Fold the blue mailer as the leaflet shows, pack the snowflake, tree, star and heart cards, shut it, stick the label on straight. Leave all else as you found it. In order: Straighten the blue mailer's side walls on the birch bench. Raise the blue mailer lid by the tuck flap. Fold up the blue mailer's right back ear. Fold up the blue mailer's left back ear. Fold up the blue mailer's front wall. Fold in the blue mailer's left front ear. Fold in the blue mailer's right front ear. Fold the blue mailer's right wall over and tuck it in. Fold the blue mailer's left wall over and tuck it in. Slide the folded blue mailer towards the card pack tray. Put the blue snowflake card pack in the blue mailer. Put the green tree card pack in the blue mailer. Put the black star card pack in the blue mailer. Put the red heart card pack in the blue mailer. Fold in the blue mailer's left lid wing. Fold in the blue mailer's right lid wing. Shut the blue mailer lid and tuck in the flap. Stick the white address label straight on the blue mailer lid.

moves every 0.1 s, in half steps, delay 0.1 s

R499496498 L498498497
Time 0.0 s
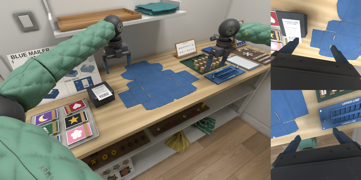C539 R610610432500600500590500544110e727573386 L472596411500600500590500543110e416559298

B495500500
B484499502
L502494495 B469498504
B456498505
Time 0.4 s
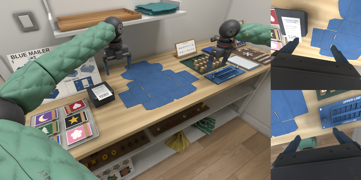C539 R612611427500600499590500544110e730573381 L474597406500600499590500544110e419558291

R503492489 B445497506
B442497507
L498502501 B442497506
B450497505
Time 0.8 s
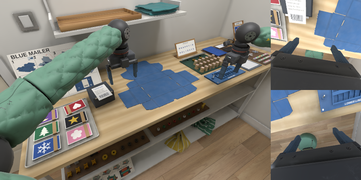C539 R621610405500600500589500546110e738573362 L483595381500600500589500546110e430558268

B461498504
B474499503
hold
hold
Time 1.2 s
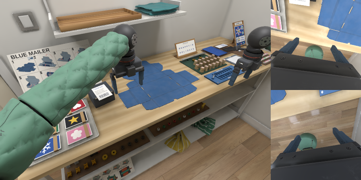C539 R625610396500600500589500546110e742573354 L487596370500600500589500546110e435559257

hold
hold
hold
hold
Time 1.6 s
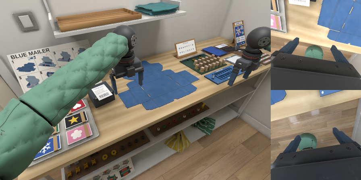C539 R625610396500600500589500546110e743573354 L487596371500600500589500546110e435559256

hold
hold
hold
hold
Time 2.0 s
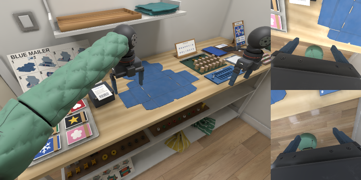C539 R625610396500600500589500546110e742573354 L487596371500600500589500546110e435559256

R485498515503500501460 L498502508503500501460
R470500537503500501460 L494508522503500501460
R452504561504500503460 L488518539504500503460
R440508577506500503460 L485522552506500503500
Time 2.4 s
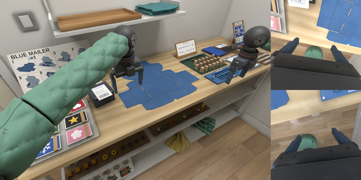C539 R619611404499600501589500546082e737573358 L486598376499600501589500546110e436560260

R437508584506500503460e423492547 L485524559506500503500
R434506587508500502460 L485524563506500503500
R436502586508500502460 L483526564509500504500e529512548
R434504587507500505476 L483528564509500504460
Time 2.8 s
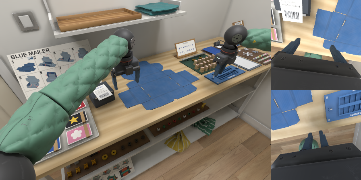C539 R606614422497600505589500546003e722572367 L483605390497600506589500546080e441562267

R434504587507500505500 L483526564509500504460
R434506587509500504500 L484528566509500504460
R434506587509500504500e404500538 L482526565509500504460
R433506588508500502500 L483526567507500505500
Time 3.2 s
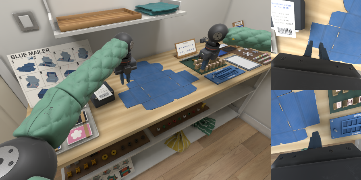C539 R592616441495599510589500546000e706572374 L479611404494599511589500546001e447566276

R433504588509500504500 L483526564507500505500e544524558
R433506588509500504500 L484526566509500504500e545522555
R434504587509500504500 L485530559509500504500e543524552
R437506584508500502500 L486534549506500503500
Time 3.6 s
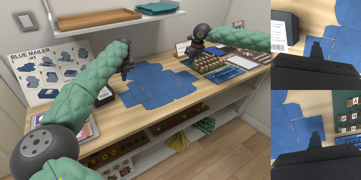C539 R579618461492599514589500546000e687572380 L476618418492598516589500546000e454568285

R447520569508500502500 L492536530
R459532550 L497536511503500501500
R479534528 L499526498
R493524508 L500512496
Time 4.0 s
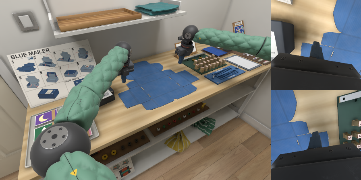C539 R570624473491598517589500546000e674575382 L475626423491598517589500546000e456573287

R501512497 L501504497
hold
hold
hold
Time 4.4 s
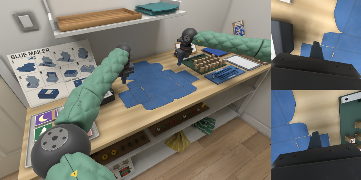C539 R570626473491598518589500546000e674576382 L475627423491598518589500546000e456573287

hold
L500496496
R500494496 L502494495
R500492496 L501492493
L500494496
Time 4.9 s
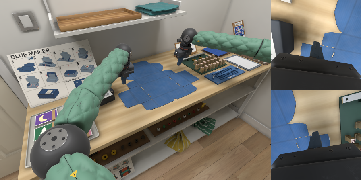C539 R570626472491598518589500546000e674576382 L475626422491598518589500546000e455573287

hold
hold
R498516497 L496516497
R495536496 L495538496
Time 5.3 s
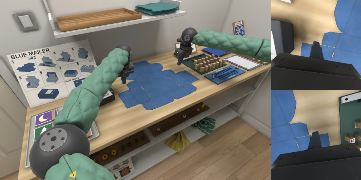C539 R570626472491598518589500546000e674576382 L475626422491598518589500546000e455574287

R495552496 L495554496e512536516
R495550496 L498550497e511530512
R501540493 L502538495
R503522489 L503524489
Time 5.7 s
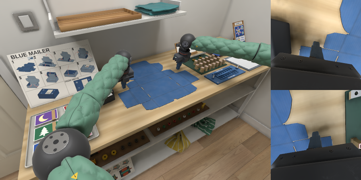C539 R569637472491598517589499546000e674581383 L474637422491598518589500546000e455578287

R511506475 L511506475
R521506456 L521508456
R535506435 L533508436
R541506422 L541508422e471510468
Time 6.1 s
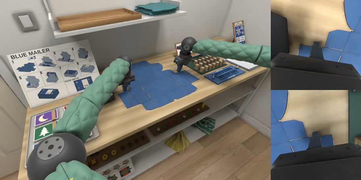C539 R572638466491598518589500546000e683581381 L477638417490598519589500546000e450578281

R545506420 L544508416e470502462
R544506418497498499500 L545508413
R542506419e556510485 L543508417
R543506417 L544508416
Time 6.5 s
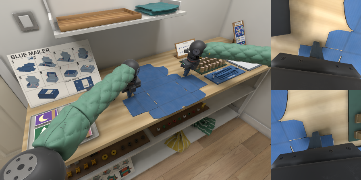C539 R580638451490598519588500547000e699581378 L485638401490598520589500546000e442576272

R544506418 L543508417
R540506425 L539508423
R531508441 L532508439
R520508459 L520508459
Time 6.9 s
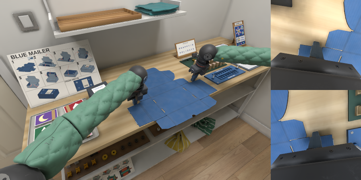C539 R588638436490598519588500547000e710581373 L493638386490597520589500546000e437577264

R510506476 L510508476
hold
L504508491
hold
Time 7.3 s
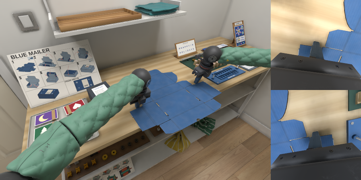C539 R590638433490598519588500547000e712581373 L495638383490598519589500546000e436577263

hold
R502482495 L502486495497500499540e505498509
R499458498498500501500 L506464494499500498540e509482511
R481438515494500510500 L526442493502500499540e509478511
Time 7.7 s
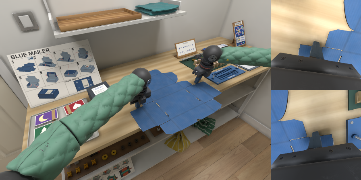C539 R590635433490598518588500547000e712579373 L495636383490598518589500546019e436574263

R464440534487500518500 L549438486504500503540e516476521
R447452553482500529500 L575452483507500505540
R441478558481500531500 L591478479509500504540
R438482565480500534500e435524523 L600486478509500504531
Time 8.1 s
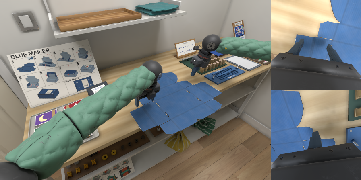C539 R581626443473596507586521546000e705581375 L510627379488597523589500546099e439570266

R434482562480498534500 L601488476510500506500e531490542
R437480560480498534500e423536522 L600488474510500506500e532488544
R437476560480500534500 L601480476512500505500e535480547
R438486562480500534500 L603492475509500504500
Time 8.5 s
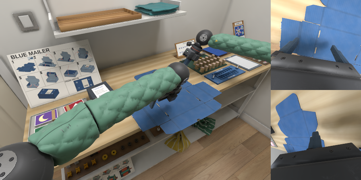C539 R568623456451587492577548541000e692586379 L531625374484594530589500546110e445566274

R437484563481500536500 L602488477509500504500
R432498559485502534500 L599486477509500504500
R429514553487506535500 L598488475509500504500e551490554
R431536536494508531500 L579504474509500504500
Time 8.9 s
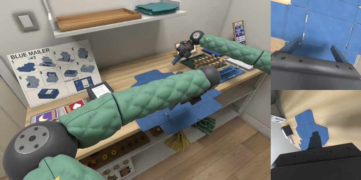C539 R553623470431570483563571533000e674595382 L552623370481591536588500547110e455562285

R440554520499512523500 L559520474
R453548510503510514500 L536528478503500501500
R470530503503508510500 L515524485
R486512499 L503514489
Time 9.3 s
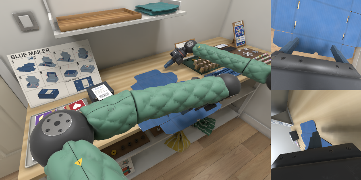C539 R544632473421560487555578529000e668604382 L560628366480590539588500547110e459564289

hold
hold
hold
hold
hold
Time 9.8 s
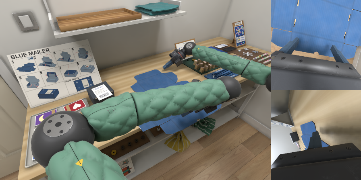C539 R543633473421560488555578529000e669604382 L561628365480590539588500547110e459565289

L499496498
L499496498
hold
L499498498
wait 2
L499496498
R499496494 L501508497
R497496490 L503530494
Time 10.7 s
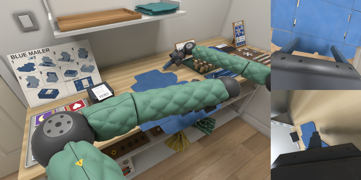C539 R543633473421560488555578529000e669604382 L560629366480590539588500547110e459565289

R496496489 L504546491e506532510
R498496492 L503544494e502530508
R492496491 L501532497e501528506
R481496486 L500528496e500524504
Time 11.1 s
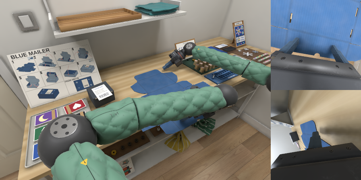C539 R543633472421560488555578529000e669604382 L561638365480590539588500547110e460570291

R465496478 L500518496e503520505
R456496474 L499508498
R459494475 L499500498
R474496482
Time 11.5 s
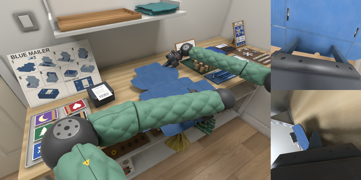C539 R535633468421560488555578529000e666605382 L561641365480590539588500547110e460571291

R487496489
hold
L498484501
L497462502
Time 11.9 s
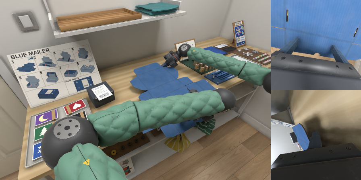C539 R533633467421560488555578529000e666605382 L561640365480590539588500547110e460571291

L487450518
L474452547e501484497
R499496498 L459468574e503494501
L450480590e506506506
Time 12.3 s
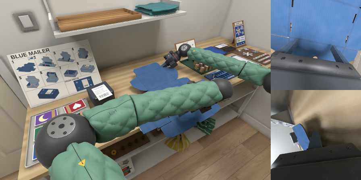C539 R533633467421560488555578529000e665605382 L556631374480590538588500547110e459566290

L454502581e505520509
L466522558
L479534532
L492532514
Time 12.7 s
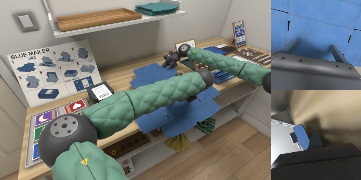C539 R533633467421560488555578529000e666605382 L549635388480590538588500547110e460570291

L497522504
L499510498
hold
hold
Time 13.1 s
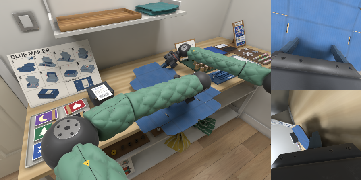C539 R533633467421560488555578529000e665605382 L549637388479590539588500547110e460571291

hold
R501472493497494499500
R504444486494490497500e463470507
R510414476490484494500
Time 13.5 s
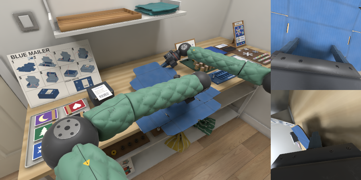C539 R533629466422560484555579529000e664602383 L548637388479590539588500547110e460571291

R516398468486480492500
R520392459486478492500
R524392450485478490500
R531396437483478491500 L501510497
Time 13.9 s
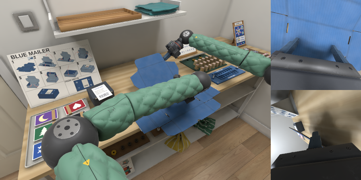C539 R538608458429562467555578530000e662591384 L548637388479590539588500547110e460571291

R535402428483476491500
R540414420483476491500e503470501
R544418411483476491500e512472500
R548432406482476492500e521488497
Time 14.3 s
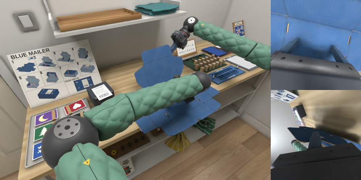C539 R546590442440562449555578530000e667584383 L548637389479590539588500547110e460571291

R552442400482476492500e525494500
R552458397483476491500
R556468391483476491500
R558488390482476489500
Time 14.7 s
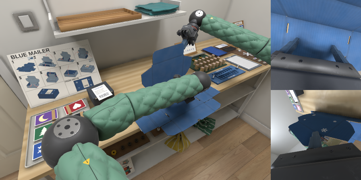C539 R557581421453558433555578530000e678583382 L548637389479590539588500547110e460571291

R558496394481476490500e540524494
R553508399483476491500e536524494
R548514409484478493500e533524493
R534512433488484495500
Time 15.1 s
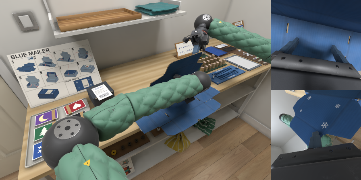C539 R568583401469552421555578530000e689587380 L548637389479590539588500547110e460571291

R520508461494492497500
R498496501500500500500
R478488535505508502500
R459482566510514506500
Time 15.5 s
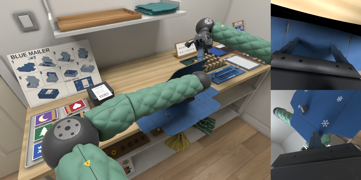C539 R568583400469551420555578529000e689588380 L548637389479590539588500547110e460571291

R450484587514520508500e439482514
R445490598517522509500e433482512
R443500603518524508500e430486510
R443516598518524508500e430492510
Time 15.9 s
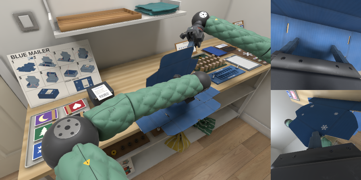C539 R557581420455557431555578529000e678584382 L548637389479590539588500547110e460571291

R444526600517524509500e429496508
R449536597517524509500
R459550594518524508500
R496552587516522507500
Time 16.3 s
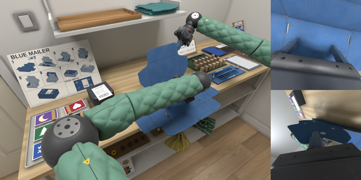C539 R547589441442561446555578529000e667584383 L548637389479590539588500547110e460570292

R536550581512516505500
R569548574509514504500
R578544562506510503500
R583550545505506497500
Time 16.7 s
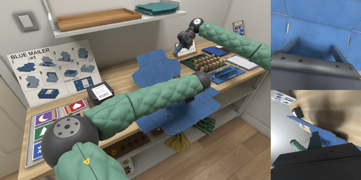C539 R559600457435562456555578529000e672588383 L548637389479590539588500547110e460570291

R580562520501502490500
R567572481495496480500e526516497
R556576448488492470500
R543570433487488468500
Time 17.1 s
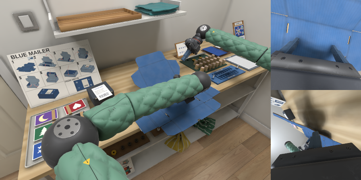C539 R573615455444568453564572528000e682591382 L548637389479590539588500547110e460571291

R536562437488488470500
R525546451490492478500
R516526471495496487500
R507510484
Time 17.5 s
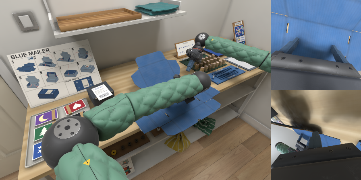C539 R579625445458572445573563527000e686594381 L548637389479590539588500547110e460571291

R501500493499498498500
hold
hold
hold
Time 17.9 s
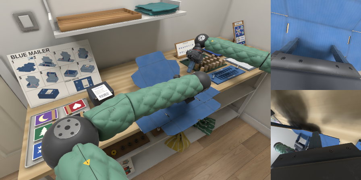C539 R579626445459572445574562527000e686594381 L548637389479590539588500547110e460571291

R483510498495494496500
R468526495492490493500
R458536478493490495500
R469530460496494497500
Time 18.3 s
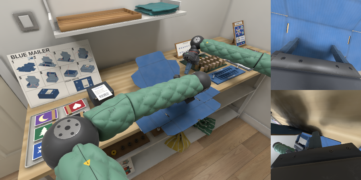C539 R574631443464571439574561528000e678596382 L548637389479590539588500547110e460571291

R487508448504498495500
R505484444510498490500e528488496
R514462444515498487500e531468499
R507452443518498483500
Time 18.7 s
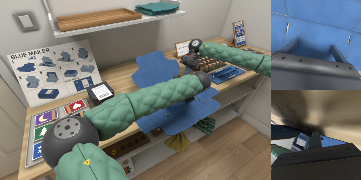C539 R573630433470577443577555533000e686593381 L548637389479590539588500547110e460571291

R491452443520498482500
R473458444519496480500
R458470450518496479500
R449482458517496477500
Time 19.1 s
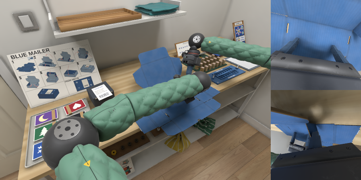C539 R569622422483587454583538541000e686585381 L548637389479590539588500547110e460571291

R440500467514496476500
R439516477512496477500
R441532492510496481500
R447540504509496483500e408500508
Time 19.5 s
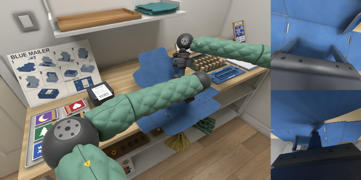C539 R557625418499593462586520546000e671582383 L548637389479590539588500547110e460571291

R462538510505498488500
R480526509
R493512504
hold
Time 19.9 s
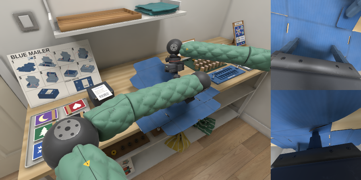C539 R551631420504593464587514547000e663582383 L548637389479590539588500547110e460571291

R499498498
hold
hold
hold
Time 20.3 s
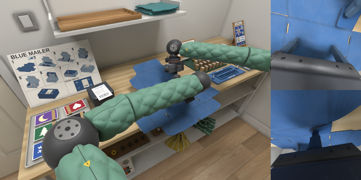C539 R551631420504593464587515547000e663582384 L548637389479590539588500547110e460571291

hold
hold
R499498498
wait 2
R500476504501500502540
R503456510499500503540
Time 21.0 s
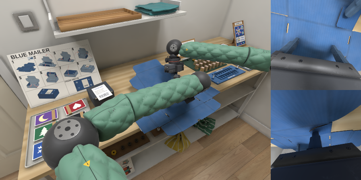C539 R551630420504593464587515547000e663582384 L548637389479590539588500547110e460571291

R513442511493498495540
R521446509486498487540
R526458506481496479535e451474498
R529476502479496475500e443462497
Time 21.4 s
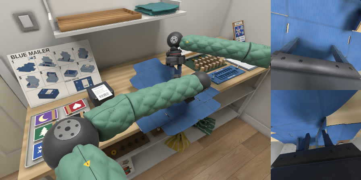C539 R555620423511589456587513547056e659577383 L548637389479590539588500547110e460571291

R527482499479494475500e440452495
R526486497480494477500e432430490
R521484497483496478500e423406481
R520484498486496478500e414402473
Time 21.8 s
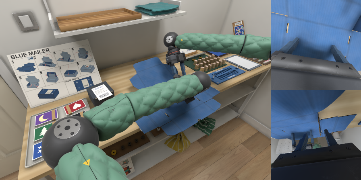C539 R561618423527578444587505549056e650560381 L548637389479590539588500547110e460571291

R521484500488498482500e407412469
R516490500490498487500e415440472
R513490502495498491500e433466478
R506496499497498495500e451496491
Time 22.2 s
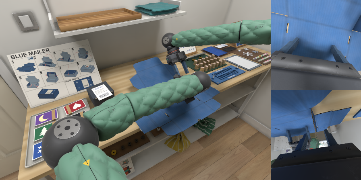C539 R564616423535571439586501550056e637543375 L548637389479590539588500547110e460571292

hold
hold
hold
R500500496
R505512488496500497500e476522502
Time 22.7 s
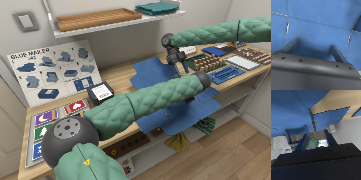C539 R564616423536570438586500551056e636542374 L548637389479590539588500547110e460571292

R512526477492500493500e476524502
R518536467490500494500e497538511
R521538463493500495500e520550519
R517530470e523554521
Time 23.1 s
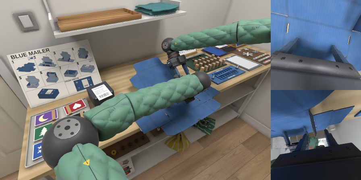C539 R567622418538565435586500551056e639545376 L548637389479590539588500547110e460571292

R511518478
R505506488
hold
hold
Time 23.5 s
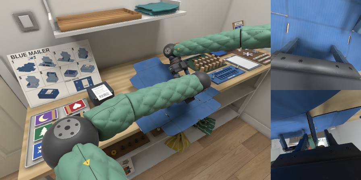C539 R569626415539564434586499551056e643547377 L548637389479590539588500547110e460571291

R498498497498500501460
R500498496498500501460
R501498497500500500460
R501496497502500499460
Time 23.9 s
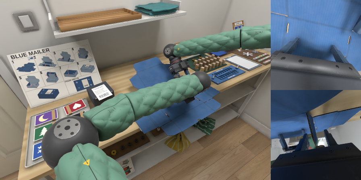C539 R569626415539564434586500551033e643548377 L548637389479590539588500547110e460571291

R499496498500500500467
R499496498500500500500
hold
hold
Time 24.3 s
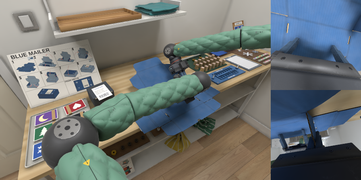C539 R569626415539564434586500550002e643548377 L548637389479590539588500547110e460571292

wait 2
R502500495506500503500e502524508
R502502492516500507500e528524509
R506504490523500512500
R507504487528500517500
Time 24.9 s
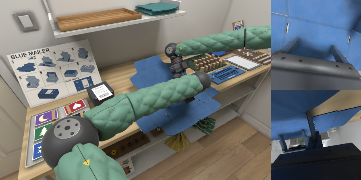C539 R570626414535572440586500550002e651547378 L548637389479590539588500547110e460571292

R507506487530500517500
R507508487531500519500e556492498
R507508487531500519500e560506501
R508510489531500519500e560510501
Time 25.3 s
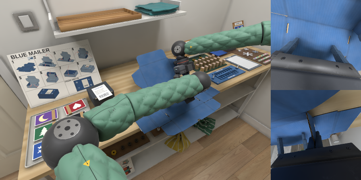C539 R571628411524588459586500550002e666543377 L548637389479590539588500547110e460571291

R508510489530500517500e557514500
R506510490530500517500e558524502
R506510490533500518500
R506510490533500518500
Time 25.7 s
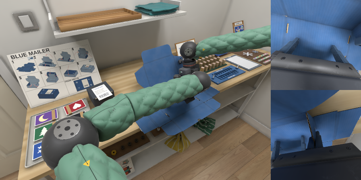C539 R572631409511598482586500551002e681545375 L548637389480590539588500547110e460571291

R504510491530500517500
R504510491531500519500
R503512494533500518500
R503512494533500518500e532500491
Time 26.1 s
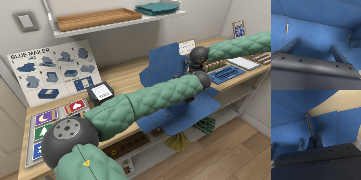C539 R573635408497600505586500551002e692544373 L548637389480590539589500546110e460571291

R502512495528500517500
R502514495524500514500
R502518495516500507500
R502522495504500503500
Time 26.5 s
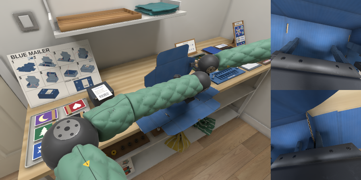C539 R573637408487597522586500550002e698544371 L549637389480590539589500546110e460571291

R502522495
hold
R503522496
hold
L500506496497498499460
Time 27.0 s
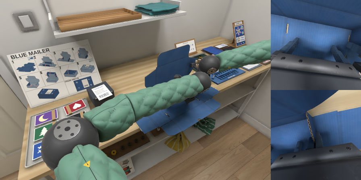C539 R573637408487597523586500550002e698545371 L549637389479589540589500546110e460571291

L499486489496496497460
L495462480494494497460e493486492
L485430469493498492460e480472477
L473416460494504490460e463474459
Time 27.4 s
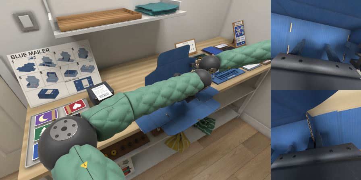C539 R573637408487596523586500551002e698544371 L547630385481591536588499548051e458568289

L445430455496518484460e431496426
L423454452497532479470e413520402
L411470451500540475500e407542387
L409472452501544474500e414548383
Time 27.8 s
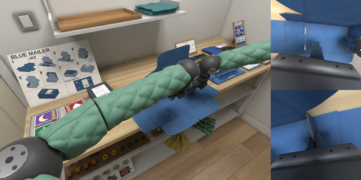C539 R573637408487596523586500551002e698544371 L533619376501593536595487529000e441569269

L409474457501544474500e425550386
R503522496 L406478463503546473500e438556393
L406490488510548474500
L410506516518548474500
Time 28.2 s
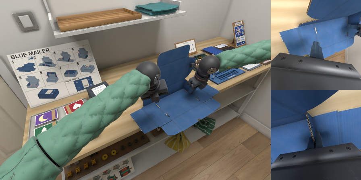C539 R573637408487596523586500551002e698545371 L513615370531589534595468496000e427580246

L419518543524546473500
L430530562527542475500
L461540570525534479500e518580531
L497542564522526486500e523564542
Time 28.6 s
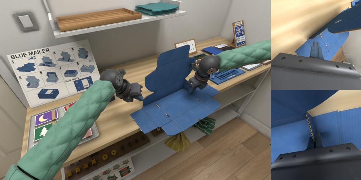C539 R573637408487596523586500551002e699545371 L499621381556575535582456463000e426596244

L531536535521516500500
L550524504522508515500
L554510474527504528500
L546500460531504535500
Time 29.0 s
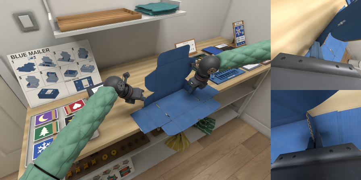C539 R573637408487596523586500551002e698544371 L507627384554573542581469450000e427600245

L541498463530506541500
L543498474526506543500e497466504
Re482510508 L548498487523508545500e509464525
L553496496517508548500
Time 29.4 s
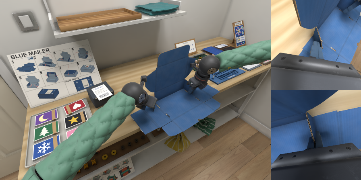C539 R573637408486596523586500551002e698545371 L516627378533576556582506443000e426593244

L555496508511510549500
L554500518508510551500
L546498529503510551500
L538498536499512551500
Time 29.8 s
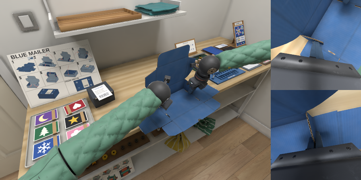C539 R573637408487596523586500551002e698544371 L526627382509580560570538439000e433585259

L527498544492512548500e557448590
L517498550490512544500e562446587
L507496544492508534500
L499498531492506523500
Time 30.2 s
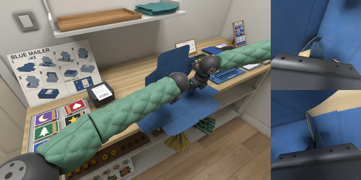C539 R573637408486596523586500551002e698544371 L530627391488582556550553432000e445574275

L497498515
hold
hold
L500478488503498501500
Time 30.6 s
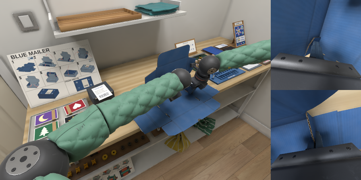C539 R573637408487596523586500551002e698544371 L530627393485583554547554430000e447572278

L501456474503496501500
L508440449504494503500
L519446432503492505500
L535474419503494510500e503472496
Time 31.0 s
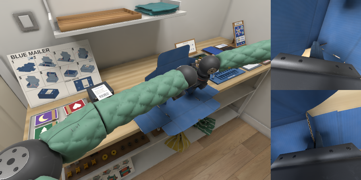C539 R573637408486596523586500551002e698544371 L532617384481581555548556433000e445567275

L549504415504498511500
L558522410503498514500
L559524412503498514500
L560524411503500514500e527498531
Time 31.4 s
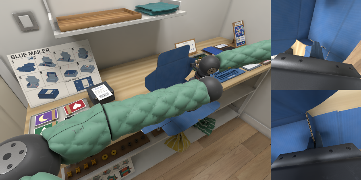C539 R573637408486596523586500551002e698544371 L544620366473577557544563436000e448564277

L557524413502500512500e530496534
L555532414501498511500e533502539
L554544420501498511500
L538566442
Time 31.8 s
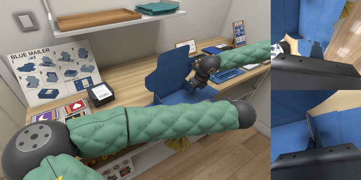C539 R573637408486596523586500551002e698544371 L555627349466573559538568438000e455563285

L522588462
L501590493e506558515
L484570520
L477528533
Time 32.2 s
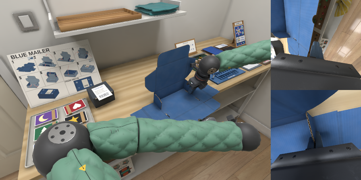C539 R573637408486596523586500551002e698544371 L556644347465573559538568438000e457573289

L478484531
L487442521
L490420515e493454483
L485414527
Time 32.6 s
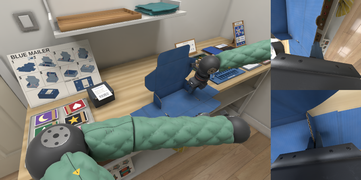C539 R573637408486596522586501550002e698544371 L553636352465573558538568437000e455568286

L478422538
L466438554
L458460565
L456486568e490500490
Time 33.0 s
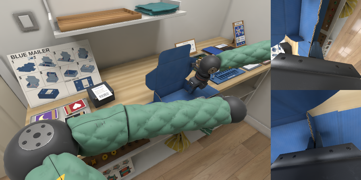C539 R573637408485596522587502550002e699545371 L547624363465574558538568437000e452562282

L461510561e494510497
L469518547
L482514526
L502498495
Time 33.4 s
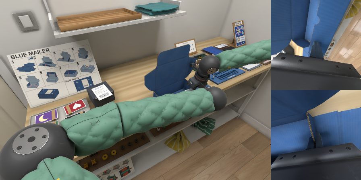C539 R573637408487596523587500550002e698544371 L541627372465574558538568437000e452564281

R503522496499498498500 L518482467
L536482438
L546494419e503496505
L525516417497504490500e480516481
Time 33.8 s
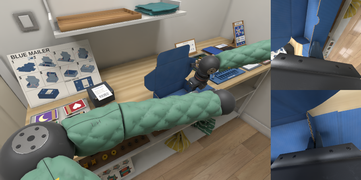C539 R573637408487596523587500550002e698544371 L547624362465573559538568437000e452562282

L495530425495506480500
R503522496 L469538433494508473500
L459536438495510471500
L458532446493508472500
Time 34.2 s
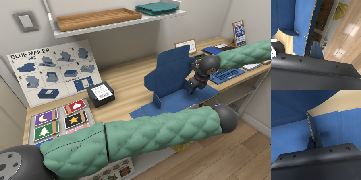C539 R573637408487596523587500550002e698544371 L543631348481580558545559433000e439571267

L461528451494508473500
L471522464495506480500e452532419
L482514476497504486500
L493504488
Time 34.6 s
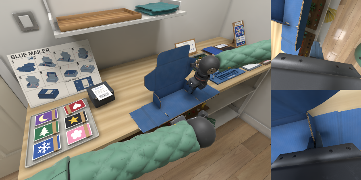C539 R573637408487596523587500550002e698544371 L536636340497583555550549429000e429577250

hold
hold
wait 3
L500500500
hold
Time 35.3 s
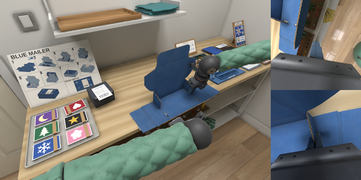C539 R573637408487596523587500550002e698544371 L536637340497584555551549429000e429578249

L502500499
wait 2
L500498500500500500540
L500498500500500500540
L502498499500500500540
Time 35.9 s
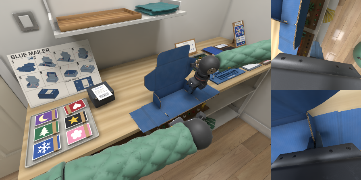C539 R573637408487596523587500550002e698544371 L536637340497584555551549429000e429578249

L501498497500500500540
L499498498500500500537
hold
L498496501
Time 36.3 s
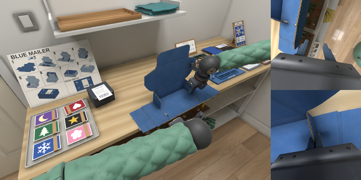C539 R573637408487596523587500550002e698544371 L536637340497584555551549429056e429578249

L490490510496502497500
L479482521492504498500
L476476532486504499500
L479472537485502502500
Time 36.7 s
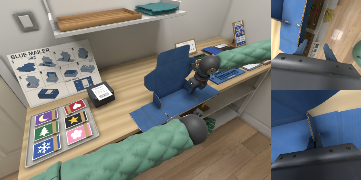C539 R573637408487596523587500550002e698544371 L533635343499586551550545426056e428576248

L489474545484500504500
L498476549485498506500e528468551
L515480551489498509500e540472567
L529484548493496513500e547476577
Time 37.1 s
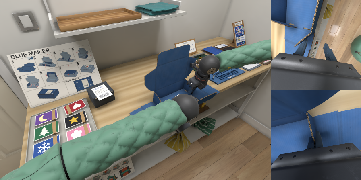C539 R573637408486596522587501550002e698544371 L531630353496591541549538421055e434569258

L545492539494496515500
L550496527495498512500
L543500515496498509500
L528502505
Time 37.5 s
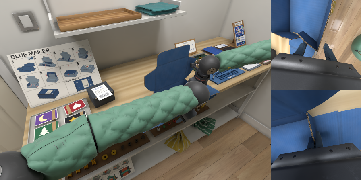C539 R573637408487596523587500550002e698544371 L540629360487592537547538420056e444565272

L513502499499500503500
hold
hold
hold
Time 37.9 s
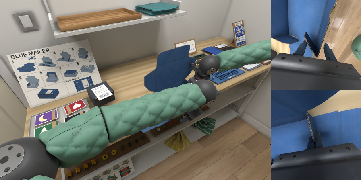C539 R573637408487596523587500550002e698544371 L543630361485592536547539420056e445565274

L505500502499500503460
L514504504497498506460
L516504505497498506460
L511502503497500504467
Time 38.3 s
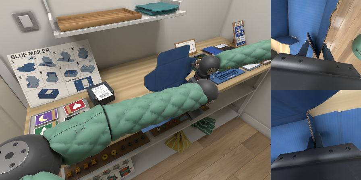C539 R573637408487596523587500550002e698544371 L545630361482592534546539420022e449564278

L503500501498500501500
L502500499
hold
hold
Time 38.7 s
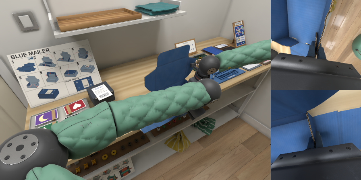C539 R573637408487596523586500550002e698544371 L545630362481592534546539420009e449564279

hold
L499498498500500500500
hold
hold
hold
L499498498500502500539
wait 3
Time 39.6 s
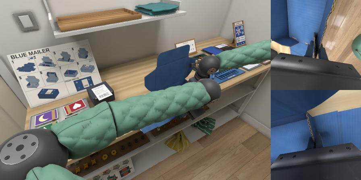C539 R573637408487596523586500550002e698544371 L545630362481592534546539420038e449564278

L501498497500500500500
hold
hold
hold
L500490496
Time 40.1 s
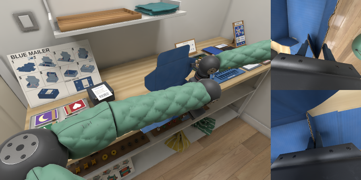C539 R573637408487596523586500550002e698544371 L545631362481592534546539420048e449564278

L504470486498502501500
L505448476500498500500
L502426467504490495500
L499426469510476490500e485474474
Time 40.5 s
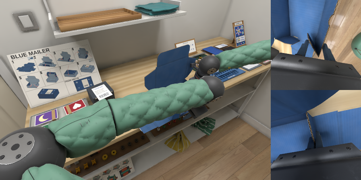C539 R573637408487596523586500550002e698544371 L546623359481592534547539421048e448559276

L491452484515460482500e486492478
L488480500520448478500
L483494507521444477500
L483494507523442476500
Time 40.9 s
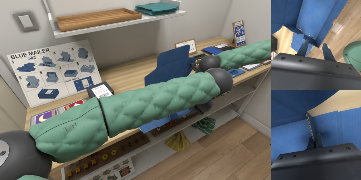C539 R573637408487596523586500550002e698544371 L544615356482590539573539444048e445559272

L482494505523442476500
L484492504523442476500e490526494
L484494504521442477500e495522498
L484494504523442476500e495524498
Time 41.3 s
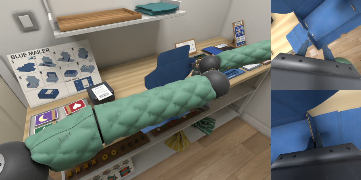C539 R573637408487596523586500550002e698544371 L541614358480587545595529487048e443564271

L482494505523442476500e495526498
L482492505521444477500
L484494504520448478500
L486494503517454481500
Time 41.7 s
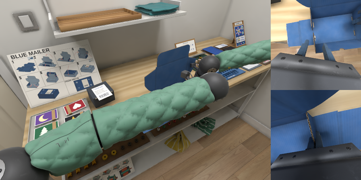C539 R573637408487596523586500550002e698544371 L537613359475583549595511530048e442568270

L491496500513468486500
L496498500508482493500
L497498499503492498500
hold
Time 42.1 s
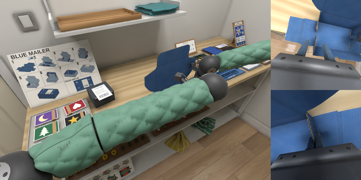C539 R573637408487596523586500550002e698544371 L536612360472582550587500549048e442571271

hold
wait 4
L498496497
hold
hold
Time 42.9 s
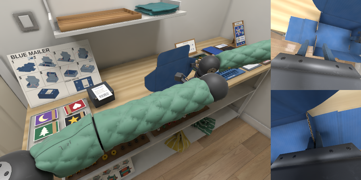C539 R573637408487596523586500550002e698544371 L535612360471582550587500550048e442571271

hold
L497518506
L493540516e500524504
L486564524503498501500e501534506
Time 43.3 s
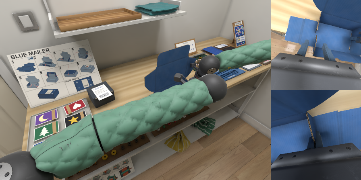C539 R573637408487596523586500550002e698544371 L535616362471582550587500550048e442573271

L483574528
L482574529
L483558528
L488538520
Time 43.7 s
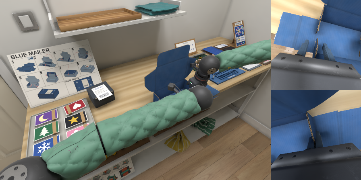C539 R573637408487596523586500550002e698544371 L531631368470581550586500551048e442581272

L492524514
L496510505
L497502502
L493498508496500497500e501498502
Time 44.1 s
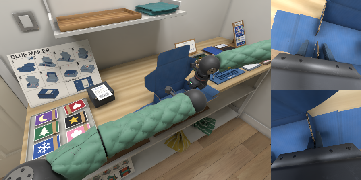C539 R573637408487596523586500550002e698544371 L530635370470581551586500550048e442583272

L488500516492500493500
L485504522489500492500
L483510523487500493500
L487512521490500494500
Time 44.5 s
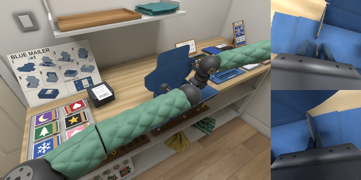C539 R573637408487596523586500550002e698543371 L527635374474586544586500551048e442583273

L490510515493500495500
L495506507496500497500
hold
L499502498500500500500
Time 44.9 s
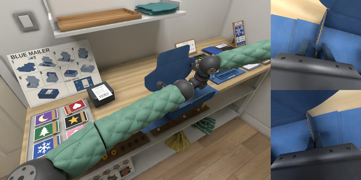C539 R573637408487596523586500550002e698543371 L526637377476588541586500551048e443584273

L501502497
L501502497500500500460
L501500497500500500460
L501500497501500502460
L502500499503500501469
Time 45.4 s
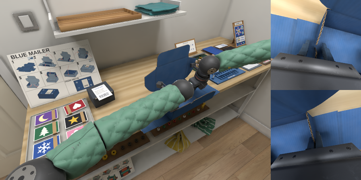C539 R573637408487596523586500550002e698543371 L526637376476589540586500551020e443584273

hold
hold
hold
hold
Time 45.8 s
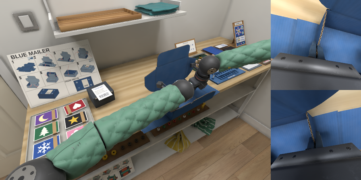C539 R573637408487596523586500550002e698543371 L526637376476588541586500551002e443584273

hold
L501502497500500500500
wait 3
L500510500
L500518500
L500522500
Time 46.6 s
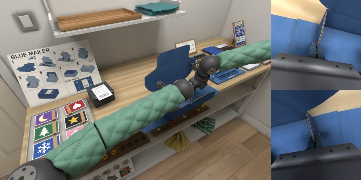C539 R573637407487597522586500550002e698543371 L526637376477589540586500551002e443584273

L500526500
hold
hold
R502512499499500498522
R502504499
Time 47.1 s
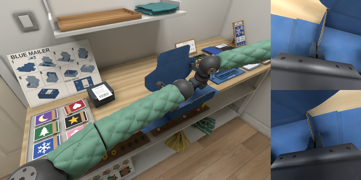C539 R573637407487597523586500550002e697544371 L526637376477589540586500551002e443585273

R500498500
R499490498
R501470493500500500500
R507446487
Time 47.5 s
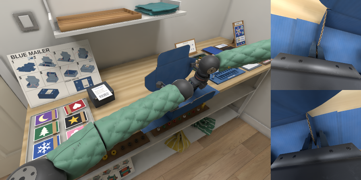C539 R573636408487597522586500550024e698543371 L526637376477589539586500550002e443585273

R512420480
R515406473498500501500e522472478 L499524498504500503500
R534416463490498503500e544486476 Le502512503
R555440451481498506500e568508474
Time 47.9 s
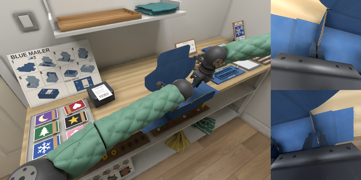C539 R576620403486597521586501551024e706538366 L526637376477589539586500550002e443584273

R573468446471498509500e582528475
R580490442466496510500
R575514446466496510500
R565534452470496508500
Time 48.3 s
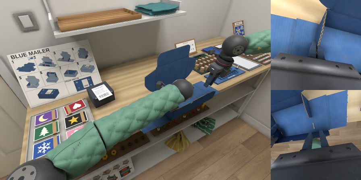C539 R591615392479598502584517551024e726546359 L526637376477589539586500550002e443584273

R536556478481498504500e529544498 L499524498
R504566507e485522515
R476546539502500492500
R459516557508500486500
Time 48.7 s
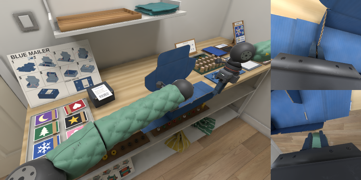C539 R596627390477597491583524550024e726551360 L526637376477589539586500550002e443584273

R440498545511500482500
R426496528511500482500e390464541
R421496498510502485500e392460533
R429496471511502487500e404464524
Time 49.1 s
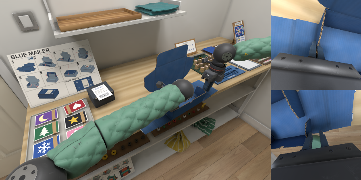C539 R584627398489599497585511551024e706543368 L526637376476589539586500552002e443584274

R447498447509500488500e424470515
R466498432508500489500e445474508
R486498439e470486503
R498498460503500496500e483492503
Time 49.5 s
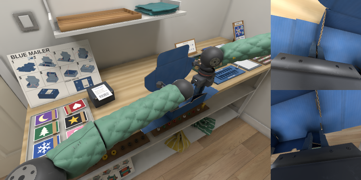C539 R574627388498600503586501551024e696537369 L526637376477589539586500551002e443584274

R502500478
hold
hold
R498494497
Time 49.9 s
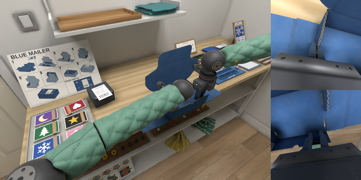C539 R574627384499600504586499551024e695536369 L526637377478589540587499549002e442584273

R498474501
R500450504
R509430509505500504500e520484487
R520426512512500509500e538482478
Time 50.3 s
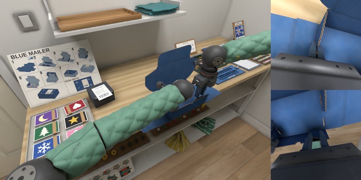C539 R575619386498600505586500551024e698533367 L526637377478589540587499550002e443584273

R535448510518500513500e555494476
R545476507523500512500e566510479
R539494504519500510500e551514485
R522496502513500507500e530510492
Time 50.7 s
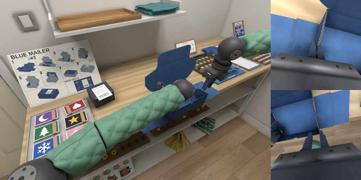C539 R583612387489598519586500551024e711533361 L526637376477589540586500550002e443584273

R508498498506500503500e511506499
hold
hold
hold
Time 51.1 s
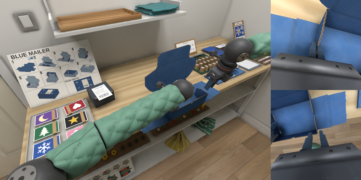C539 R584612387488597521586500551024e714534361 L526637376477589540586500550002e443584273

R516508505506500503540
R538516511513500507540
R563526518518500511540
R574530522521500513528e593582478
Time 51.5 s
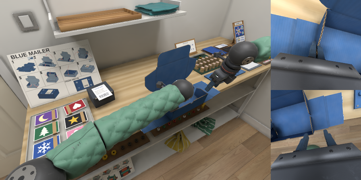C539 R591615390483594529586500551068e723539358 L526637376477589540586500550002e443584273

R584536527525500516500e605596466
R588538526528502517500
R585536526528502517500e605602446
R585536526527500515500e597608439
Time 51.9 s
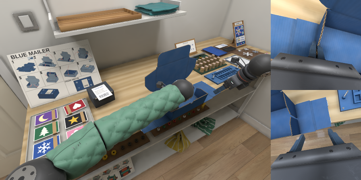C539 R610623395473585546587500550080e747560348 L526637376477589540587500550002e443584273

R583544525527500515500
R574552521527500515500
R551570517524500514500
R526580518520500512500
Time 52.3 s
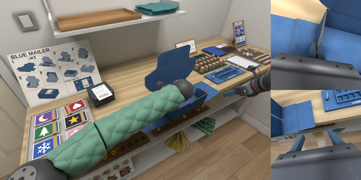C539 R625635400465572560586500550080e764578333 L526637376477589540586500550002e443584273

R499560531513500507500
R482532545508502502500
R477508540
R483498528503500501500
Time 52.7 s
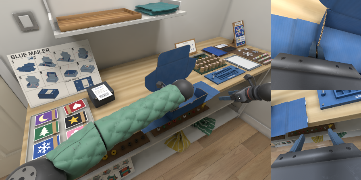C539 R623644408463566565587499550080e761579337 L526637376477589540586500550002e443584273

R493492513
R497490504
R500472500
R499452498497500499500
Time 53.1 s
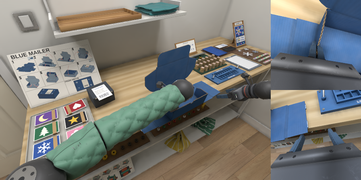C539 R622642410463566565587500550080e760579337 L526637376477589540586500550002e443584273

R496432497496500497500
R490422494494500497500
R481418490493500495500
R476422486490500494500
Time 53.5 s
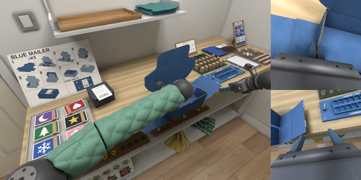C539 R620627409464569562587500550080e760575338 L526637376477589540586499551002e442584273

R467426482487500493500
R460430479486500492500
R450438473482500489500
R444444470482502489500e435436548
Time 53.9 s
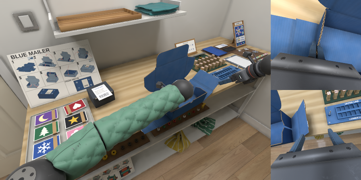C539 R612613405468578554586500550080e752566345 L526637376477589539586500551002e443584273

R440454467480502488500e426434548
R435460465480500488500e422440548
R429476476483500491500e417450549
R424490492490500494500e416458547
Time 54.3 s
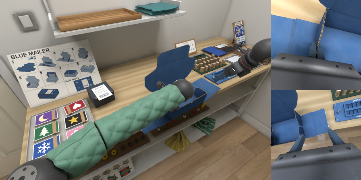C539 R599605399475586544587500550080e737553354 L526637376477589539586500551002e443584273

R423500506
R427506513
R428514519500500500500
R434524521
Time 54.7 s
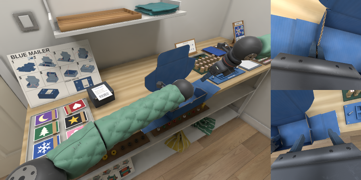C539 R584607402476588542587500549080e721548362 L526637376477589539586500551002e443584273

R443538521e433500533
R450548521
R463556523
R476564523
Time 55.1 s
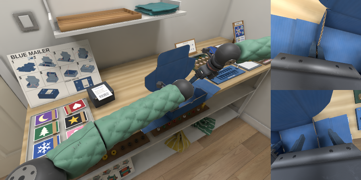C539 R573617407476588542587500550080e710549368 L526637376477589540586500551002e443584273

R487568521
R495566516e481528515
R499552510
R499534503
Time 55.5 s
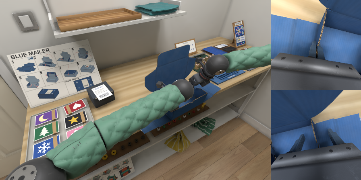C539 R572631411476588542587500550080e707554371 L526637376477589539586500550002e443584273

R499516498
hold
hold
R499494498503500501460
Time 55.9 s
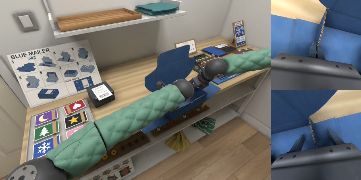C539 R571633411476588542587500550080e706556371 L526637376477589540586500551002e443584273

R499492498504500503460
R499494498503500501460
R501498497502500499460
R499498498500500500469
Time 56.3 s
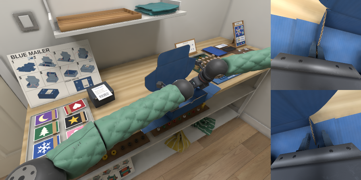C539 R572633411476587544587500550034e707556371 L526637376477589540586500550002e443584273

hold
hold
hold
hold
hold
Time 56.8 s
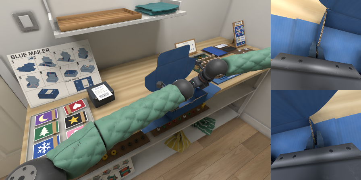C539 R571633411475587543587500550007e707556371 L526637376477589540586500550002e443584273

R499498498500500500493
hold
hold
hold
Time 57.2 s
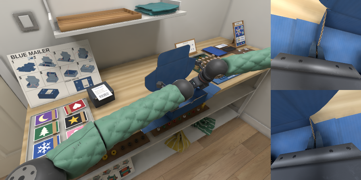C539 R571633411475587543586500550002e707556371 L526637376477589540586500550002e443584273

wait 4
R503496498
R507496492502506499500 L499524498504504503500
R508498489502508499500 L499524498504506503500
R509498488502508499500 L496524497504506503500
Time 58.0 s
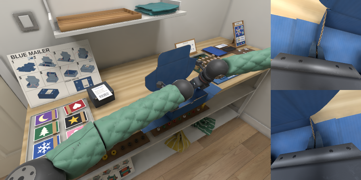C539 R572633410476587544588500548002e707556371 L527637377478589540588500548002e442584273

R508498489500506500500 L496524497503504501500
R506498490500506500500 L496524497503504501500
R503498494
hold
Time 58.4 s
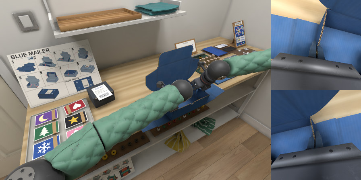C539 R574633408478587545590500544002e708556371 L527637377480589541589500545002e442584272

hold
R500494496500500500540
R502490495500500500540
R504482491500500500540
R507470484500500500540
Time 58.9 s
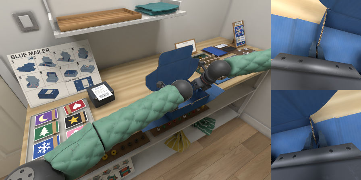C539 R574632408478587544590500544040e709555370 L527637377480589541589499545002e442584272

R514448472499498498538e516478488
R524430461e524472482
R545426454503500501500e551482472
R565440452506500503500e573500463
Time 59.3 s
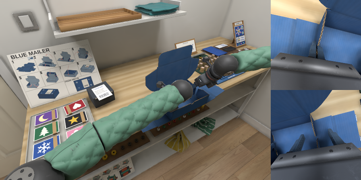C539 R578621402478587544589500545080e716551366 L527637377480589541589499546002e442584272

R585460455512500505500e596520455
R597482460516500507500e608538447
R605506471517500509500e616556437
R604522485514500508500
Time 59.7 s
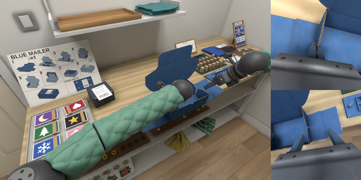C539 R597614393474581552589500545080e739557354 L527637377480589541589499546002e442584272

R601538501512500505500
R593548510509500504500
R588560515512500505500
R580570515513500507500
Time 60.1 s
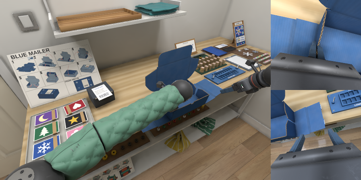C539 R618623394470576558589500545080e759574338 L527637377480589541589499546002e442584272

R554584515516500507500
R523588521516500507500
R497566543512500505500e485504518
R479528565e468482541
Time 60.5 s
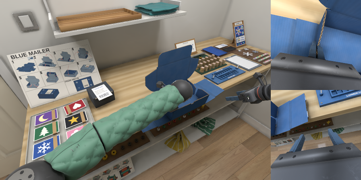C539 R627641398467567566589500545080e765581332 L527637377480589541589499546002e442584272

R478502558e467478539
R486498536
R493494516
R497490504 L496524497
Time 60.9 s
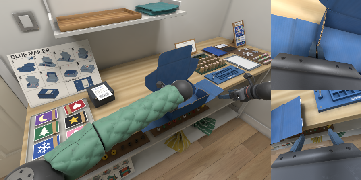C539 R624642409466566567589500545080e760578338 L527637377480589541589499546002e442584272

R499474498
R498452497497500499500
R493432495494500497500
R489422492493500495500
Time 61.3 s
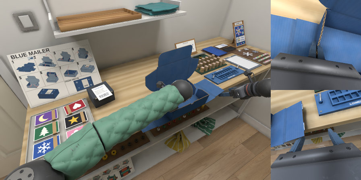C539 R624636409466567566589500545080e760577337 L527637377480589541589499546002e442584272

R481420490490500494500
R473424485488500495500e472458523 L496524497502502503500
R463426479487500493500
R457432476486500492500
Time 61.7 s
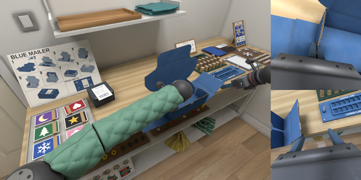C539 R619621406469574560589500546080e756569341 L527637377480589541589499546002e442585272

R449440474483500491500
R444446470483502491500
R438456466482502492500
R435464465482500492500e426442544
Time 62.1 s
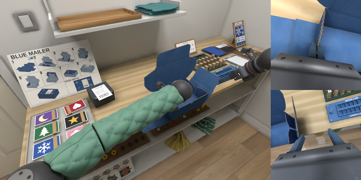C539 R609609401474582551589499545080e744558349 L526637376480589541589499546002e442585272

R430476473484500493500e421444544
R426486482490500494500e417454544
R427502500e421470542
R428508515
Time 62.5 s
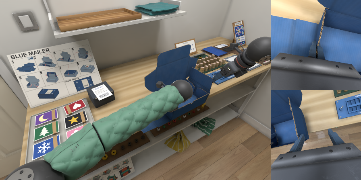C539 R594605397478588543589500546080e729548358 L526637377479589541589500546002e442584272

R432518522
R436528525
R443540525
R452550525e441510531
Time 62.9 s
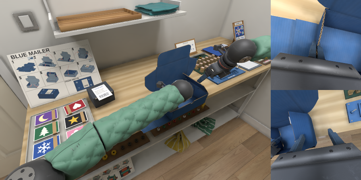C539 R581610402478588543589500546080e715547365 L526637377478589540589500547002e442584273

R466558526e453516526
R480564525e464524522
R490570524
R498568517
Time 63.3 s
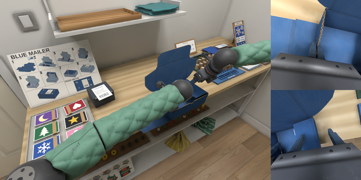C539 R574623407478588543589500546080e709550369 L526637377478589540589500546002e442584273

R499554510
R500534504
R500518500
R501504497
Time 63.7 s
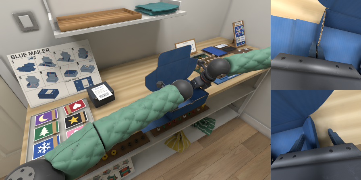C539 R574633409478588543589500546080e708554371 L526637377479589541589500546002e442584273

hold
hold
R500496500503500501460
R500494500504500503460
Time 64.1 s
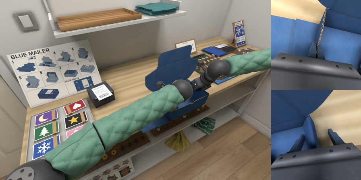C539 R574633409478587543589500546080e708555371 L526637377479589541589500546002e442584272

R499494498503500501460
R499496498502500499460 L496524497
R504496503502502499464
R504498503
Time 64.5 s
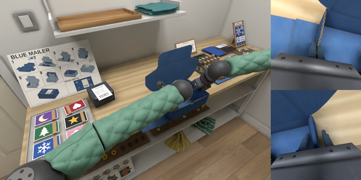C539 R573633408477587544589500546041e708555370 L527637377480589541589500545002e442584272

hold
hold
hold
hold
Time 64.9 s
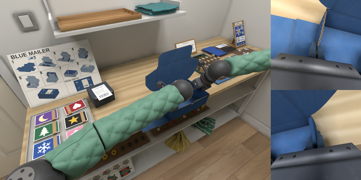C539 R574632409477587545589500545009e708555370 L527637377479589541589500545002e442584273

hold
R504512503503500501500
R504524503505500502500
R504534503506500503500e494514506
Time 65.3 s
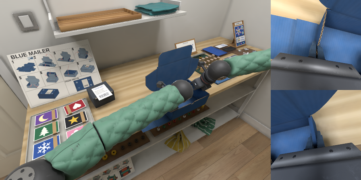C539 R574633409476586546589500546010e708555371 L527637377479589541589500546002e442584273

R503536501506502503500e492516507
R503532501
hold
hold
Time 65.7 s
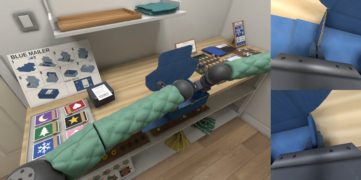C539 R574635409475585547589500546010e708555371 L527637377479589541589500546002e442584273

R502518499503500501495 L496520497503500501540
R501510497503500501495 L498514497503500501540
R501504497503500501495 L498508497501500502540
R501502497 L494502494501500502540
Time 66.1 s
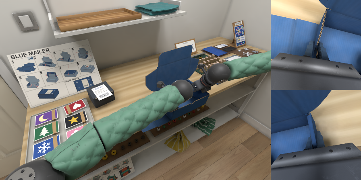C539 R574635408476585546589500546009e708555371 L527637377480589542589499545040e442584273

R501500497 L494498494501500502538
L498490492
L503476489
L508458482e499478498
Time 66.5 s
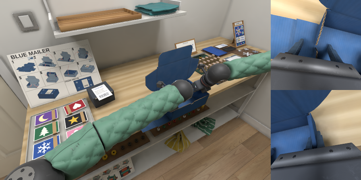C539 R574635408476585547589500545009e708555370 L527636376479589541589500546080e442583272

L514434472
L518416462503500501500
L512412448506500503500
L496424431510500506500e476464461
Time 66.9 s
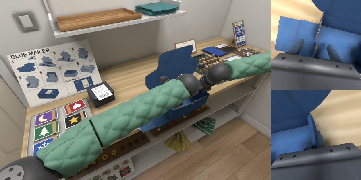C539 R574635408476585547589500545009e709556370 L529622370478588543589500545080e441575269

L475456418516500507500e464482440
L455486408518500508500e451500417
L444518408517500509500
L438538418514500508500
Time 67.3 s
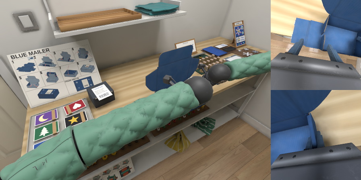C539 R574635408476585547589500545009e709555370 L523614353474581552589500545080e431572253

L436556426510500506500
L435566433509500504500e459550402
L439572440510500506500e466548407
L446578448510500506500e473550419
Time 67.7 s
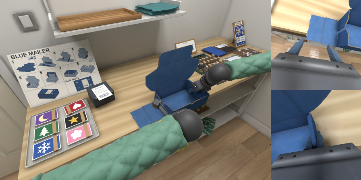C539 R574635408476585547589500545009e709555370 L510627338471575559589500545080e422582232

Re491506505 L459590468513500507500e484562443
L469592490516498507500e493564467
L471566526513500507500e503546496
L466530554e503518510
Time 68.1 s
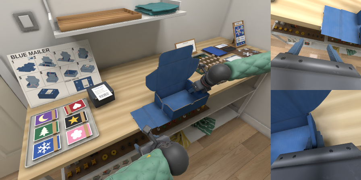C539 R574635408476585547589500545009e709555370 L501645334467568566589500545080e420593224

L469504552
L481496536
L491494517
L497492504
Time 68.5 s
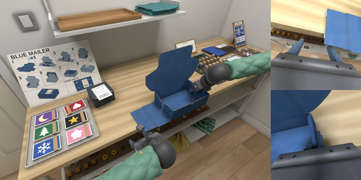C539 R574635408476585547589500546009e708555370 L496647343466566567589500545080e420593225

L496474497
L495450496
Re491504505 L498430497497500499500e498464501
Re491506505 L503418498494500497500e502454508
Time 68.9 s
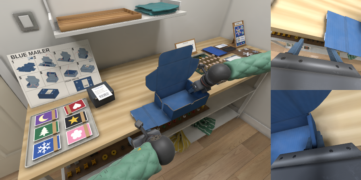C539 R574635408476585547589500545009e708555370 L495640343466567567589500545080e419588224

Re491506505 L512416505491500496500e505452518
L518418508490498494500e507456528
Re490506506 L528422514487498493500e513456543
L538424518486500492500e518456552
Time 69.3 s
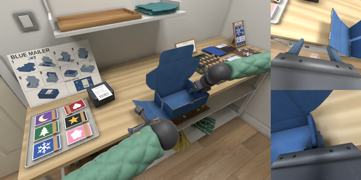C539 R574635408476585547590501544009e708555371 L498624344469572562589500545080e421577229

L548436524486500492500e525460564
L554438527483498491500
L561448530483500491500
L564454533482500489500
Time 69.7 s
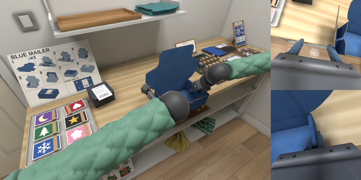C539 R574635408476585546590501544009e708556370 L508611349473581553589500545080e427569242

L564468537483500491500
L561482544486498492500e541486582
L547494556e539494574
L534502566497500499500e539504570
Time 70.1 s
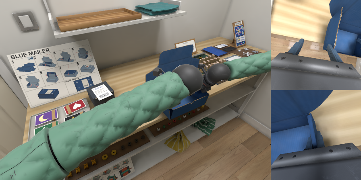C539 R573635408476585547589501545009e708555371 L521605358478587543589500546080e435564259

L523516570e535516563
L516524569e530522554
L509538561e525530545
R498500497 L505550554e522534540
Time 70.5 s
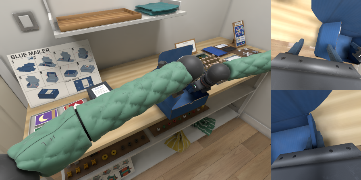C539 R574635408477585547590500544009e708555371 L526609373478588542589500545080e442567270

L499560547e519538533
L490566535e509542520
L487570521e505544513
L486568512
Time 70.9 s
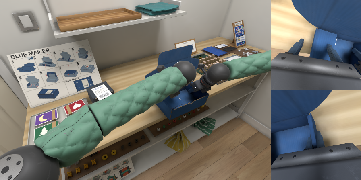C539 R574635408477585547590500544009e708555371 L525622382478588543589500545080e444574274

L490554506
L494540501
L498518497
L500504496500500500500
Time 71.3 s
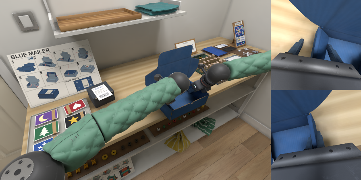C539 R574635408476585547589500545009e708555370 L524633384478588543589500545080e444579274

hold
L499498498
L499498498500500500460
L499496498503500501460
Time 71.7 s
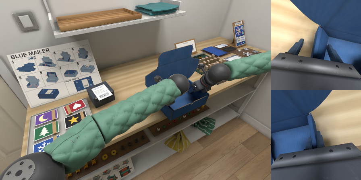C539 R574635408476585547589500545009e708555370 L524633383478588543589500545080e443579274

L499494498504500503460
L498494497504500503460
L498494497503500501471
hold
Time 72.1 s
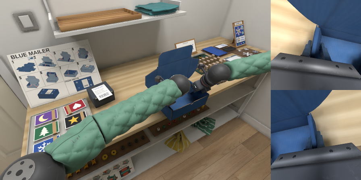C539 R573635408476585547589501545009e708555370 L524633383478587545589499545020e443580273

L499498498499500503500
hold
L502498499
L502498499500500500497
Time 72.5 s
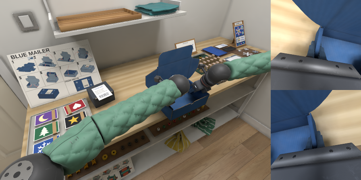C539 R574635408476585547589500545009e708555370 L523633383477587545589500545010e443579273

hold
hold
L502510499504500503500
L502524499506500503500
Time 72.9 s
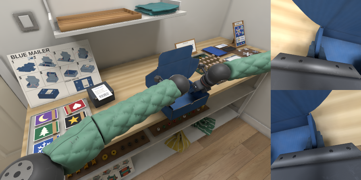C539 R574635408476585547589500545009e708555370 L523633383477587545589500545009e443579274

L503534498506500503500e503520505
L503540498505500502500
L503532498505498502500
hold
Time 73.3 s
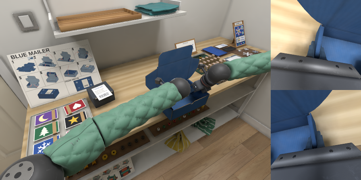C539 R574635408477585546589500545009e708555371 L523635383476585548589500545010e443580274

hold
L503526498503500501500
hold
R490500499 L497522499
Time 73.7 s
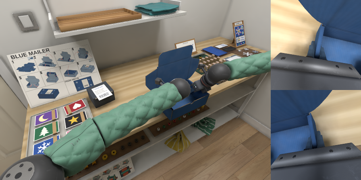C539 R574635408477585546589500545009e708555371 L523635383476585547589500545009e443580274

R476500498503500501500 L483512498
R454500496500500500500 L462504498503500501500
R432500497 L441500501
R421500498e418492525 L428500502e475504464
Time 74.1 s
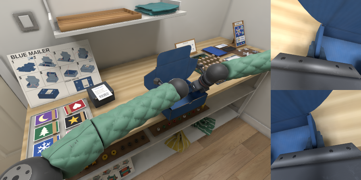C539 R569635408477586546589499545009e701555373 L519635383475585547589501545009e440581269

R418500498 L423498502e478502464
R421500498e411500522 L426498503e477506467
R422500500e413500521 L424498504e479512466
R421500503e414500518 L424498504e478508469
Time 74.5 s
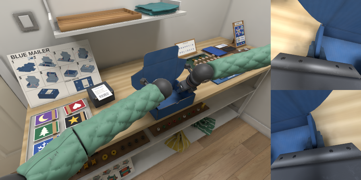C539 R553635409477586546589499545009e685552377 L503635384476585547589500545009e434580261

R428500499e421508514 L429500501e483510470
R439500497e431510511 L438500500
R458500498e449508508 L455498502501500502500
R474500499 L473500501
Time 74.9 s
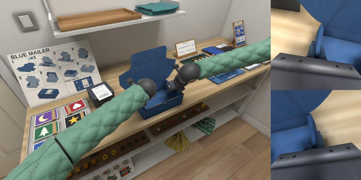C539 R540635410478586546589500545009e673552379 L489635385476585548589500545009e431580254

L487500501
hold
R499500498
hold
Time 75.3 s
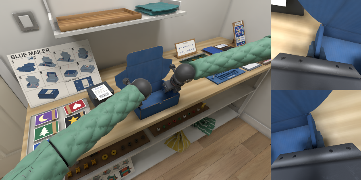C539 R537635410477586546590500545009e671552379 L487635385476585547590500545009e431581254

R501498497500500500500 L501498497500500500500
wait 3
R502496499 L502496499
hold
hold
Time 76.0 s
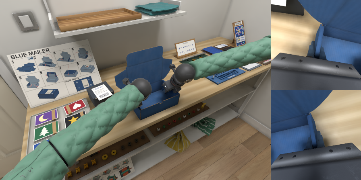C539 R538635410477586546590500545009e672552379 L487635385477585547590500544009e431581254

L501496497
R501496497500500500540 L501496497500500500540
R501496497500500500540 L501496497500500500540
R501498497500500500540 L501498497500500500540
R502498499500500500540 L501498497500500500540
R502498499500500500520 L500498500500500500540
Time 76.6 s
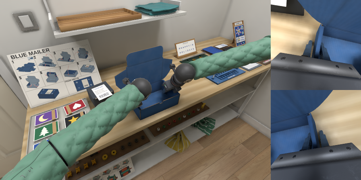C539 R538635410477586546590500545047e672552379 L487635385477585547590500544047e430581253

L500498500501500502540
L502498499501500502540
L502498499500500500540
L502498499500500500540
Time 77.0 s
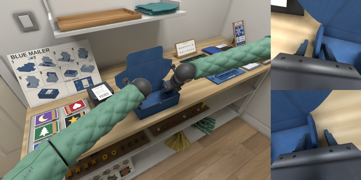C539 R538635410477586545590500545056e672552379 L487635385476585547590500544074e431580254

L502498499500500500525
hold
hold
R501496497 L501496497
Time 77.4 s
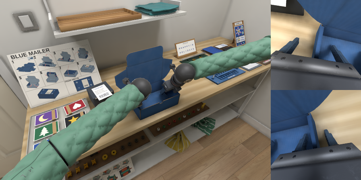C539 R538635410477586545590500545056e672552379 L487635385477585547590500544110e431581254

R504480491 L504480491
R509458483499498498500 L508460482497498499500
R517428472494498497500 L516432471494498497500
R525410463490500494500 L520414459490500494500e501464497
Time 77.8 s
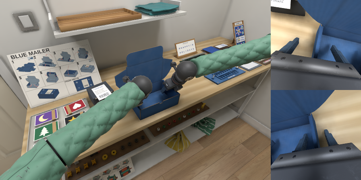C539 R539627407478587544589500545056e675548377 L488628382477587545589500545110e430577252

R535404464488494491500 L505414447481500490500e497460486
R543408471483488486500 L480422436472500486500e494462476
R549432484481480483500 L450454432464500481500
R549442498481474483500 L426474429460500479500
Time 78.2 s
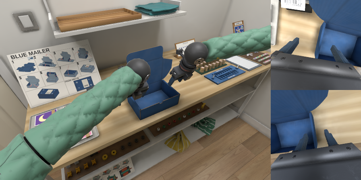C539 R548609401483593532585497553056e682541374 L485612369486595528589500545110e428569246

R552454503480472481500 L414490429461500480500
R554454502480472481500e516496496 L412490433465500483500e486504462
R553454500481474483500e511494496 L408490434474500487500e485504458
R547458499484476484500 L406490438483500491500e484510454
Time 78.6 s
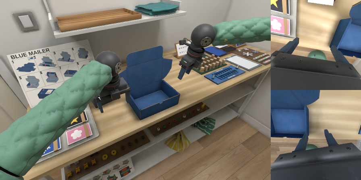C539 R558600402490598516572496569056e689539372 L466611356498600505589500545110e424569235

R536470498488482486500 L403496446491498496500e484510451
R523480501492490491500 L400498453
R512490500 L401498455
R504494500499498498500 L403498454
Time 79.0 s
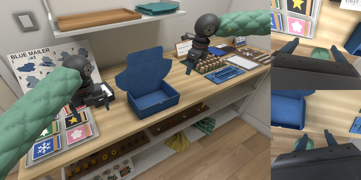C539 R563596402496599509565496576056e690538371 L445610345500600500589499545110e420571222

L401496455e491508459
L401496455e493504463
L403496454e494506464
L400498453500498500500e495508466
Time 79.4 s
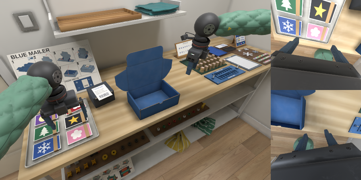C539 R563596401496600509565496576056e690538371 L424611336500600500589499545110e417572210

L403496454
L403498454
L418512461
L440530471
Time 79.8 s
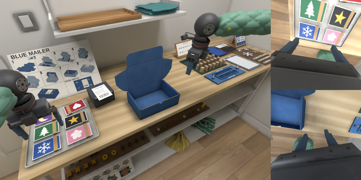C539 R563596401496600509565496576056e690538371 L404612327501600501589499546110e416574201

L471536484
L490530494
L502514499
L504502500
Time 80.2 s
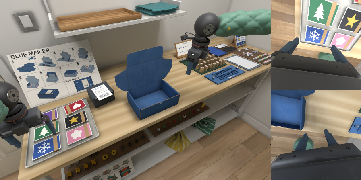C539 R563596402496600509565496576056e690538371 L399619325501600500589499546110e416577200

hold
hold
L502496499
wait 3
R504498500 L504496500
R507498501 L505494502
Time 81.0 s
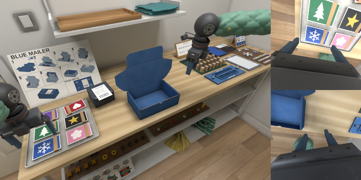C539 R563596402496600509565496576056e690538371 L399619325500600500589499546110e416577200

hold
hold
L503496498
hold
L502504499
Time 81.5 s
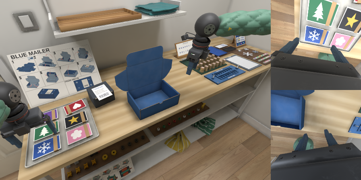C539 R564596402496600509565496576056e691538371 L400618325500600500589499546110e416577200

L503520501e501504513
L504540503e500512516
R502498499 L502556503e500520516
L502562503e500524516
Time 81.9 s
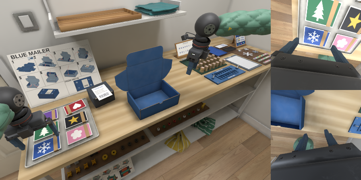C539 R564596402496600509565496576056e691538371 L400626326500600500589499546110e416579200

L503552501500498500500e500522516
L504532500e501512513
L503520498
L502510499
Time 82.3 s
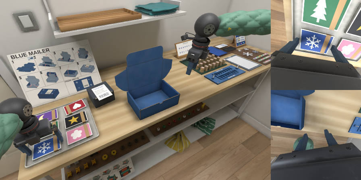C539 R564596402496600509565496576056e691538371 L400636326501600500588499547110e416581200

hold
hold
L503496501
hold
L503496498500500500491
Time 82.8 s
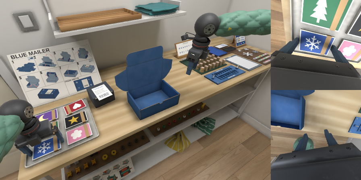C539 R564596402496600509565496576056e691538371 L400637326501600500588499547110e416582200

hold
hold
hold
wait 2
L503470501
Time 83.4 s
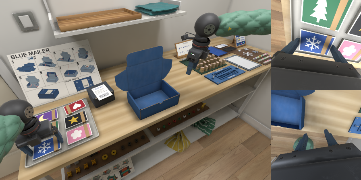C539 R564596402496600509565496576056e691538371 L400637326501600500588499547104e416582200

L503442501
L502412499
L507398501
L531398510e504466532
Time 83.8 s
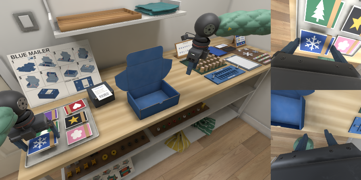C539 R564596402496600509565496576056e691538371 L400621326501600501588499547104e416578200

L557420523
L584448535499502503500
L601480545
L609496547e507496562
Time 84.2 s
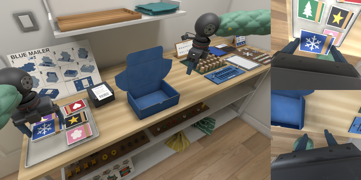C539 R564596402496600509565496576056e691538371 L416610333499600500589501546104e417573207

L609496547e509494566
L605494544e511492565
L608496545
L608496545
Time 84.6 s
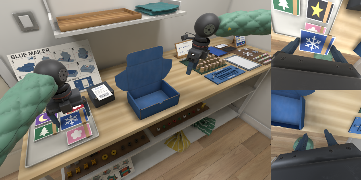C539 R564596402496600509565496576056e691538371 L438610343499600500589501546104e419571218

L608496545501502497500
L606496546e520496576
L604498547e523490579
L606496551
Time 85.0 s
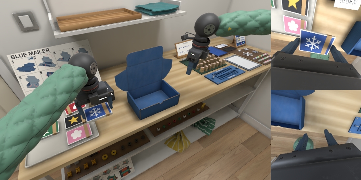C539 R564596402496600509565496576056e691538371 L460610353500600500589500545104e423570232

L603498552
L600498556
L597500558e541496594
L598500560e547494595
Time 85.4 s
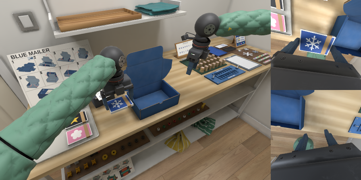C539 R564596402496600509565496576056e691538371 L481611364500600500589500545104e429569249

L599498562e551496595
L597500563
L593500560
L596508561
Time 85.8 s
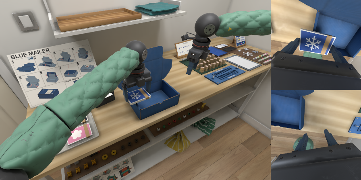C539 R564596402496600509565496576056e691539371 L501611378500600500589500545104e440567267

L589520556e560512586
L566550543e545526564
L539578529e531544547
L518594515e520554532
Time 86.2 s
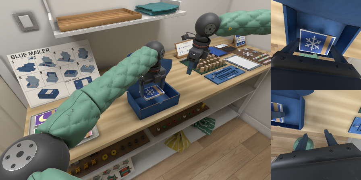C539 R564596402496600509565496576056e691538371 L516622388500600500589500545104e449571280

L508584509
L502556503
L502532499
L500512496
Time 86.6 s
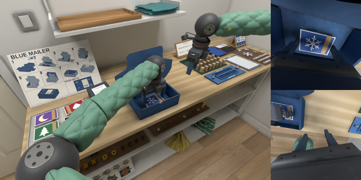C539 R564596402496600509565496576056e691538371 L517635389501600500589499545104e450578282

hold
hold
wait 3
L496498497
L495498496
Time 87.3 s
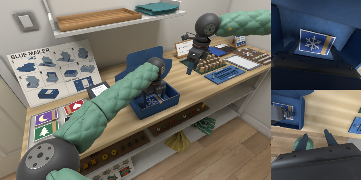C539 R564596402496600509565496576056e691538371 L517636389500600500589499545104e450578281

hold
hold
hold
L501496497500500500510
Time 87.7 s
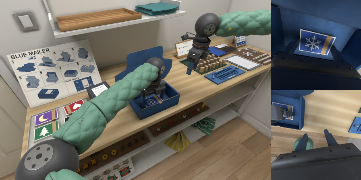C539 R564596402496600509565496576056e691538371 L517636389500600500589499545104e449578281

hold
hold
L499498498
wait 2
L498488497
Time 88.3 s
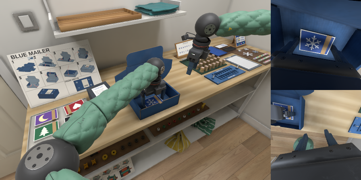C539 R564596402496600509565496576056e691538371 L517636389500600500589500545110e449578281

L497466495
L496438493
L497410490e506462503
L487400485e503454496
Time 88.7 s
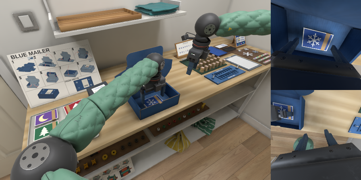C539 R564596402496600509565496576056e691538371 L516625388500600500589500545110e449573280

L466412471
L439438456
L418466443
L405484436500500500500e450506432
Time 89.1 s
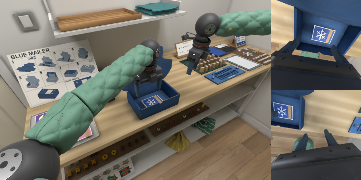C539 R564596402496600509565496576056e690538371 L505612380500600500589499545110e442567270

L407494435e452510431
L408494437e457510432
L407496435e459510427
L408494437
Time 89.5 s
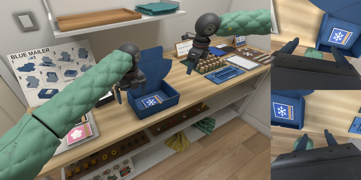C539 R564596402496600509565496576056e691538371 L485611367500600500589500545110e431568253

L406492438
L401494441
L398496449e477510442
L398496461e483508452
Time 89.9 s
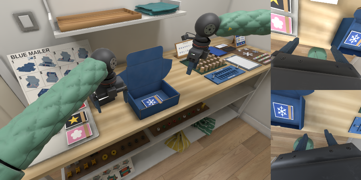C539 R564596402496600509565496576056e691538371 L464611356501600500589499545110e424570236

L395496472e486508459
L390498479e491510471
L390496484e494510481
L389496486e496510489
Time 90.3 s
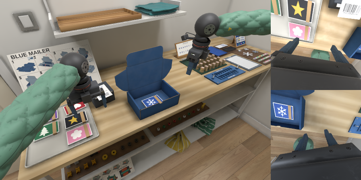C539 R564596402496600509565496576056e691538371 L440610351501600500589499545110e421571226

L392496487501498502500e497508495
L392496487e498510497
L394496486e500504504
L392496487
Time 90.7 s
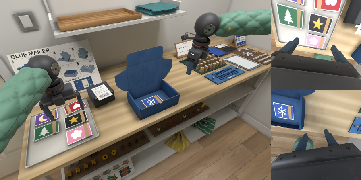C539 R564596402496600509565496576056e691538371 L417611349501600500589499546110e420572222

L390494488
L395502488499498503500
L406518488e504512523
L426534491e504514523
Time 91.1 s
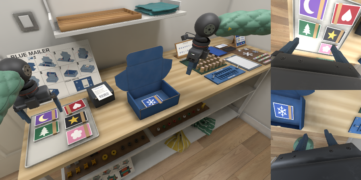C539 R564596402496600509565496576056e691538371 L395612347500600500589500547110e420573223

L459552496e503520521
L487560498
L502548499500500500500
L503528498
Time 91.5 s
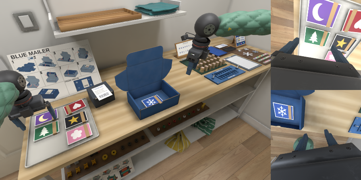C539 R564596402496600509565496576056e691538371 L389624346500600500588500547110e419577223

L502510499
hold
hold
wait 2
L504494500
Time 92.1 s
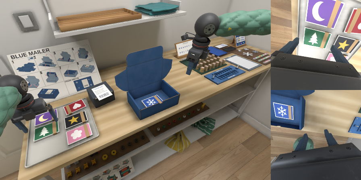C539 R564596402496600509565496576056e691538371 L389626346500600500588500547110e419577223

L506494499
L506494499
hold
hold
L504516500
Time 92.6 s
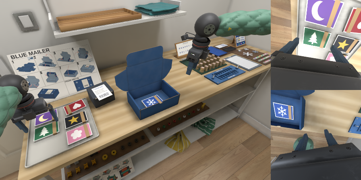C539 R564596402496600509565496576056e691538371 L389625346500600500588500547110e419577222

L504536500
L503544498
L503534498
L503526498
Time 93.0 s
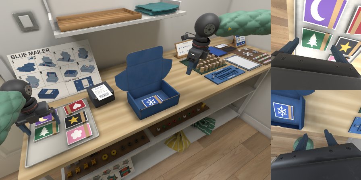C539 R564596402496600509565496576056e691538371 L390633346500600500588500547110e419581222

L503516498
hold
hold
L502496499
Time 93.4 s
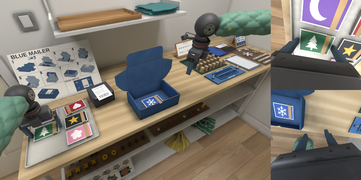C539 R564596402496600509565496576056e691538371 L390636346500600500588500547110e419582222

hold
L503496501500500500491
hold
L503496498
hold
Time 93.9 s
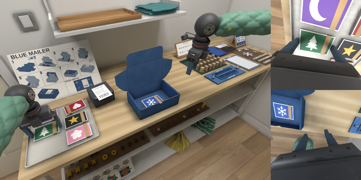C539 R564596402496600509565496576056e691538371 L390636346501600500588499547104e419582222

hold
hold
L502472499e505488518
L502442499
L504408500
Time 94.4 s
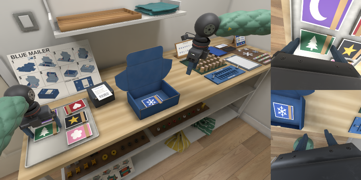C539 R564596402496600509565496576056e691539371 L389634346500600500588500547104e419579222

L511394499
L533400502e508466518
L563416506
L593452510
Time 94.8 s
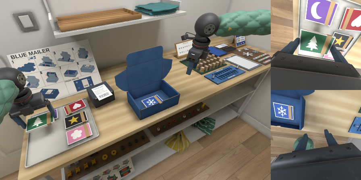C539 R564596402496600509565496576056e691538371 L394614346500600500588500547104e420572222

L610478512
L614496512500502500500e504504519
L617498512e506498522
L619496511e507498528
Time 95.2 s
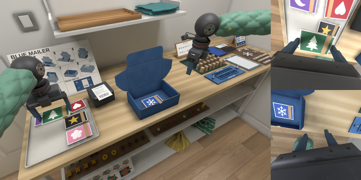C539 R564596402496600509565496576056e691538371 L416610349499600500589500546104e420571223

L619496511e508504535
L620496513e510502543
L621498512e512500546
L618498514e513500548
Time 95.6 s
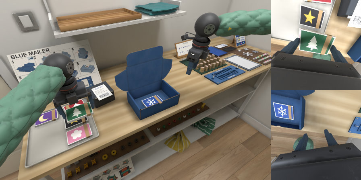C539 R564596402496600509565496576056e691538371 L440610351499600500589500546104e421570227

L618496519499502498500e516500553
L614498528e521500566
L609498535e526498575
L606498546
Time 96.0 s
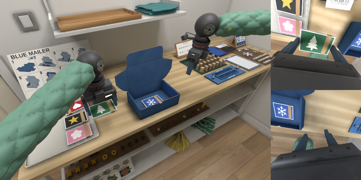C539 R564596402496600509565496576056e691538371 L464610356500600500589500545104e425569238

L605498556
L600500561
L600500563e548496594
L599500562
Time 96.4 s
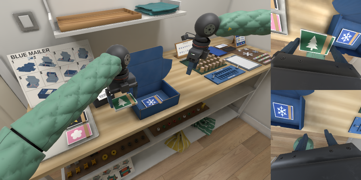C539 R564596402496600509565496576056e691538371 L486611368500600499589500545104e433568256

L598498560
L596502561
L593508560e561508588
L579536552e553520574
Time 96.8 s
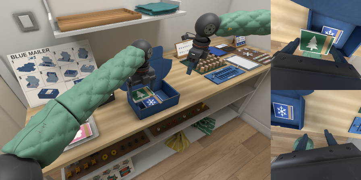C539 R564596402496600509565496576056e691538371 L506612381500600499589500545104e445567274

L559566540e541534557
L532584524
L509578511
L501558502
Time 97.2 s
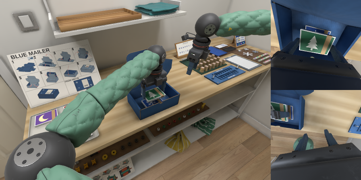C539 R564596402496600509565496576056e690538371 L517626389500600499589500545104e450574281

L501538497
L501512497
hold
hold
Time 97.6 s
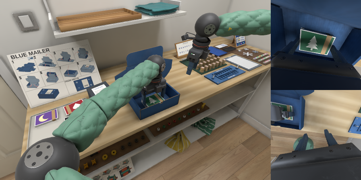C539 R564596402496600509565496576056e691538371 L517633389500600500589500545104e450577282

hold
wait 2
L498496497
L495498496
hold
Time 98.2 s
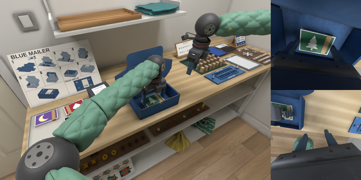C539 R564596402496600509565496576056e691538371 L517633389500600500589500545104e450577281

hold
hold
L499496498501500502510
hold
hold
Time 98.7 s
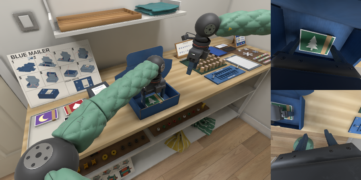C539 R564596402496600509565496576056e691538371 L516633389499600500589500545104e450577281

hold
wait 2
L500490496
L499468494e505490504
L496440493e503478501
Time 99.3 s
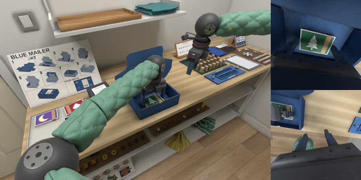C539 R564596402496600509565496576056e691538371 L516632389499600500589501545110e449576281

L494410490e504464500
L482402480e496464489
L452424463e476478465
L424452446e457494444
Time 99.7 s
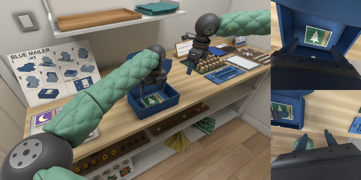C539 R564596402496600509565496576056e691538371 L514615386499600500589501545110e446567276

L408478437e451504433
L405488436499500498500e451508429
L405494436e454514430
L404494435e455512424
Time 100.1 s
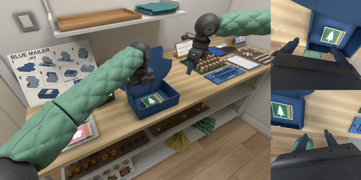C539 R564596402496600509565496576056e691538371 L495611374500600500589500545110e435568260

L403496433e459510422
L404494435
L402492443
L397496452
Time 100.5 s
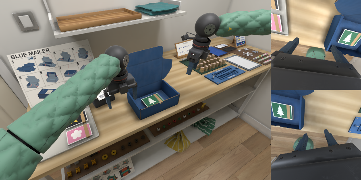C539 R564596402496600509565496576056e691538371 L474611361500600500589500545110e426569241

L394496470e484510459
L391496485e491506475
L386494502501498502500e496504489
L390498513
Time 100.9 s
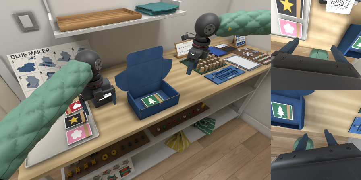C539 R564596402496600509565496576056e691538371 L451610356501600500589499545110e423570232

L389496519
L392502519
L400512517500498500500
L418530514e508512530
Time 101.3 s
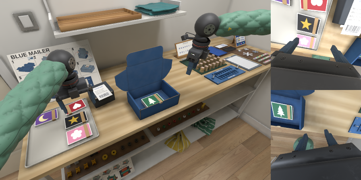C539 R564596402496600509565496576056e691538371 L427611360501600500589499546110e423572234

L452550509
L483560503
L500552500
L504532500
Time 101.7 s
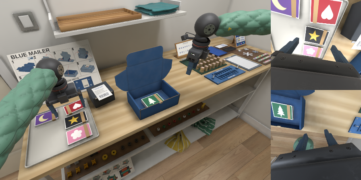C539 R564596402496600509565496576056e691538371 L418622361501600500588499547110e423576234

L504512500501500502500
hold
hold
hold
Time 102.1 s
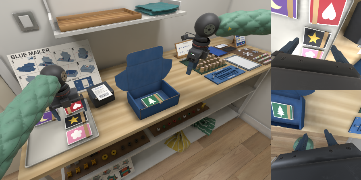C539 R564596402496600509565496576056e691538371 L418626361500600500588500547110e423577234

hold
hold
L505494502
hold
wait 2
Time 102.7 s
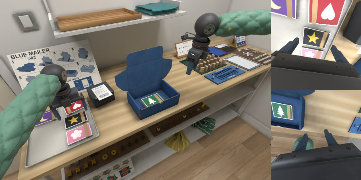C539 R564596402496600509565496576056e691538371 L419625362500600500588500547110e423577234

L503516498
L504536500
L503546501
L503536501e505514518
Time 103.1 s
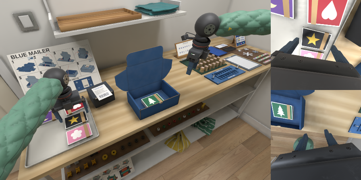C539 R564596402496600509565496576056e691538371 L419632362500600500588500547110e423580234

L502526499e505510518
L502514499
hold
L502500499
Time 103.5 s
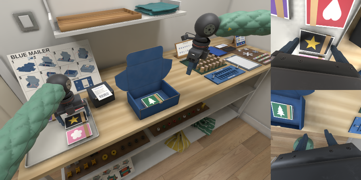C539 R564596402496600509565496576056e691539371 L419636362500600500588500547110e423581234

hold
hold
L503494498500500500491
hold
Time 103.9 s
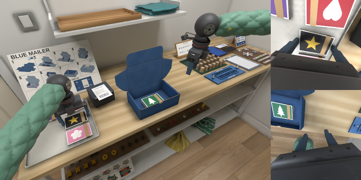C539 R564596402496600509565496576056e691539371 L419636362500600500588500547110e423581234

hold
hold
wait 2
L502474499
L502446499
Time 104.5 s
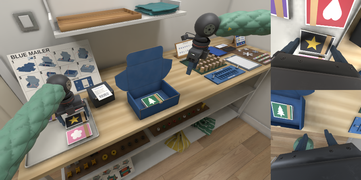C539 R564596402496600509565496576056e691539371 L419635362500600500588500547104e423580234

L502416499
L508400498e509464520
L528400496
L554412490
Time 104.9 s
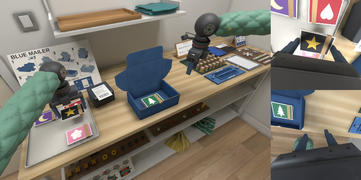C539 R564596402496600509565496576056e691538371 L421616362500600500588500547104e423573234

L581448485
L599476481500502500500
L610494480e502500508
L613496480e504496511
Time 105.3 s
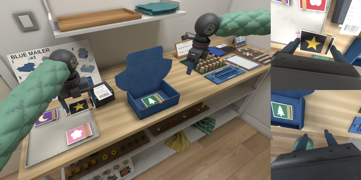C539 R564596402496600509565496576056e691538371 L439610358500600501589500546104e423571233

L616496486
L614498491499502498500
L612500508
L608500524e524500567
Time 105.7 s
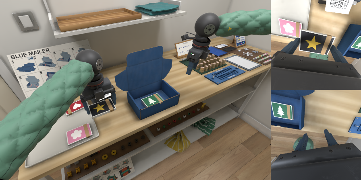C539 R564596402496600509565496576056e691538371 L463610356500600500589500545104e424570236

L606500542e532496581
L599498550e537494587
L596500556e542500591
L592500558e546498591
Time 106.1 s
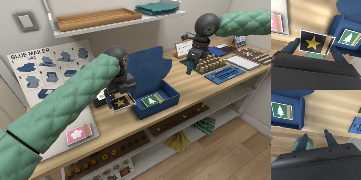C539 R564596402496600509565496576056e691538371 L484611366500600500589500545104e431568252

L595500559
L594498557
L592500558
L591506557e561506588
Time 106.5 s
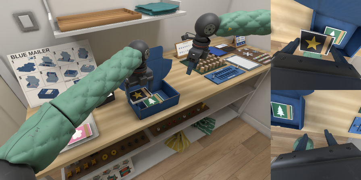C539 R564596402496600509565496576056e691538371 L504612379500600500589500545104e441567269

L576528549e553516574
L559554540e543532561
L534572527e528546542
L514572513e517542527
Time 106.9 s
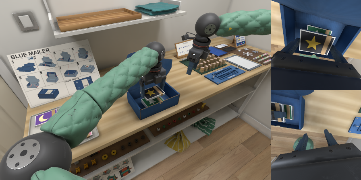C539 R564596402496600509565496576056e691538371 L517622388500600500589500545104e450571281

L502554503e507538512
L500532500e505530509
L499510498e509514511
Le508508509
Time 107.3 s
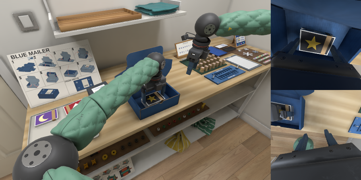C539 R564596402496600509565496576056e691538371 L517631389500600500589500545104e450575281

hold
hold
hold
hold
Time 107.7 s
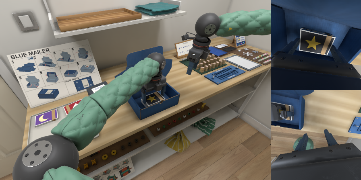C539 R564596402496600509565496576056e691538371 L517630389500600500589500545104e450575281

L498496497
L497498495
hold
L498496497
hold
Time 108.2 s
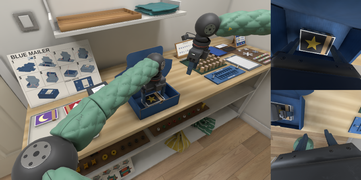C539 R564596402496600509565496576056e691538371 L517631389500600500589500545104e450575281

hold
L501498497500500500510
hold
hold
hold
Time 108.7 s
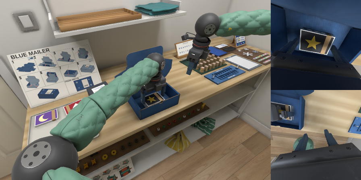C539 R564596402496600509565496576056e691538371 L517631389500600500589500545110e450575281

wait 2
L498486497
L497462495
L492434491
L486412483
L467416470e485470477
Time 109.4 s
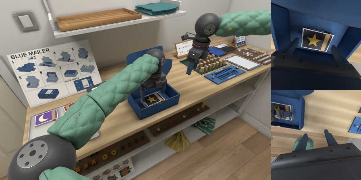C539 R564596402496600509565496576056e691538371 L516622388500600500589500545110e449571279

L437442453e468476456
L411474440
L402490436
L405492436
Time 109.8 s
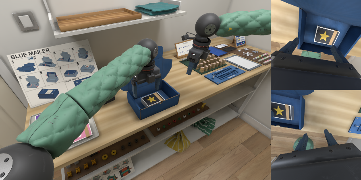C539 R564596402496600509565496576056e691538371 L502612378500600500589500545110e439567265

L405494436e456512430
L404494435e458508425
L406492434e462506425
L403494437
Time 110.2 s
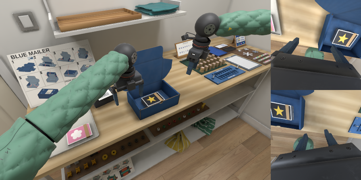C539 R564596402496600509565496576056e691538371 L481611365500600500589500545110e429568248

L399494451
L396496469500496500500
L393496493498494501500e493506483
L392496519498492501500e502504508
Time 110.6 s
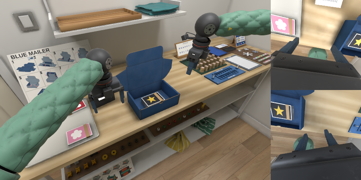C539 R564596402496600509565496576056e691538371 L460610357501600500588499547110e424570236

L395496538501492502500e509502529
L400498547501492502500e515504542
L400496551501492502500e520504555
L400496551501490502500e524502562
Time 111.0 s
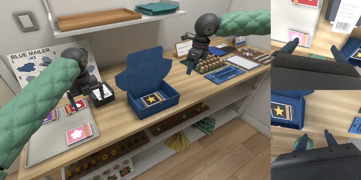C539 R564596402496600509565496576056e691538371 L437610365501600500586499551110e426570240

L400496551501490502500
L406502548501492502500
L422522546501494502500
L441540542
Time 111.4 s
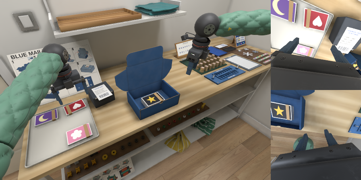C539 R564596402496600509565496576056e691538371 L417611375501600500582499557110e430571251

L465556536501498502500
L484556525e523526549
L492544518e521522537
L497522511
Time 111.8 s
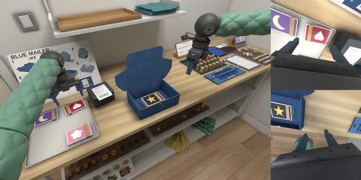C539 R564596402496600509565496576056e691538371 L409623382501600500582499558110e433575257

L502510503
hold
hold
hold
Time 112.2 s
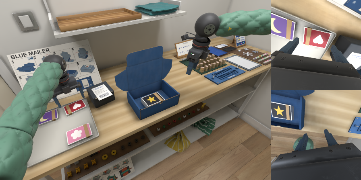C539 R564596402496600509565496576056e691538371 L409625384500600500582500558110e433576258

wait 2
L503496498
L504496500
hold
L503496498
hold
L501498497
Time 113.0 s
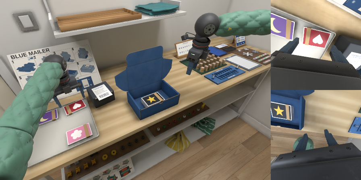C539 R564596402496600509565496576056e691538371 L410625384500600500582500558110e433576258

L501514497
L502532499
L502542499500498500500
L502538499
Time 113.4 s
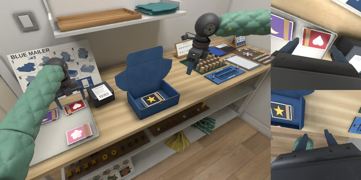C539 R564596402496600509565496576056e691538371 L410631384500600500581500558110e433579258

L503528496
L503518496
L502506499
L502500499
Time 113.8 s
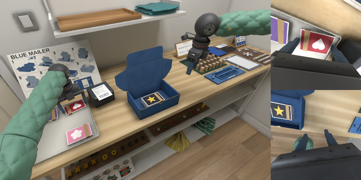C539 R564596402496600509565496576056e691538371 L410636383500600500581500558110e433581258

hold
hold
L502496499501500502491
hold
L502496499500500500500
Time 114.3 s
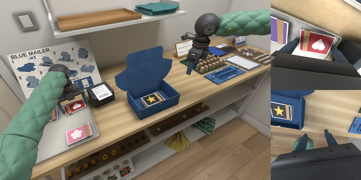C539 R564596402496600509565496576056e691538371 L410636384500600500581500558110e433581258

hold
hold
hold
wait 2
L503474496
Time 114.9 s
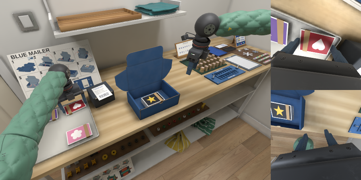C539 R564596402496600509565496576056e691538371 L410636384500600500581500558104e433581258

L503448494e511482515
L508418486e507468512
L515402478e503464498
L533404468500502500500e498466488
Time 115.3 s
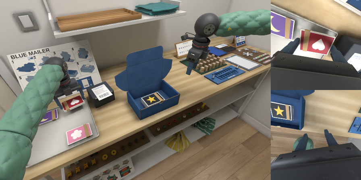C539 R564596402496600509565496576056e691538371 L411622381500600500581500559104e432574255

L548414459500504500500
L570442454500506500500
L590472452499508498500
L599492451499508498500e487504473
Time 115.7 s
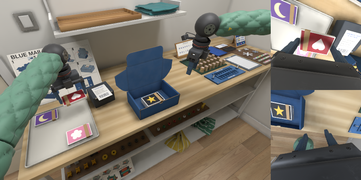C539 R564596402496600509565496576056e691538371 L424610372500600501583500555104e428570245

L601496450499508498500e489502476
L602498450499508498500e491506480
L602500450499510498500e493508483
L604500456499510498500
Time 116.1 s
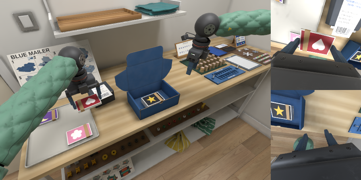C539 R564596402496600509565496576056e691538371 L445610362500600501587500550104e424570237

L607498461499508498500
L609500482497506499500
L609500506500504500500e517498548
L607502532500504500500
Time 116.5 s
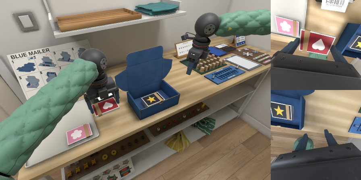C539 R564596402496600509565496576056e691538371 L467610358500600500589500546104e425569239

L600500547
L600500556
L594500557e545502592
L591500557e548498590
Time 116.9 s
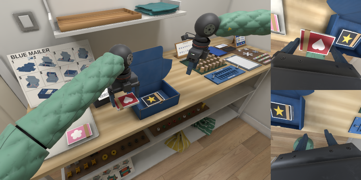C539 R564596402496600509565496576056e691538371 L487611369500600500589500545104e433568255

L591498557e553498590
L594500557e557500590
L591504557
L583520554
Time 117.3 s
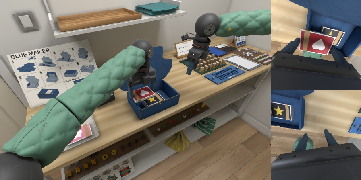C539 R564596402496600509565496576056e691538371 L506612381500600500589500545104e443567272

L570538548
L544558533e534536548
L520564516e517538527
L504552503e509534516
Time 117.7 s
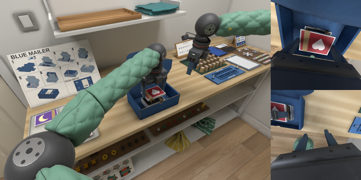C539 R564596402496600509565496576056e691538371 L517623389500600500589500545104e450572281

L499530498e505528509
L499512498e504518507
Le508508509
hold
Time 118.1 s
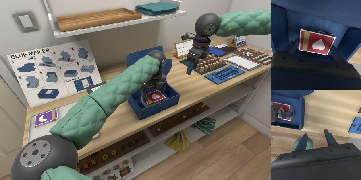C539 R564596402496600509565496576056e691538371 L517628389500600500589500545104e450574281

L498498497
hold
hold
L498498497
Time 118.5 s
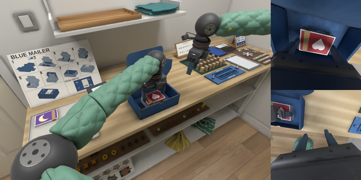C539 R564596402496600509565496576056e691538371 L517628389500600500589500545104e450574281

L495498496
hold
hold
hold
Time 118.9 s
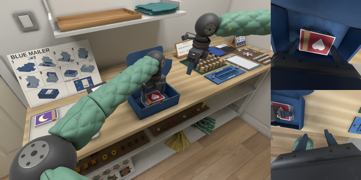C539 R564596402496600509565496576056e691538371 L516628389500600500589500545104e449574281

L501496497500500500510
hold
L499496498
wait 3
R499494498500504500500 L501490497
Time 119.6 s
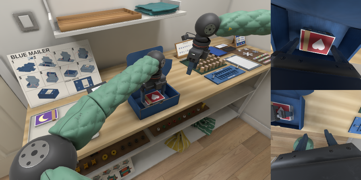C539 R564596402496600509565496576056e691538371 L516628389500600500589500545110e450574281

R495488498500518500500 L499468498
R491478500498532501500 L495444496502502499500
R487470501498548501500 L482422489504510495500
R485464502497560502500e465478499 L465416478509522492500e474482466
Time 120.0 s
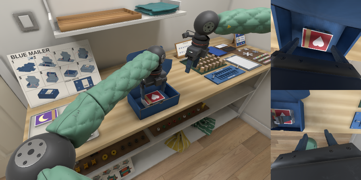C539 R563593403497600508579497561056e688536371 L515618388501600501590499543110e449571279

R483462503497566502500e461472496 L440432463517538486500e448502433
R481460504498566501500 L421456448523550480500e430532408
R481462504498566501500 L411468444524554477500e430546399
R481462504497568502500 L412468446527556478500
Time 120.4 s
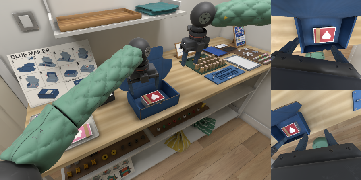C539 R559585404500600507599499517056e682528369 L500607379516598513598482510110e435573260

R485464506497568504500 L418468447527556478500
R486464503497566504500 L421472453528554480500
R487460505497566502500e460478495 L422474463531554482500
R484460504497566502500e457474492 L425478480538552486500
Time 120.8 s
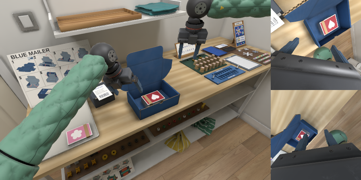C539 R556578405501600504595501468056e678523367 L483602370538590522589471466110e425583241

R482462505497566502500e457476492 L428482494542550488500
R482462505497566502500 L430486505546548488500
R478462506497566502500 L435488511547546490500e498550488
R464460506498564501500 L435490516547544490500e503550501
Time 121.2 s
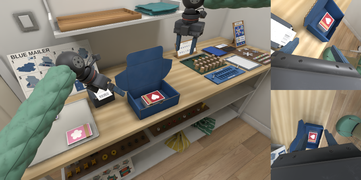C539 R551570406501600501569500427056e671517364 L467599370555577533568481430110e422593232

R436460508499552503500 L434488525546544488500e511548524
R408464508499538503500 L432492543543538487500e520550548
R395472509498520501500 L441498570532524487500e531532579
R392478508 L452504591520512487500e542520603
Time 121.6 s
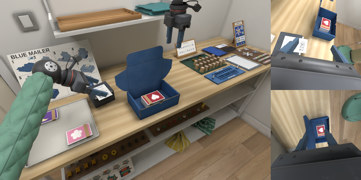C539 R533563408501600500545499411056e652513362 L453598380571560536547498412110e425601239

R396484508 L464502603511504487500e552508618
R411504504 L480504599508500489500e557506617
R448550502 L517512587504498491500e553506599
R484588500 L553522571503498494500
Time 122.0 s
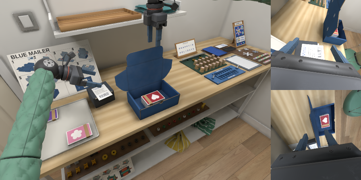C539 R514566410501600500545499411056e633516361 L448601400577551538545500410110e434602258

R504598500 L580524549
R504584500 L582522527
R502560499e481536515 L561514511
R501534497 L535506506
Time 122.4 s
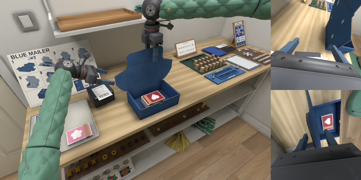C539 R514584410500600500545500411056e634522365 L463606407578550539545500411110e437606263

R502514499 L516502500
L509498500
R504498500
hold
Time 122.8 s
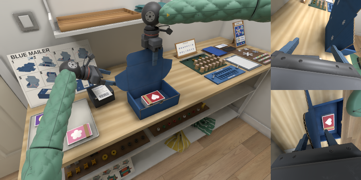C539 R514587410500600500545500411056e634523366 L465606408578550539545500411110e438607263

hold
hold
L504494500
R503494496
hold
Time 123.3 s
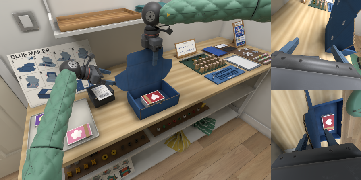C539 R514586410500600500545500411056e634523366 L465606408578550539545500411110e438607263

R502496499 L504496500
hold
hold
R503496498500500500460 L508496489500500500460
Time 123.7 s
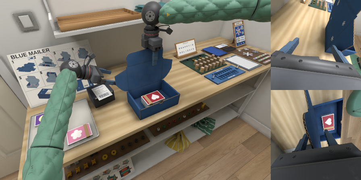C539 R514586410500600500545500411056e634523366 L465606408577550539545500411110e438607263

R503496498500500500460 L513496482500502500460e501504497
R503496498500500500460 L514496476500502500460
R503498498501500502460 L515494478501500502460
R504498500501500502469 L517496477500500500471
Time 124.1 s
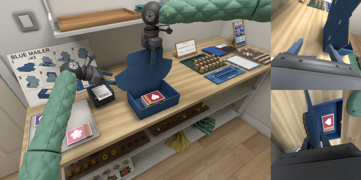C539 R514586410500600500545500411016e634523366 L467606404578550539545500411066e435608259

L515496478
L517498472500502500500
L523498467
L535498464e493510483
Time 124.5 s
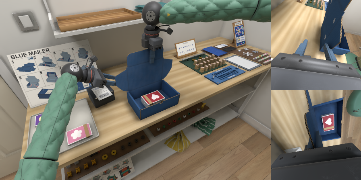C539 R514586410500600500545500411002e634523366 L470606398578550538544500410056e433610254

L548496466
L560496476
L565496489
L566496507
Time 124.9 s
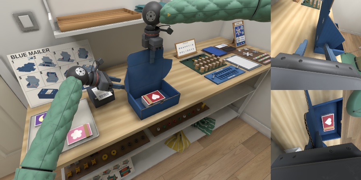C539 R514586410500600500546500411002e635523366 L481606393578550538544500410055e431611250

L559496520e519502538
L543498524
L527496524
L513498515
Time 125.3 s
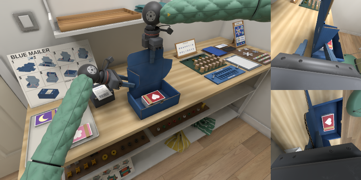C539 R514586410500600500545500411002e634523366 L489606397578550538544500410056e433610254

hold
hold
hold
L509496500500500500460
L513496499500500500460
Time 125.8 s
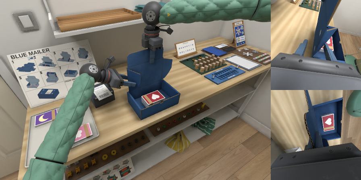C539 R514586410500600500545500411002e634523366 L490606398578549538544500410056e434611255

L512496500500500500460
L505496502501498502465
hold
hold
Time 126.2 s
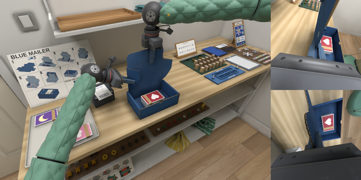C539 R514586410500600500545500411002e634523366 L491606398578550538544500410006e434611256

hold
hold
R503496498499500498540
R503496498499500498540
R503498498500500500540
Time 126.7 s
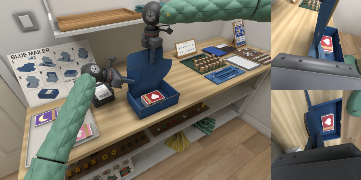C539 R514586410500600500545500411030e634523366 L491606398578550538544500410006e434611256

R502498499500500500526
hold
hold
R503492498
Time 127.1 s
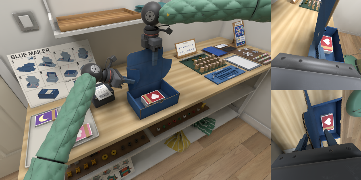C539 R514586410501600500545499411056e634523366 L491606398578550538544500410006e434611256

R502472495501502502500
R500450488
R501434474
R505432460
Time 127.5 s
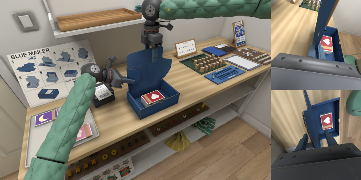C539 R514578408500600500545500411056e634520364 L491606398578550538544500410006e434611255

R514454447500502500500e500480488 L502496499500500500500
R524488441
R527518446
R526538449
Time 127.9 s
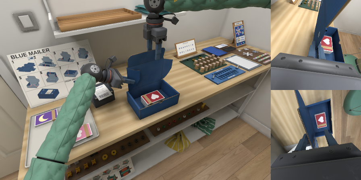C539 R517574397500600501544501410056e640514362 L491606398578550538542502409006e434611256

R520554459
R516566471e498528517
R506570490e483534519
R497566506
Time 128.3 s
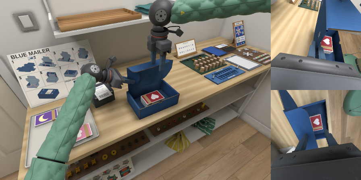C539 R519585391500600501544501410056e644516363 L491606398578550538543501410006e434611256

R494554517
R495534516
R506500499
R521472481497500502500 L503496498
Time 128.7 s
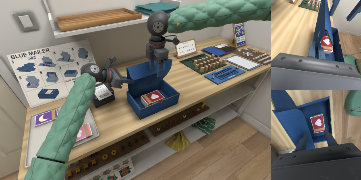C539 R518592394500600501544501410056e642519365 L491606398578549538543500410006e434611256

R545446486492500511500
R566434507488500520500e586512514
R576440529484500529500e603530520
R572454538482500533500e603550525
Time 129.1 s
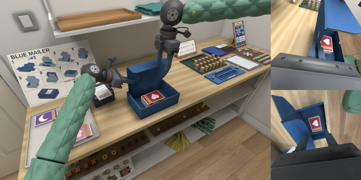C539 R530580394486599494544501410056e661519366 L491606398578550538544500410006e434611256

R565482546482500533500e592568529
R558500555483500535500e584582531
R554512559483500535500e573586528
R552514560481500536500e567588525
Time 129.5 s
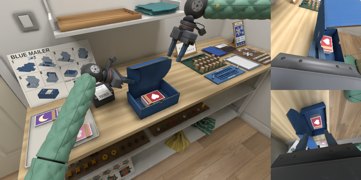C539 R542579405462591482544500410056e682533371 L491606398578549538544500410006e434611255

R551514558483500535500e560590521
R553518562483500535500e552590519
R548520565483500535500e539590517
R537524573483500535500e521590518
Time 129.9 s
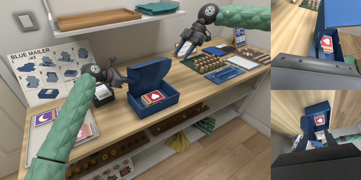C539 R553583419441576471544500410056e697550373 L491606398578550538544500410006e434611255

R515536581484500532500e490590524
R492544585486500528500e458580528
R475552587489500525500
R462552576491500521500
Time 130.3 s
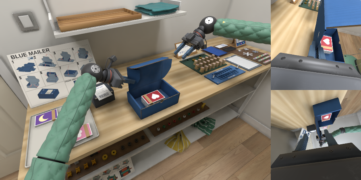C539 R553592437427558464544500410056e693566378 L491606398578550538544500410006e434611256

R445554540493500516500
R429550501494500510500
R428542465
R440530446e464516506
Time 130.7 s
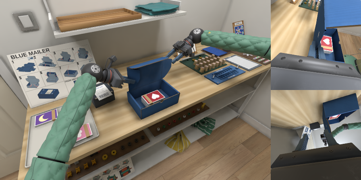C539 R541604441423550461545499410056e683576381 L492606398578550538544500410006e434611256

R470514443
R498502448
R512498448
R507498439
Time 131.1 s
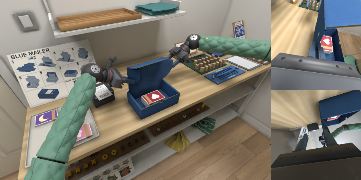C539 R538606430422550462544500410055e687575380 L491606398578550537543500410006e434611256

R490498437
R475498439500500500500
R459496447e467498507
R451498458e455498509
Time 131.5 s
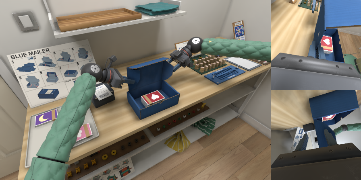C539 R533606418422550462544500410056e689574380 L491606398578550537542500409006e434611256

R453496478
R463498491
R480498497
hold
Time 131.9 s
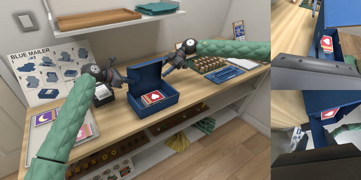C539 R526606416423550461544500410056e683573381 L491606398578550538544500410006e434611255

hold
hold
R497496495500500500460
R492496491500500500460
R492496491500500500460
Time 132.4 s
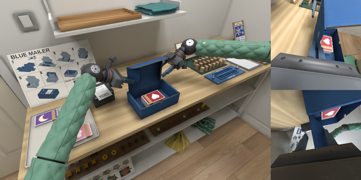C539 R525606415423550461545500410052e683573381 L491606398578550538544500410006e434611255

R497496495501502502460
R501496497501502502479
hold
hold
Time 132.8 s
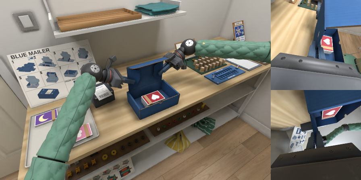C539 R525606415422550461545500411006e683574381 L491606398578550537542500409006e434611256

R499496498500502500536
hold
hold
hold
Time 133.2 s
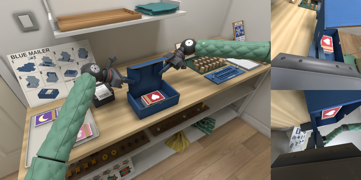C539 R525606415423550461545500411021e683574381 L491606398578550537543500410006e434611256

hold
hold
R504496500
R517488506
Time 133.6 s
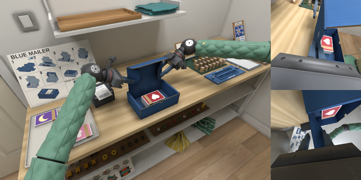C539 R525606415422550462544500410042e683573381 L491606398578550538544500410006e434611255

R533480514
R548468521
R555460524e514492497
R559444527502500495500
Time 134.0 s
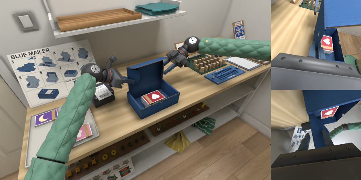C539 R532602418422550462544500410042e689572379 L491606398578550538544500410006e434611255

R555432524505500488500
R532428512512500480500
R504438495516500471500
R487436489517500465500
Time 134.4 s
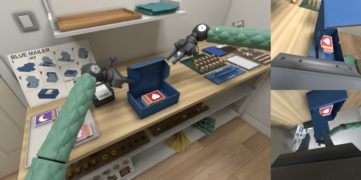C539 R541590422428559465544500410042e690559377 L492606398578550538544500410006e434611255

R486438487517500465500e433414494
R486442487517500465500e431420491
R485444485515498466500e421424489
R476458481513498465500
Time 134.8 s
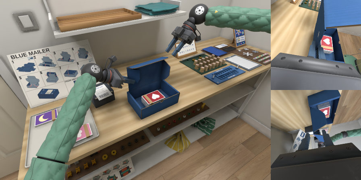C539 R538577420445579473544500410042e679541374 L491606398578550538544500410006e434611255

R465470478512498464500
R456486474509498463500
R449494471506496462500
R447500470505496463500
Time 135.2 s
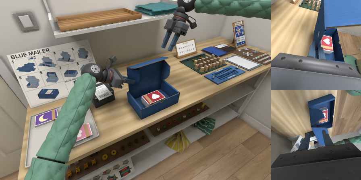C539 R530573416468592478545494411042e659529371 L491606398578550538544500410006e434611256

R446500469503496464500e360478480
R446500469505496463500
R446500469505496463500
R455516473503496469500
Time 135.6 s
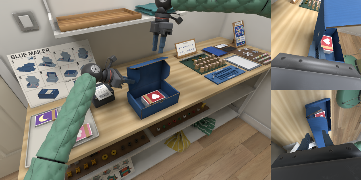C539 R519573410494598479545484412042e634523366 L491606398578550538544500410006e434611255

R465534478504498475500
R487548489502500487500
R499554489
R511546491500500500500
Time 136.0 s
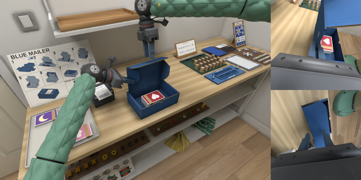C539 R512581406509598481543479412042e624526365 L491606398578550538544500410006e434611256

R511528487
R508510489e485514502
hold
hold
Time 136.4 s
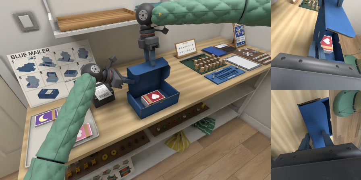C539 R513587405510598481543479412042e626526365 L491606398578550538544501410006e434611255

hold
L503496501499498498540
L503496501499498498540
L503496501499498498540
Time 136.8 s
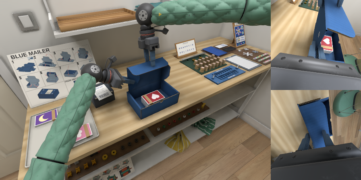C539 R513587405510598481543479412042e626526365 L491606398578550538544501410018e434611255

L502496499500500500540
L502496499500500500534
hold
hold
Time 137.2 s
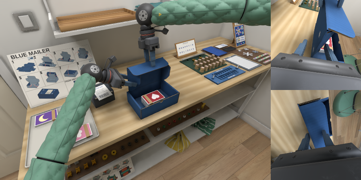C539 R513587404510598481543479412042e626526365 L491606398578549538544500410079e434611256

hold
L501496497
L488488491500498500500
L472480483500496500500
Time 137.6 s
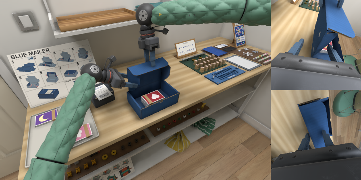C539 R513587404510598481543479412042e626526365 L490606398578549539544500410080e434611255

L457472476500494500500
L448468469499494503500e486482478
L444468458497496506500
L448474449493498513500
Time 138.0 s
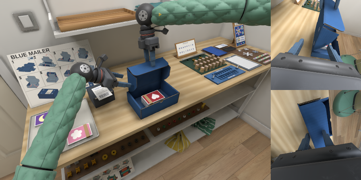C539 R513587404510598481543479412042e626526365 L479600391575551541548500412080e429607247

L480498447488500520500
L510516448484500529500
L528528452482500533500e492468491
L532530455482500533500e496464500
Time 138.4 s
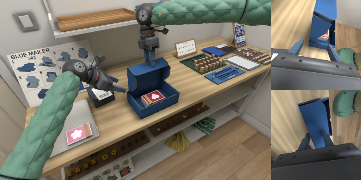C539 R513587404510598481543479412042e626526365 L478603381564568536548500412080e426600241

L543534462482502533500e501472511
L553538472483502530500e508478527
L556544482483500528500e512484534
L549548486486500524500e512496530
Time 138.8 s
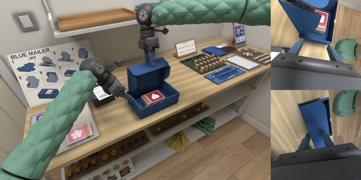C539 R513587404509598481543479412042e626526365 L488611375548584526548500412080e426594243

L532548491492500514500e509510520
L514542497e506520510
L502530499e505520509
L502520499
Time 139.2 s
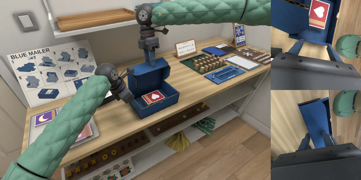C539 R513587404510598481543479412042e626526365 L491620374542588523548500412080e426595244

L503512498
hold
hold
R504504495505496502500
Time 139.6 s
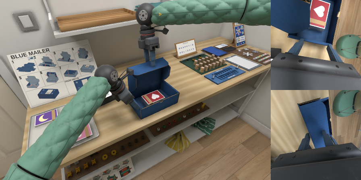C539 R513587404509598481543479412042e626526365 L491621374543587523548500412080e426596244

R506506490510494506500
R509508483516494507500
R513510482519496510500
R515512478524498514500
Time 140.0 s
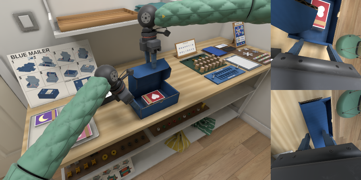C539 R514589401505599491547490412042e632523365 L491621374543587523548500412080e426596244

R518512474527498515500
R518514471529500516500
R518516471529500516500e538474490
R518516471528500517500e535474489
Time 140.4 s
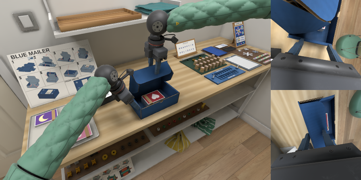C539 R517592396494599512547513413043e643516363 L491621374543587523548500412080e426596244

R517518472528500517500e528476489
R518518474529500516500
R518522474529500516500
R516522475529500516500
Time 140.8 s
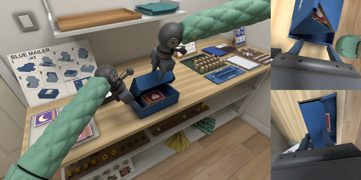C539 R520596390483593532544537418043e651508359 L491621374543587523548500412080e426596244

R515524478528500517500
R514526481528500517500e505502502
R514528481528500514500e507522517
R514530483529500516500e500528521
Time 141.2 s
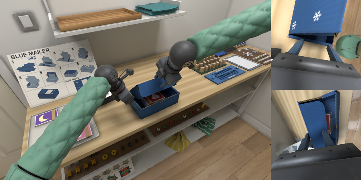C539 R523602386473582551539558428043e654506358 L491621374543587523548500412080e426596244

R512532484529500516500e499538526
R511532487529500516500e497552536
R509532488529500516500e492554534
R507530492527500515500e482544526
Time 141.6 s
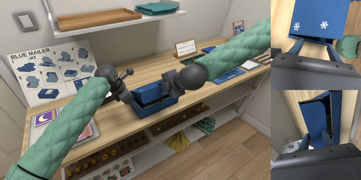C539 R524609383464566566532575442043e655513363 L491621374543587523548500412080e426596244

R505530493524500514500e475540521
R504520495519500510500
R503514496513500507500
R502504499506500503500
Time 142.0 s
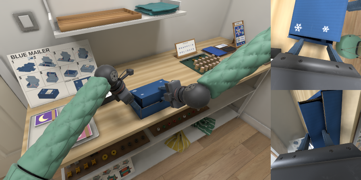C539 R525614381459553575526585454043e652518365 L491621374543587523548500412080e426596244

R503500501
hold
hold
R504498500494500497500
R505500497486500492500
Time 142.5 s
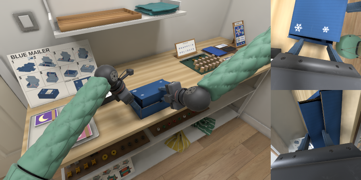C539 R525614381459554574526584453042e653519366 L491621374543587523548500412080e426596244

R507500496477502488500
R506500494471500484500e501486493
R507500492467500482500
R507500492467500482500
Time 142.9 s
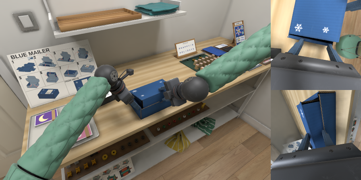C539 R526614380467571562534571438042e654515363 L491621374543587523548500412080e426596244

R505502493467500482500
R505502493467500482500
R505504493467500482500e489516509
R505506493467500482500e484522512
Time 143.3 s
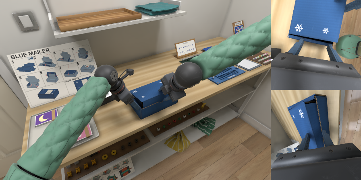C539 R527615379477587543542549424042e655515364 L491621374543587523548500412080e426596244

R503510494468500484500
R503516494471500484500 L503508498
R504526495477500488500 L502490499
R505530497483500491500 L499466498500500504500
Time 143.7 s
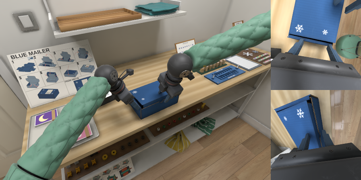C539 R527619378487596524546527416042e653520367 L491620374543587523548500412080e426596244

R505528497490500494500 L491444500504498511500
R505520497494500497500 L481434504509494520500
R504512495496500497500 L473448508513490527500
L467468511515490531500e499464503
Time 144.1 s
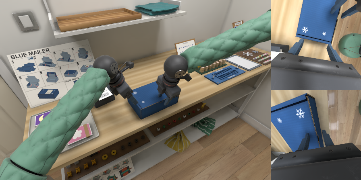C539 R527622378489598519547522414043e652523368 L487609374531590530551511414080e426588244

R503512498 L464480513515490531500
R503508498 L462478514516488532500
R503494498494500497500e487510505 L464478513516488532500
R505474497487500493500e489508504 L466476512516488532500
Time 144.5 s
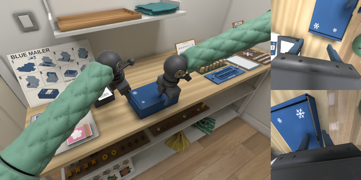C539 R527622378490598518547521414042e652523368 L479606378507591541552532421080e425582242

R503444498483500491500e492504502 L466476512516488532500
R503422498482500489500e491500500 L466472512516488532500
R503420498483500491500e488500500 L465474511514490533500
R503432498483500491500e484502500 L466472510514490533500
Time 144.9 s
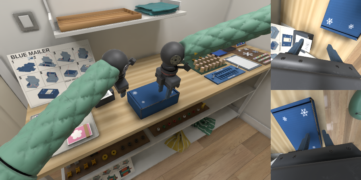C539 R527609377497600506548507412042e652521367 L471601380483584551549552430080e425576241

R502452499487500493500 L469478510514490529500
R502470499494500497500 L474478510512490525500
L481486506509492520500
R503494498500500500500 L490488503507496512500
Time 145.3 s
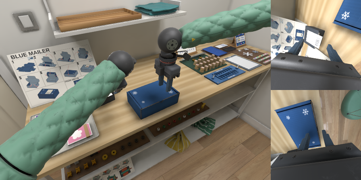C539 R527602377500600500548500412042e652520367 L465597383464575556542566438080e426574242

hold
L502496499501500502500
hold
hold
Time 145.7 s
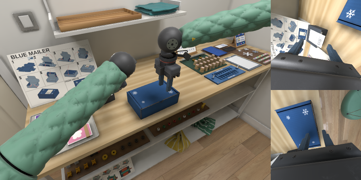C539 R527602377500600500548500412042e652520366 L464597383462573557541568439080e426574242

hold
hold
hold
R503498501
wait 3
R491494512500500500460 L503506496507500505460
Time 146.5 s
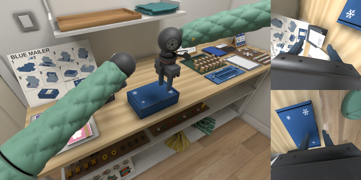C539 R527602377500600500548500412042e652520367 L465597383462573557541568439080e426574242

R478490526500502500460 L502516492515500510460
R463486541500502500460 L498530488520498516460
R456482548500502500474 L498534485527498519460
R455482550e436520501 L499536482531500522480
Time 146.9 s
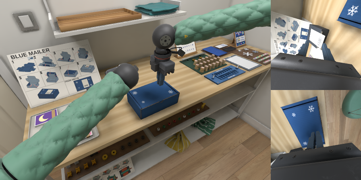C539 R520599385500600500547500412000e644523367 L464603381455560566534580451040e423579237

R463484544 L500534479533500523500
R474486531e462518501 L500536479533500523500e492548477
R485490518 L500536484532500524500
R495494507 L493534492532500524500
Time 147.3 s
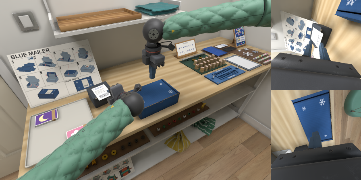C539 R514597392500600500547500412000e637524367 L463611377447535577520594471024e421588231

L482536501532498521500
R503498501 L475534512530500520500
L472526523524500519500
L471514530516500512500e508526518
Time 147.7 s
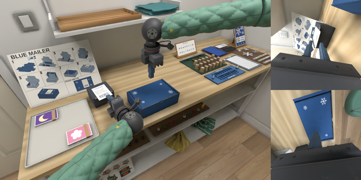C539 R513597393500600500547500412000e637524367 L458618379444511582506599491024e421599229

L477504533e507510521
L482496529e507506521
L485496522e506506519
L492498511e505502518
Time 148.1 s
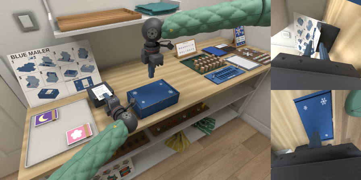C539 R513597393500600500547500412000e637524367 L453619386444507582504600494024e422600231

Le504506511
hold
hold
L504496500501500502476
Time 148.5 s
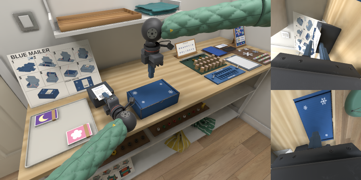C539 R513597393500600500547500412000e637524367 L453619386444507582504600494024e422600232

hold
L502496499500500500500
L502496499
L502496499
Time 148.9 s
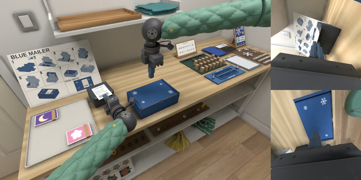C539 R513597393500600500547500412000e637524367 L453619386444507582504600494000e422600232

hold
hold
hold
hold
hold
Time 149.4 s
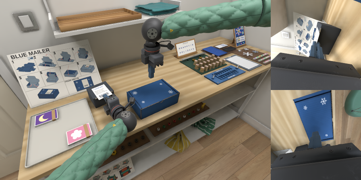C539 R513597393500600500547500412000e637524367 L453619386444507582504600494000e422600232

L503494498
L511482487
L521464477
L542444477499500498500e500476509
L559432487496500497500
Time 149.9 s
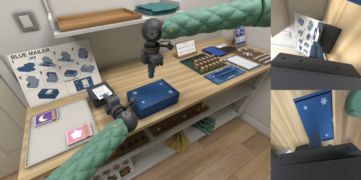C539 R513597393500600500547500412000e637524367 L455615383444507582504600494000e422597231

L577434498494500497500
L588448506494502497500
L598466507495504496500e520488560
L607482507496506497500e526496568
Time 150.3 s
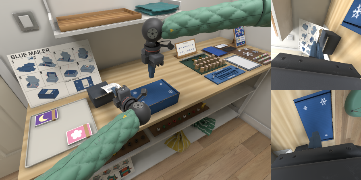C539 R513597393500600500547500412000e637524367 L472603383445512583507599490000e425592240

L609494506497506499500e530506570
L609498506497506499500e534508573
L610498505497506499500e533508571
L611496506499506498500e536506572
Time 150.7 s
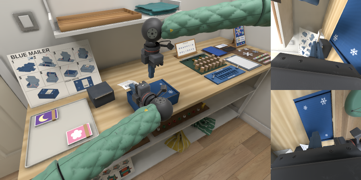C539 R513597393500600500547500412000e637524367 L494603384449515585508599487000e431591254

L611496506499506498500e542508575
L607494507499506498500e542508571
L596506504497506499500e540512563
L580512503497506499500
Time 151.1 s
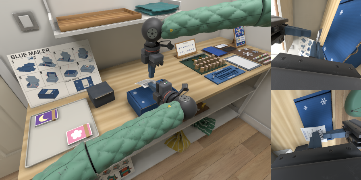C539 R513597393500600500547500412000e637524367 L516603385453516587508599486000e440592269

L547516501
L518518499
L502514499
hold
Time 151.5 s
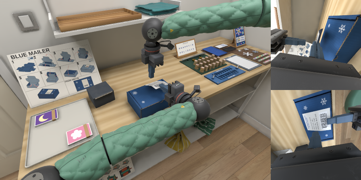C539 R513597393500600500547500412000e637524366 L524607386454517587508599485000e442595273

hold
hold
hold
L501496497
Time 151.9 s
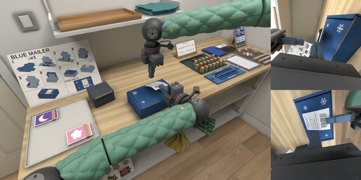C539 R513597393500600500547500412000e637524366 L524607386454517587508599485000e443595273

hold
L499496498
hold
hold
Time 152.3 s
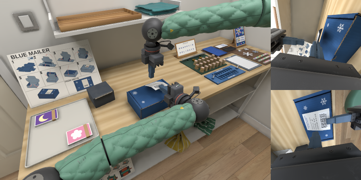C539 R513597393500600500547500412000e637524366 L524607386454517587508599485000e442594272

hold
R505512509 L503510496500498500500
R507532521 L503524494500496500500
R511554535 L505532493
R512564542 L505530493e503518501
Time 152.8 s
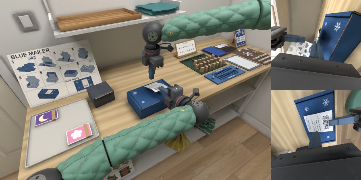C539 R514604397500600500547500412000e637528369 L524611385453517587508599485000e443597273

R510568531 L505526493
R507562517e481540515 L505518493
R503550505 L504512495
R502530499
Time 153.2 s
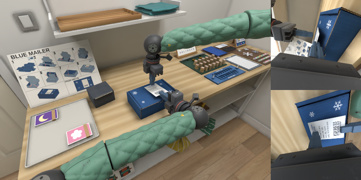C539 R516617402500600500547500412000e636534371 L525616384453517587508599485000e443599273

R501518497
R502510499
R502504499
hold
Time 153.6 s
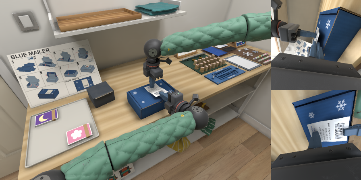C539 R516620402500600500547500412000e636535372 L525616384453517586508599485000e443599273

hold
L501492497500500500510
L501490497500500500509
L501490497
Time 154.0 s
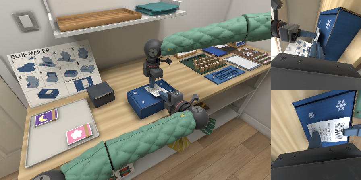C539 R516620402500600500547500412000e636535372 L525615384453517587508598485010e443599273

L504494495
L512494480
L521498463
L527508450504500503500
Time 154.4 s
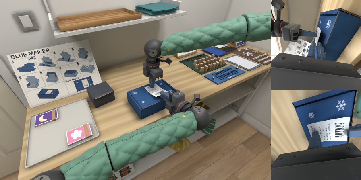C539 R516620402500600500547500412000e636535372 L527615380453517587508599485008e443600272

L529524449506502503500e501520497
L520542466507502505500
R503504496 L506550490509502504500
R508504486 L498536508506502503500
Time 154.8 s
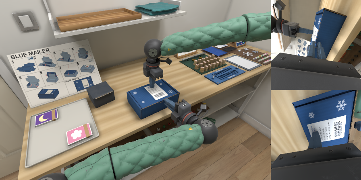C539 R516620402500600500547500412000e636535372 L530623374454511588505599490008e443605272

R515504473 L493516513
R521506463 L496500509
R521506460
R521506460
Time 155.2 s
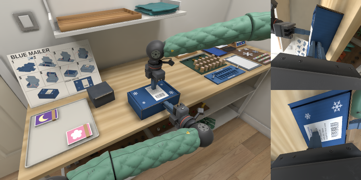C539 R519620397499600501547502412000e640533372 L530625375454510588505600491008e443606271

R521506460
R521506460
R521506460e503502501
R521508460
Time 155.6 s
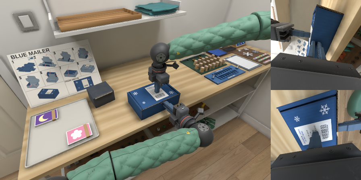C539 R522620390499600502547502412000e644531371 L530625375454510588505600491008e443606271

R520508461
R520508466
R517508470
hold
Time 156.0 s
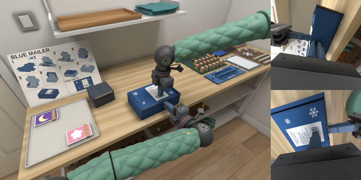C539 R525620384499600502547502412000e647529371 L530625375454510588505600491008e443606271

hold
hold
R503486494496500497540 L497498504500500500540
R504464495496500497540 L497498504500500500540
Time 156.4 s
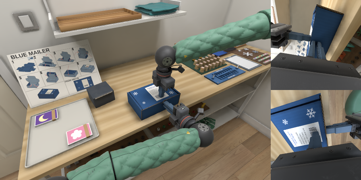C539 R526620383500600501547501412000e647529371 L529625375454510588505600491008e443606271

R505434504500500500540e499484494 L501496502500500500540
R507416512500500500540e501478490 L502492495500500500540
R513408527500500500540e507482492 L499488478496500497522
R517416543500502500540e507492496 L494482460494500497500
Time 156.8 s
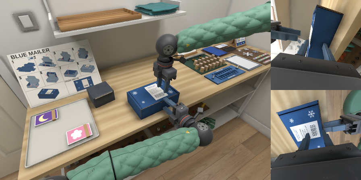C539 R527605386500600500547500412062e650523368 L529625374454511588505599490048e443606271

R516428546500502500540e503496498 L489472440490500494500
R515436540500500500528e500498500 L486468425486500492500
R512454525e496502500 L486468421484500493500
R508472514 L487468432487500493500
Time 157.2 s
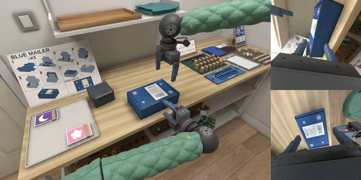C539 R530592394500600500546500411110e654520367 L526619360455521587510598481060e436602262

R504486507 L491476448491500496500e481482470
L494484469494500497500e489486481
Le494500490
R502500499
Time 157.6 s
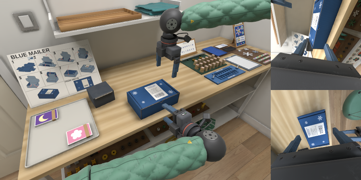C539 R531591395500600500546500411110e654520367 L524616353456527586513596476060e433599258

R502498499 L502498499
hold
hold
hold
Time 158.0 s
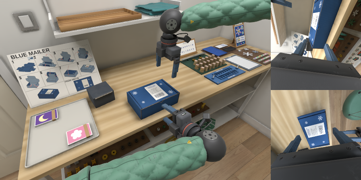C539 R531591395500600500546500411110e654520367 L524616353456527586513596476060e433599258

hold
R501496497
hold
hold
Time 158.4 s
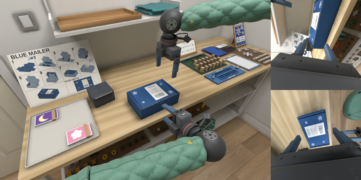C539 R531591395500600500546500411110e654520367 L524616353456527586513596476060e433599258

hold
hold
hold
hold
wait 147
done
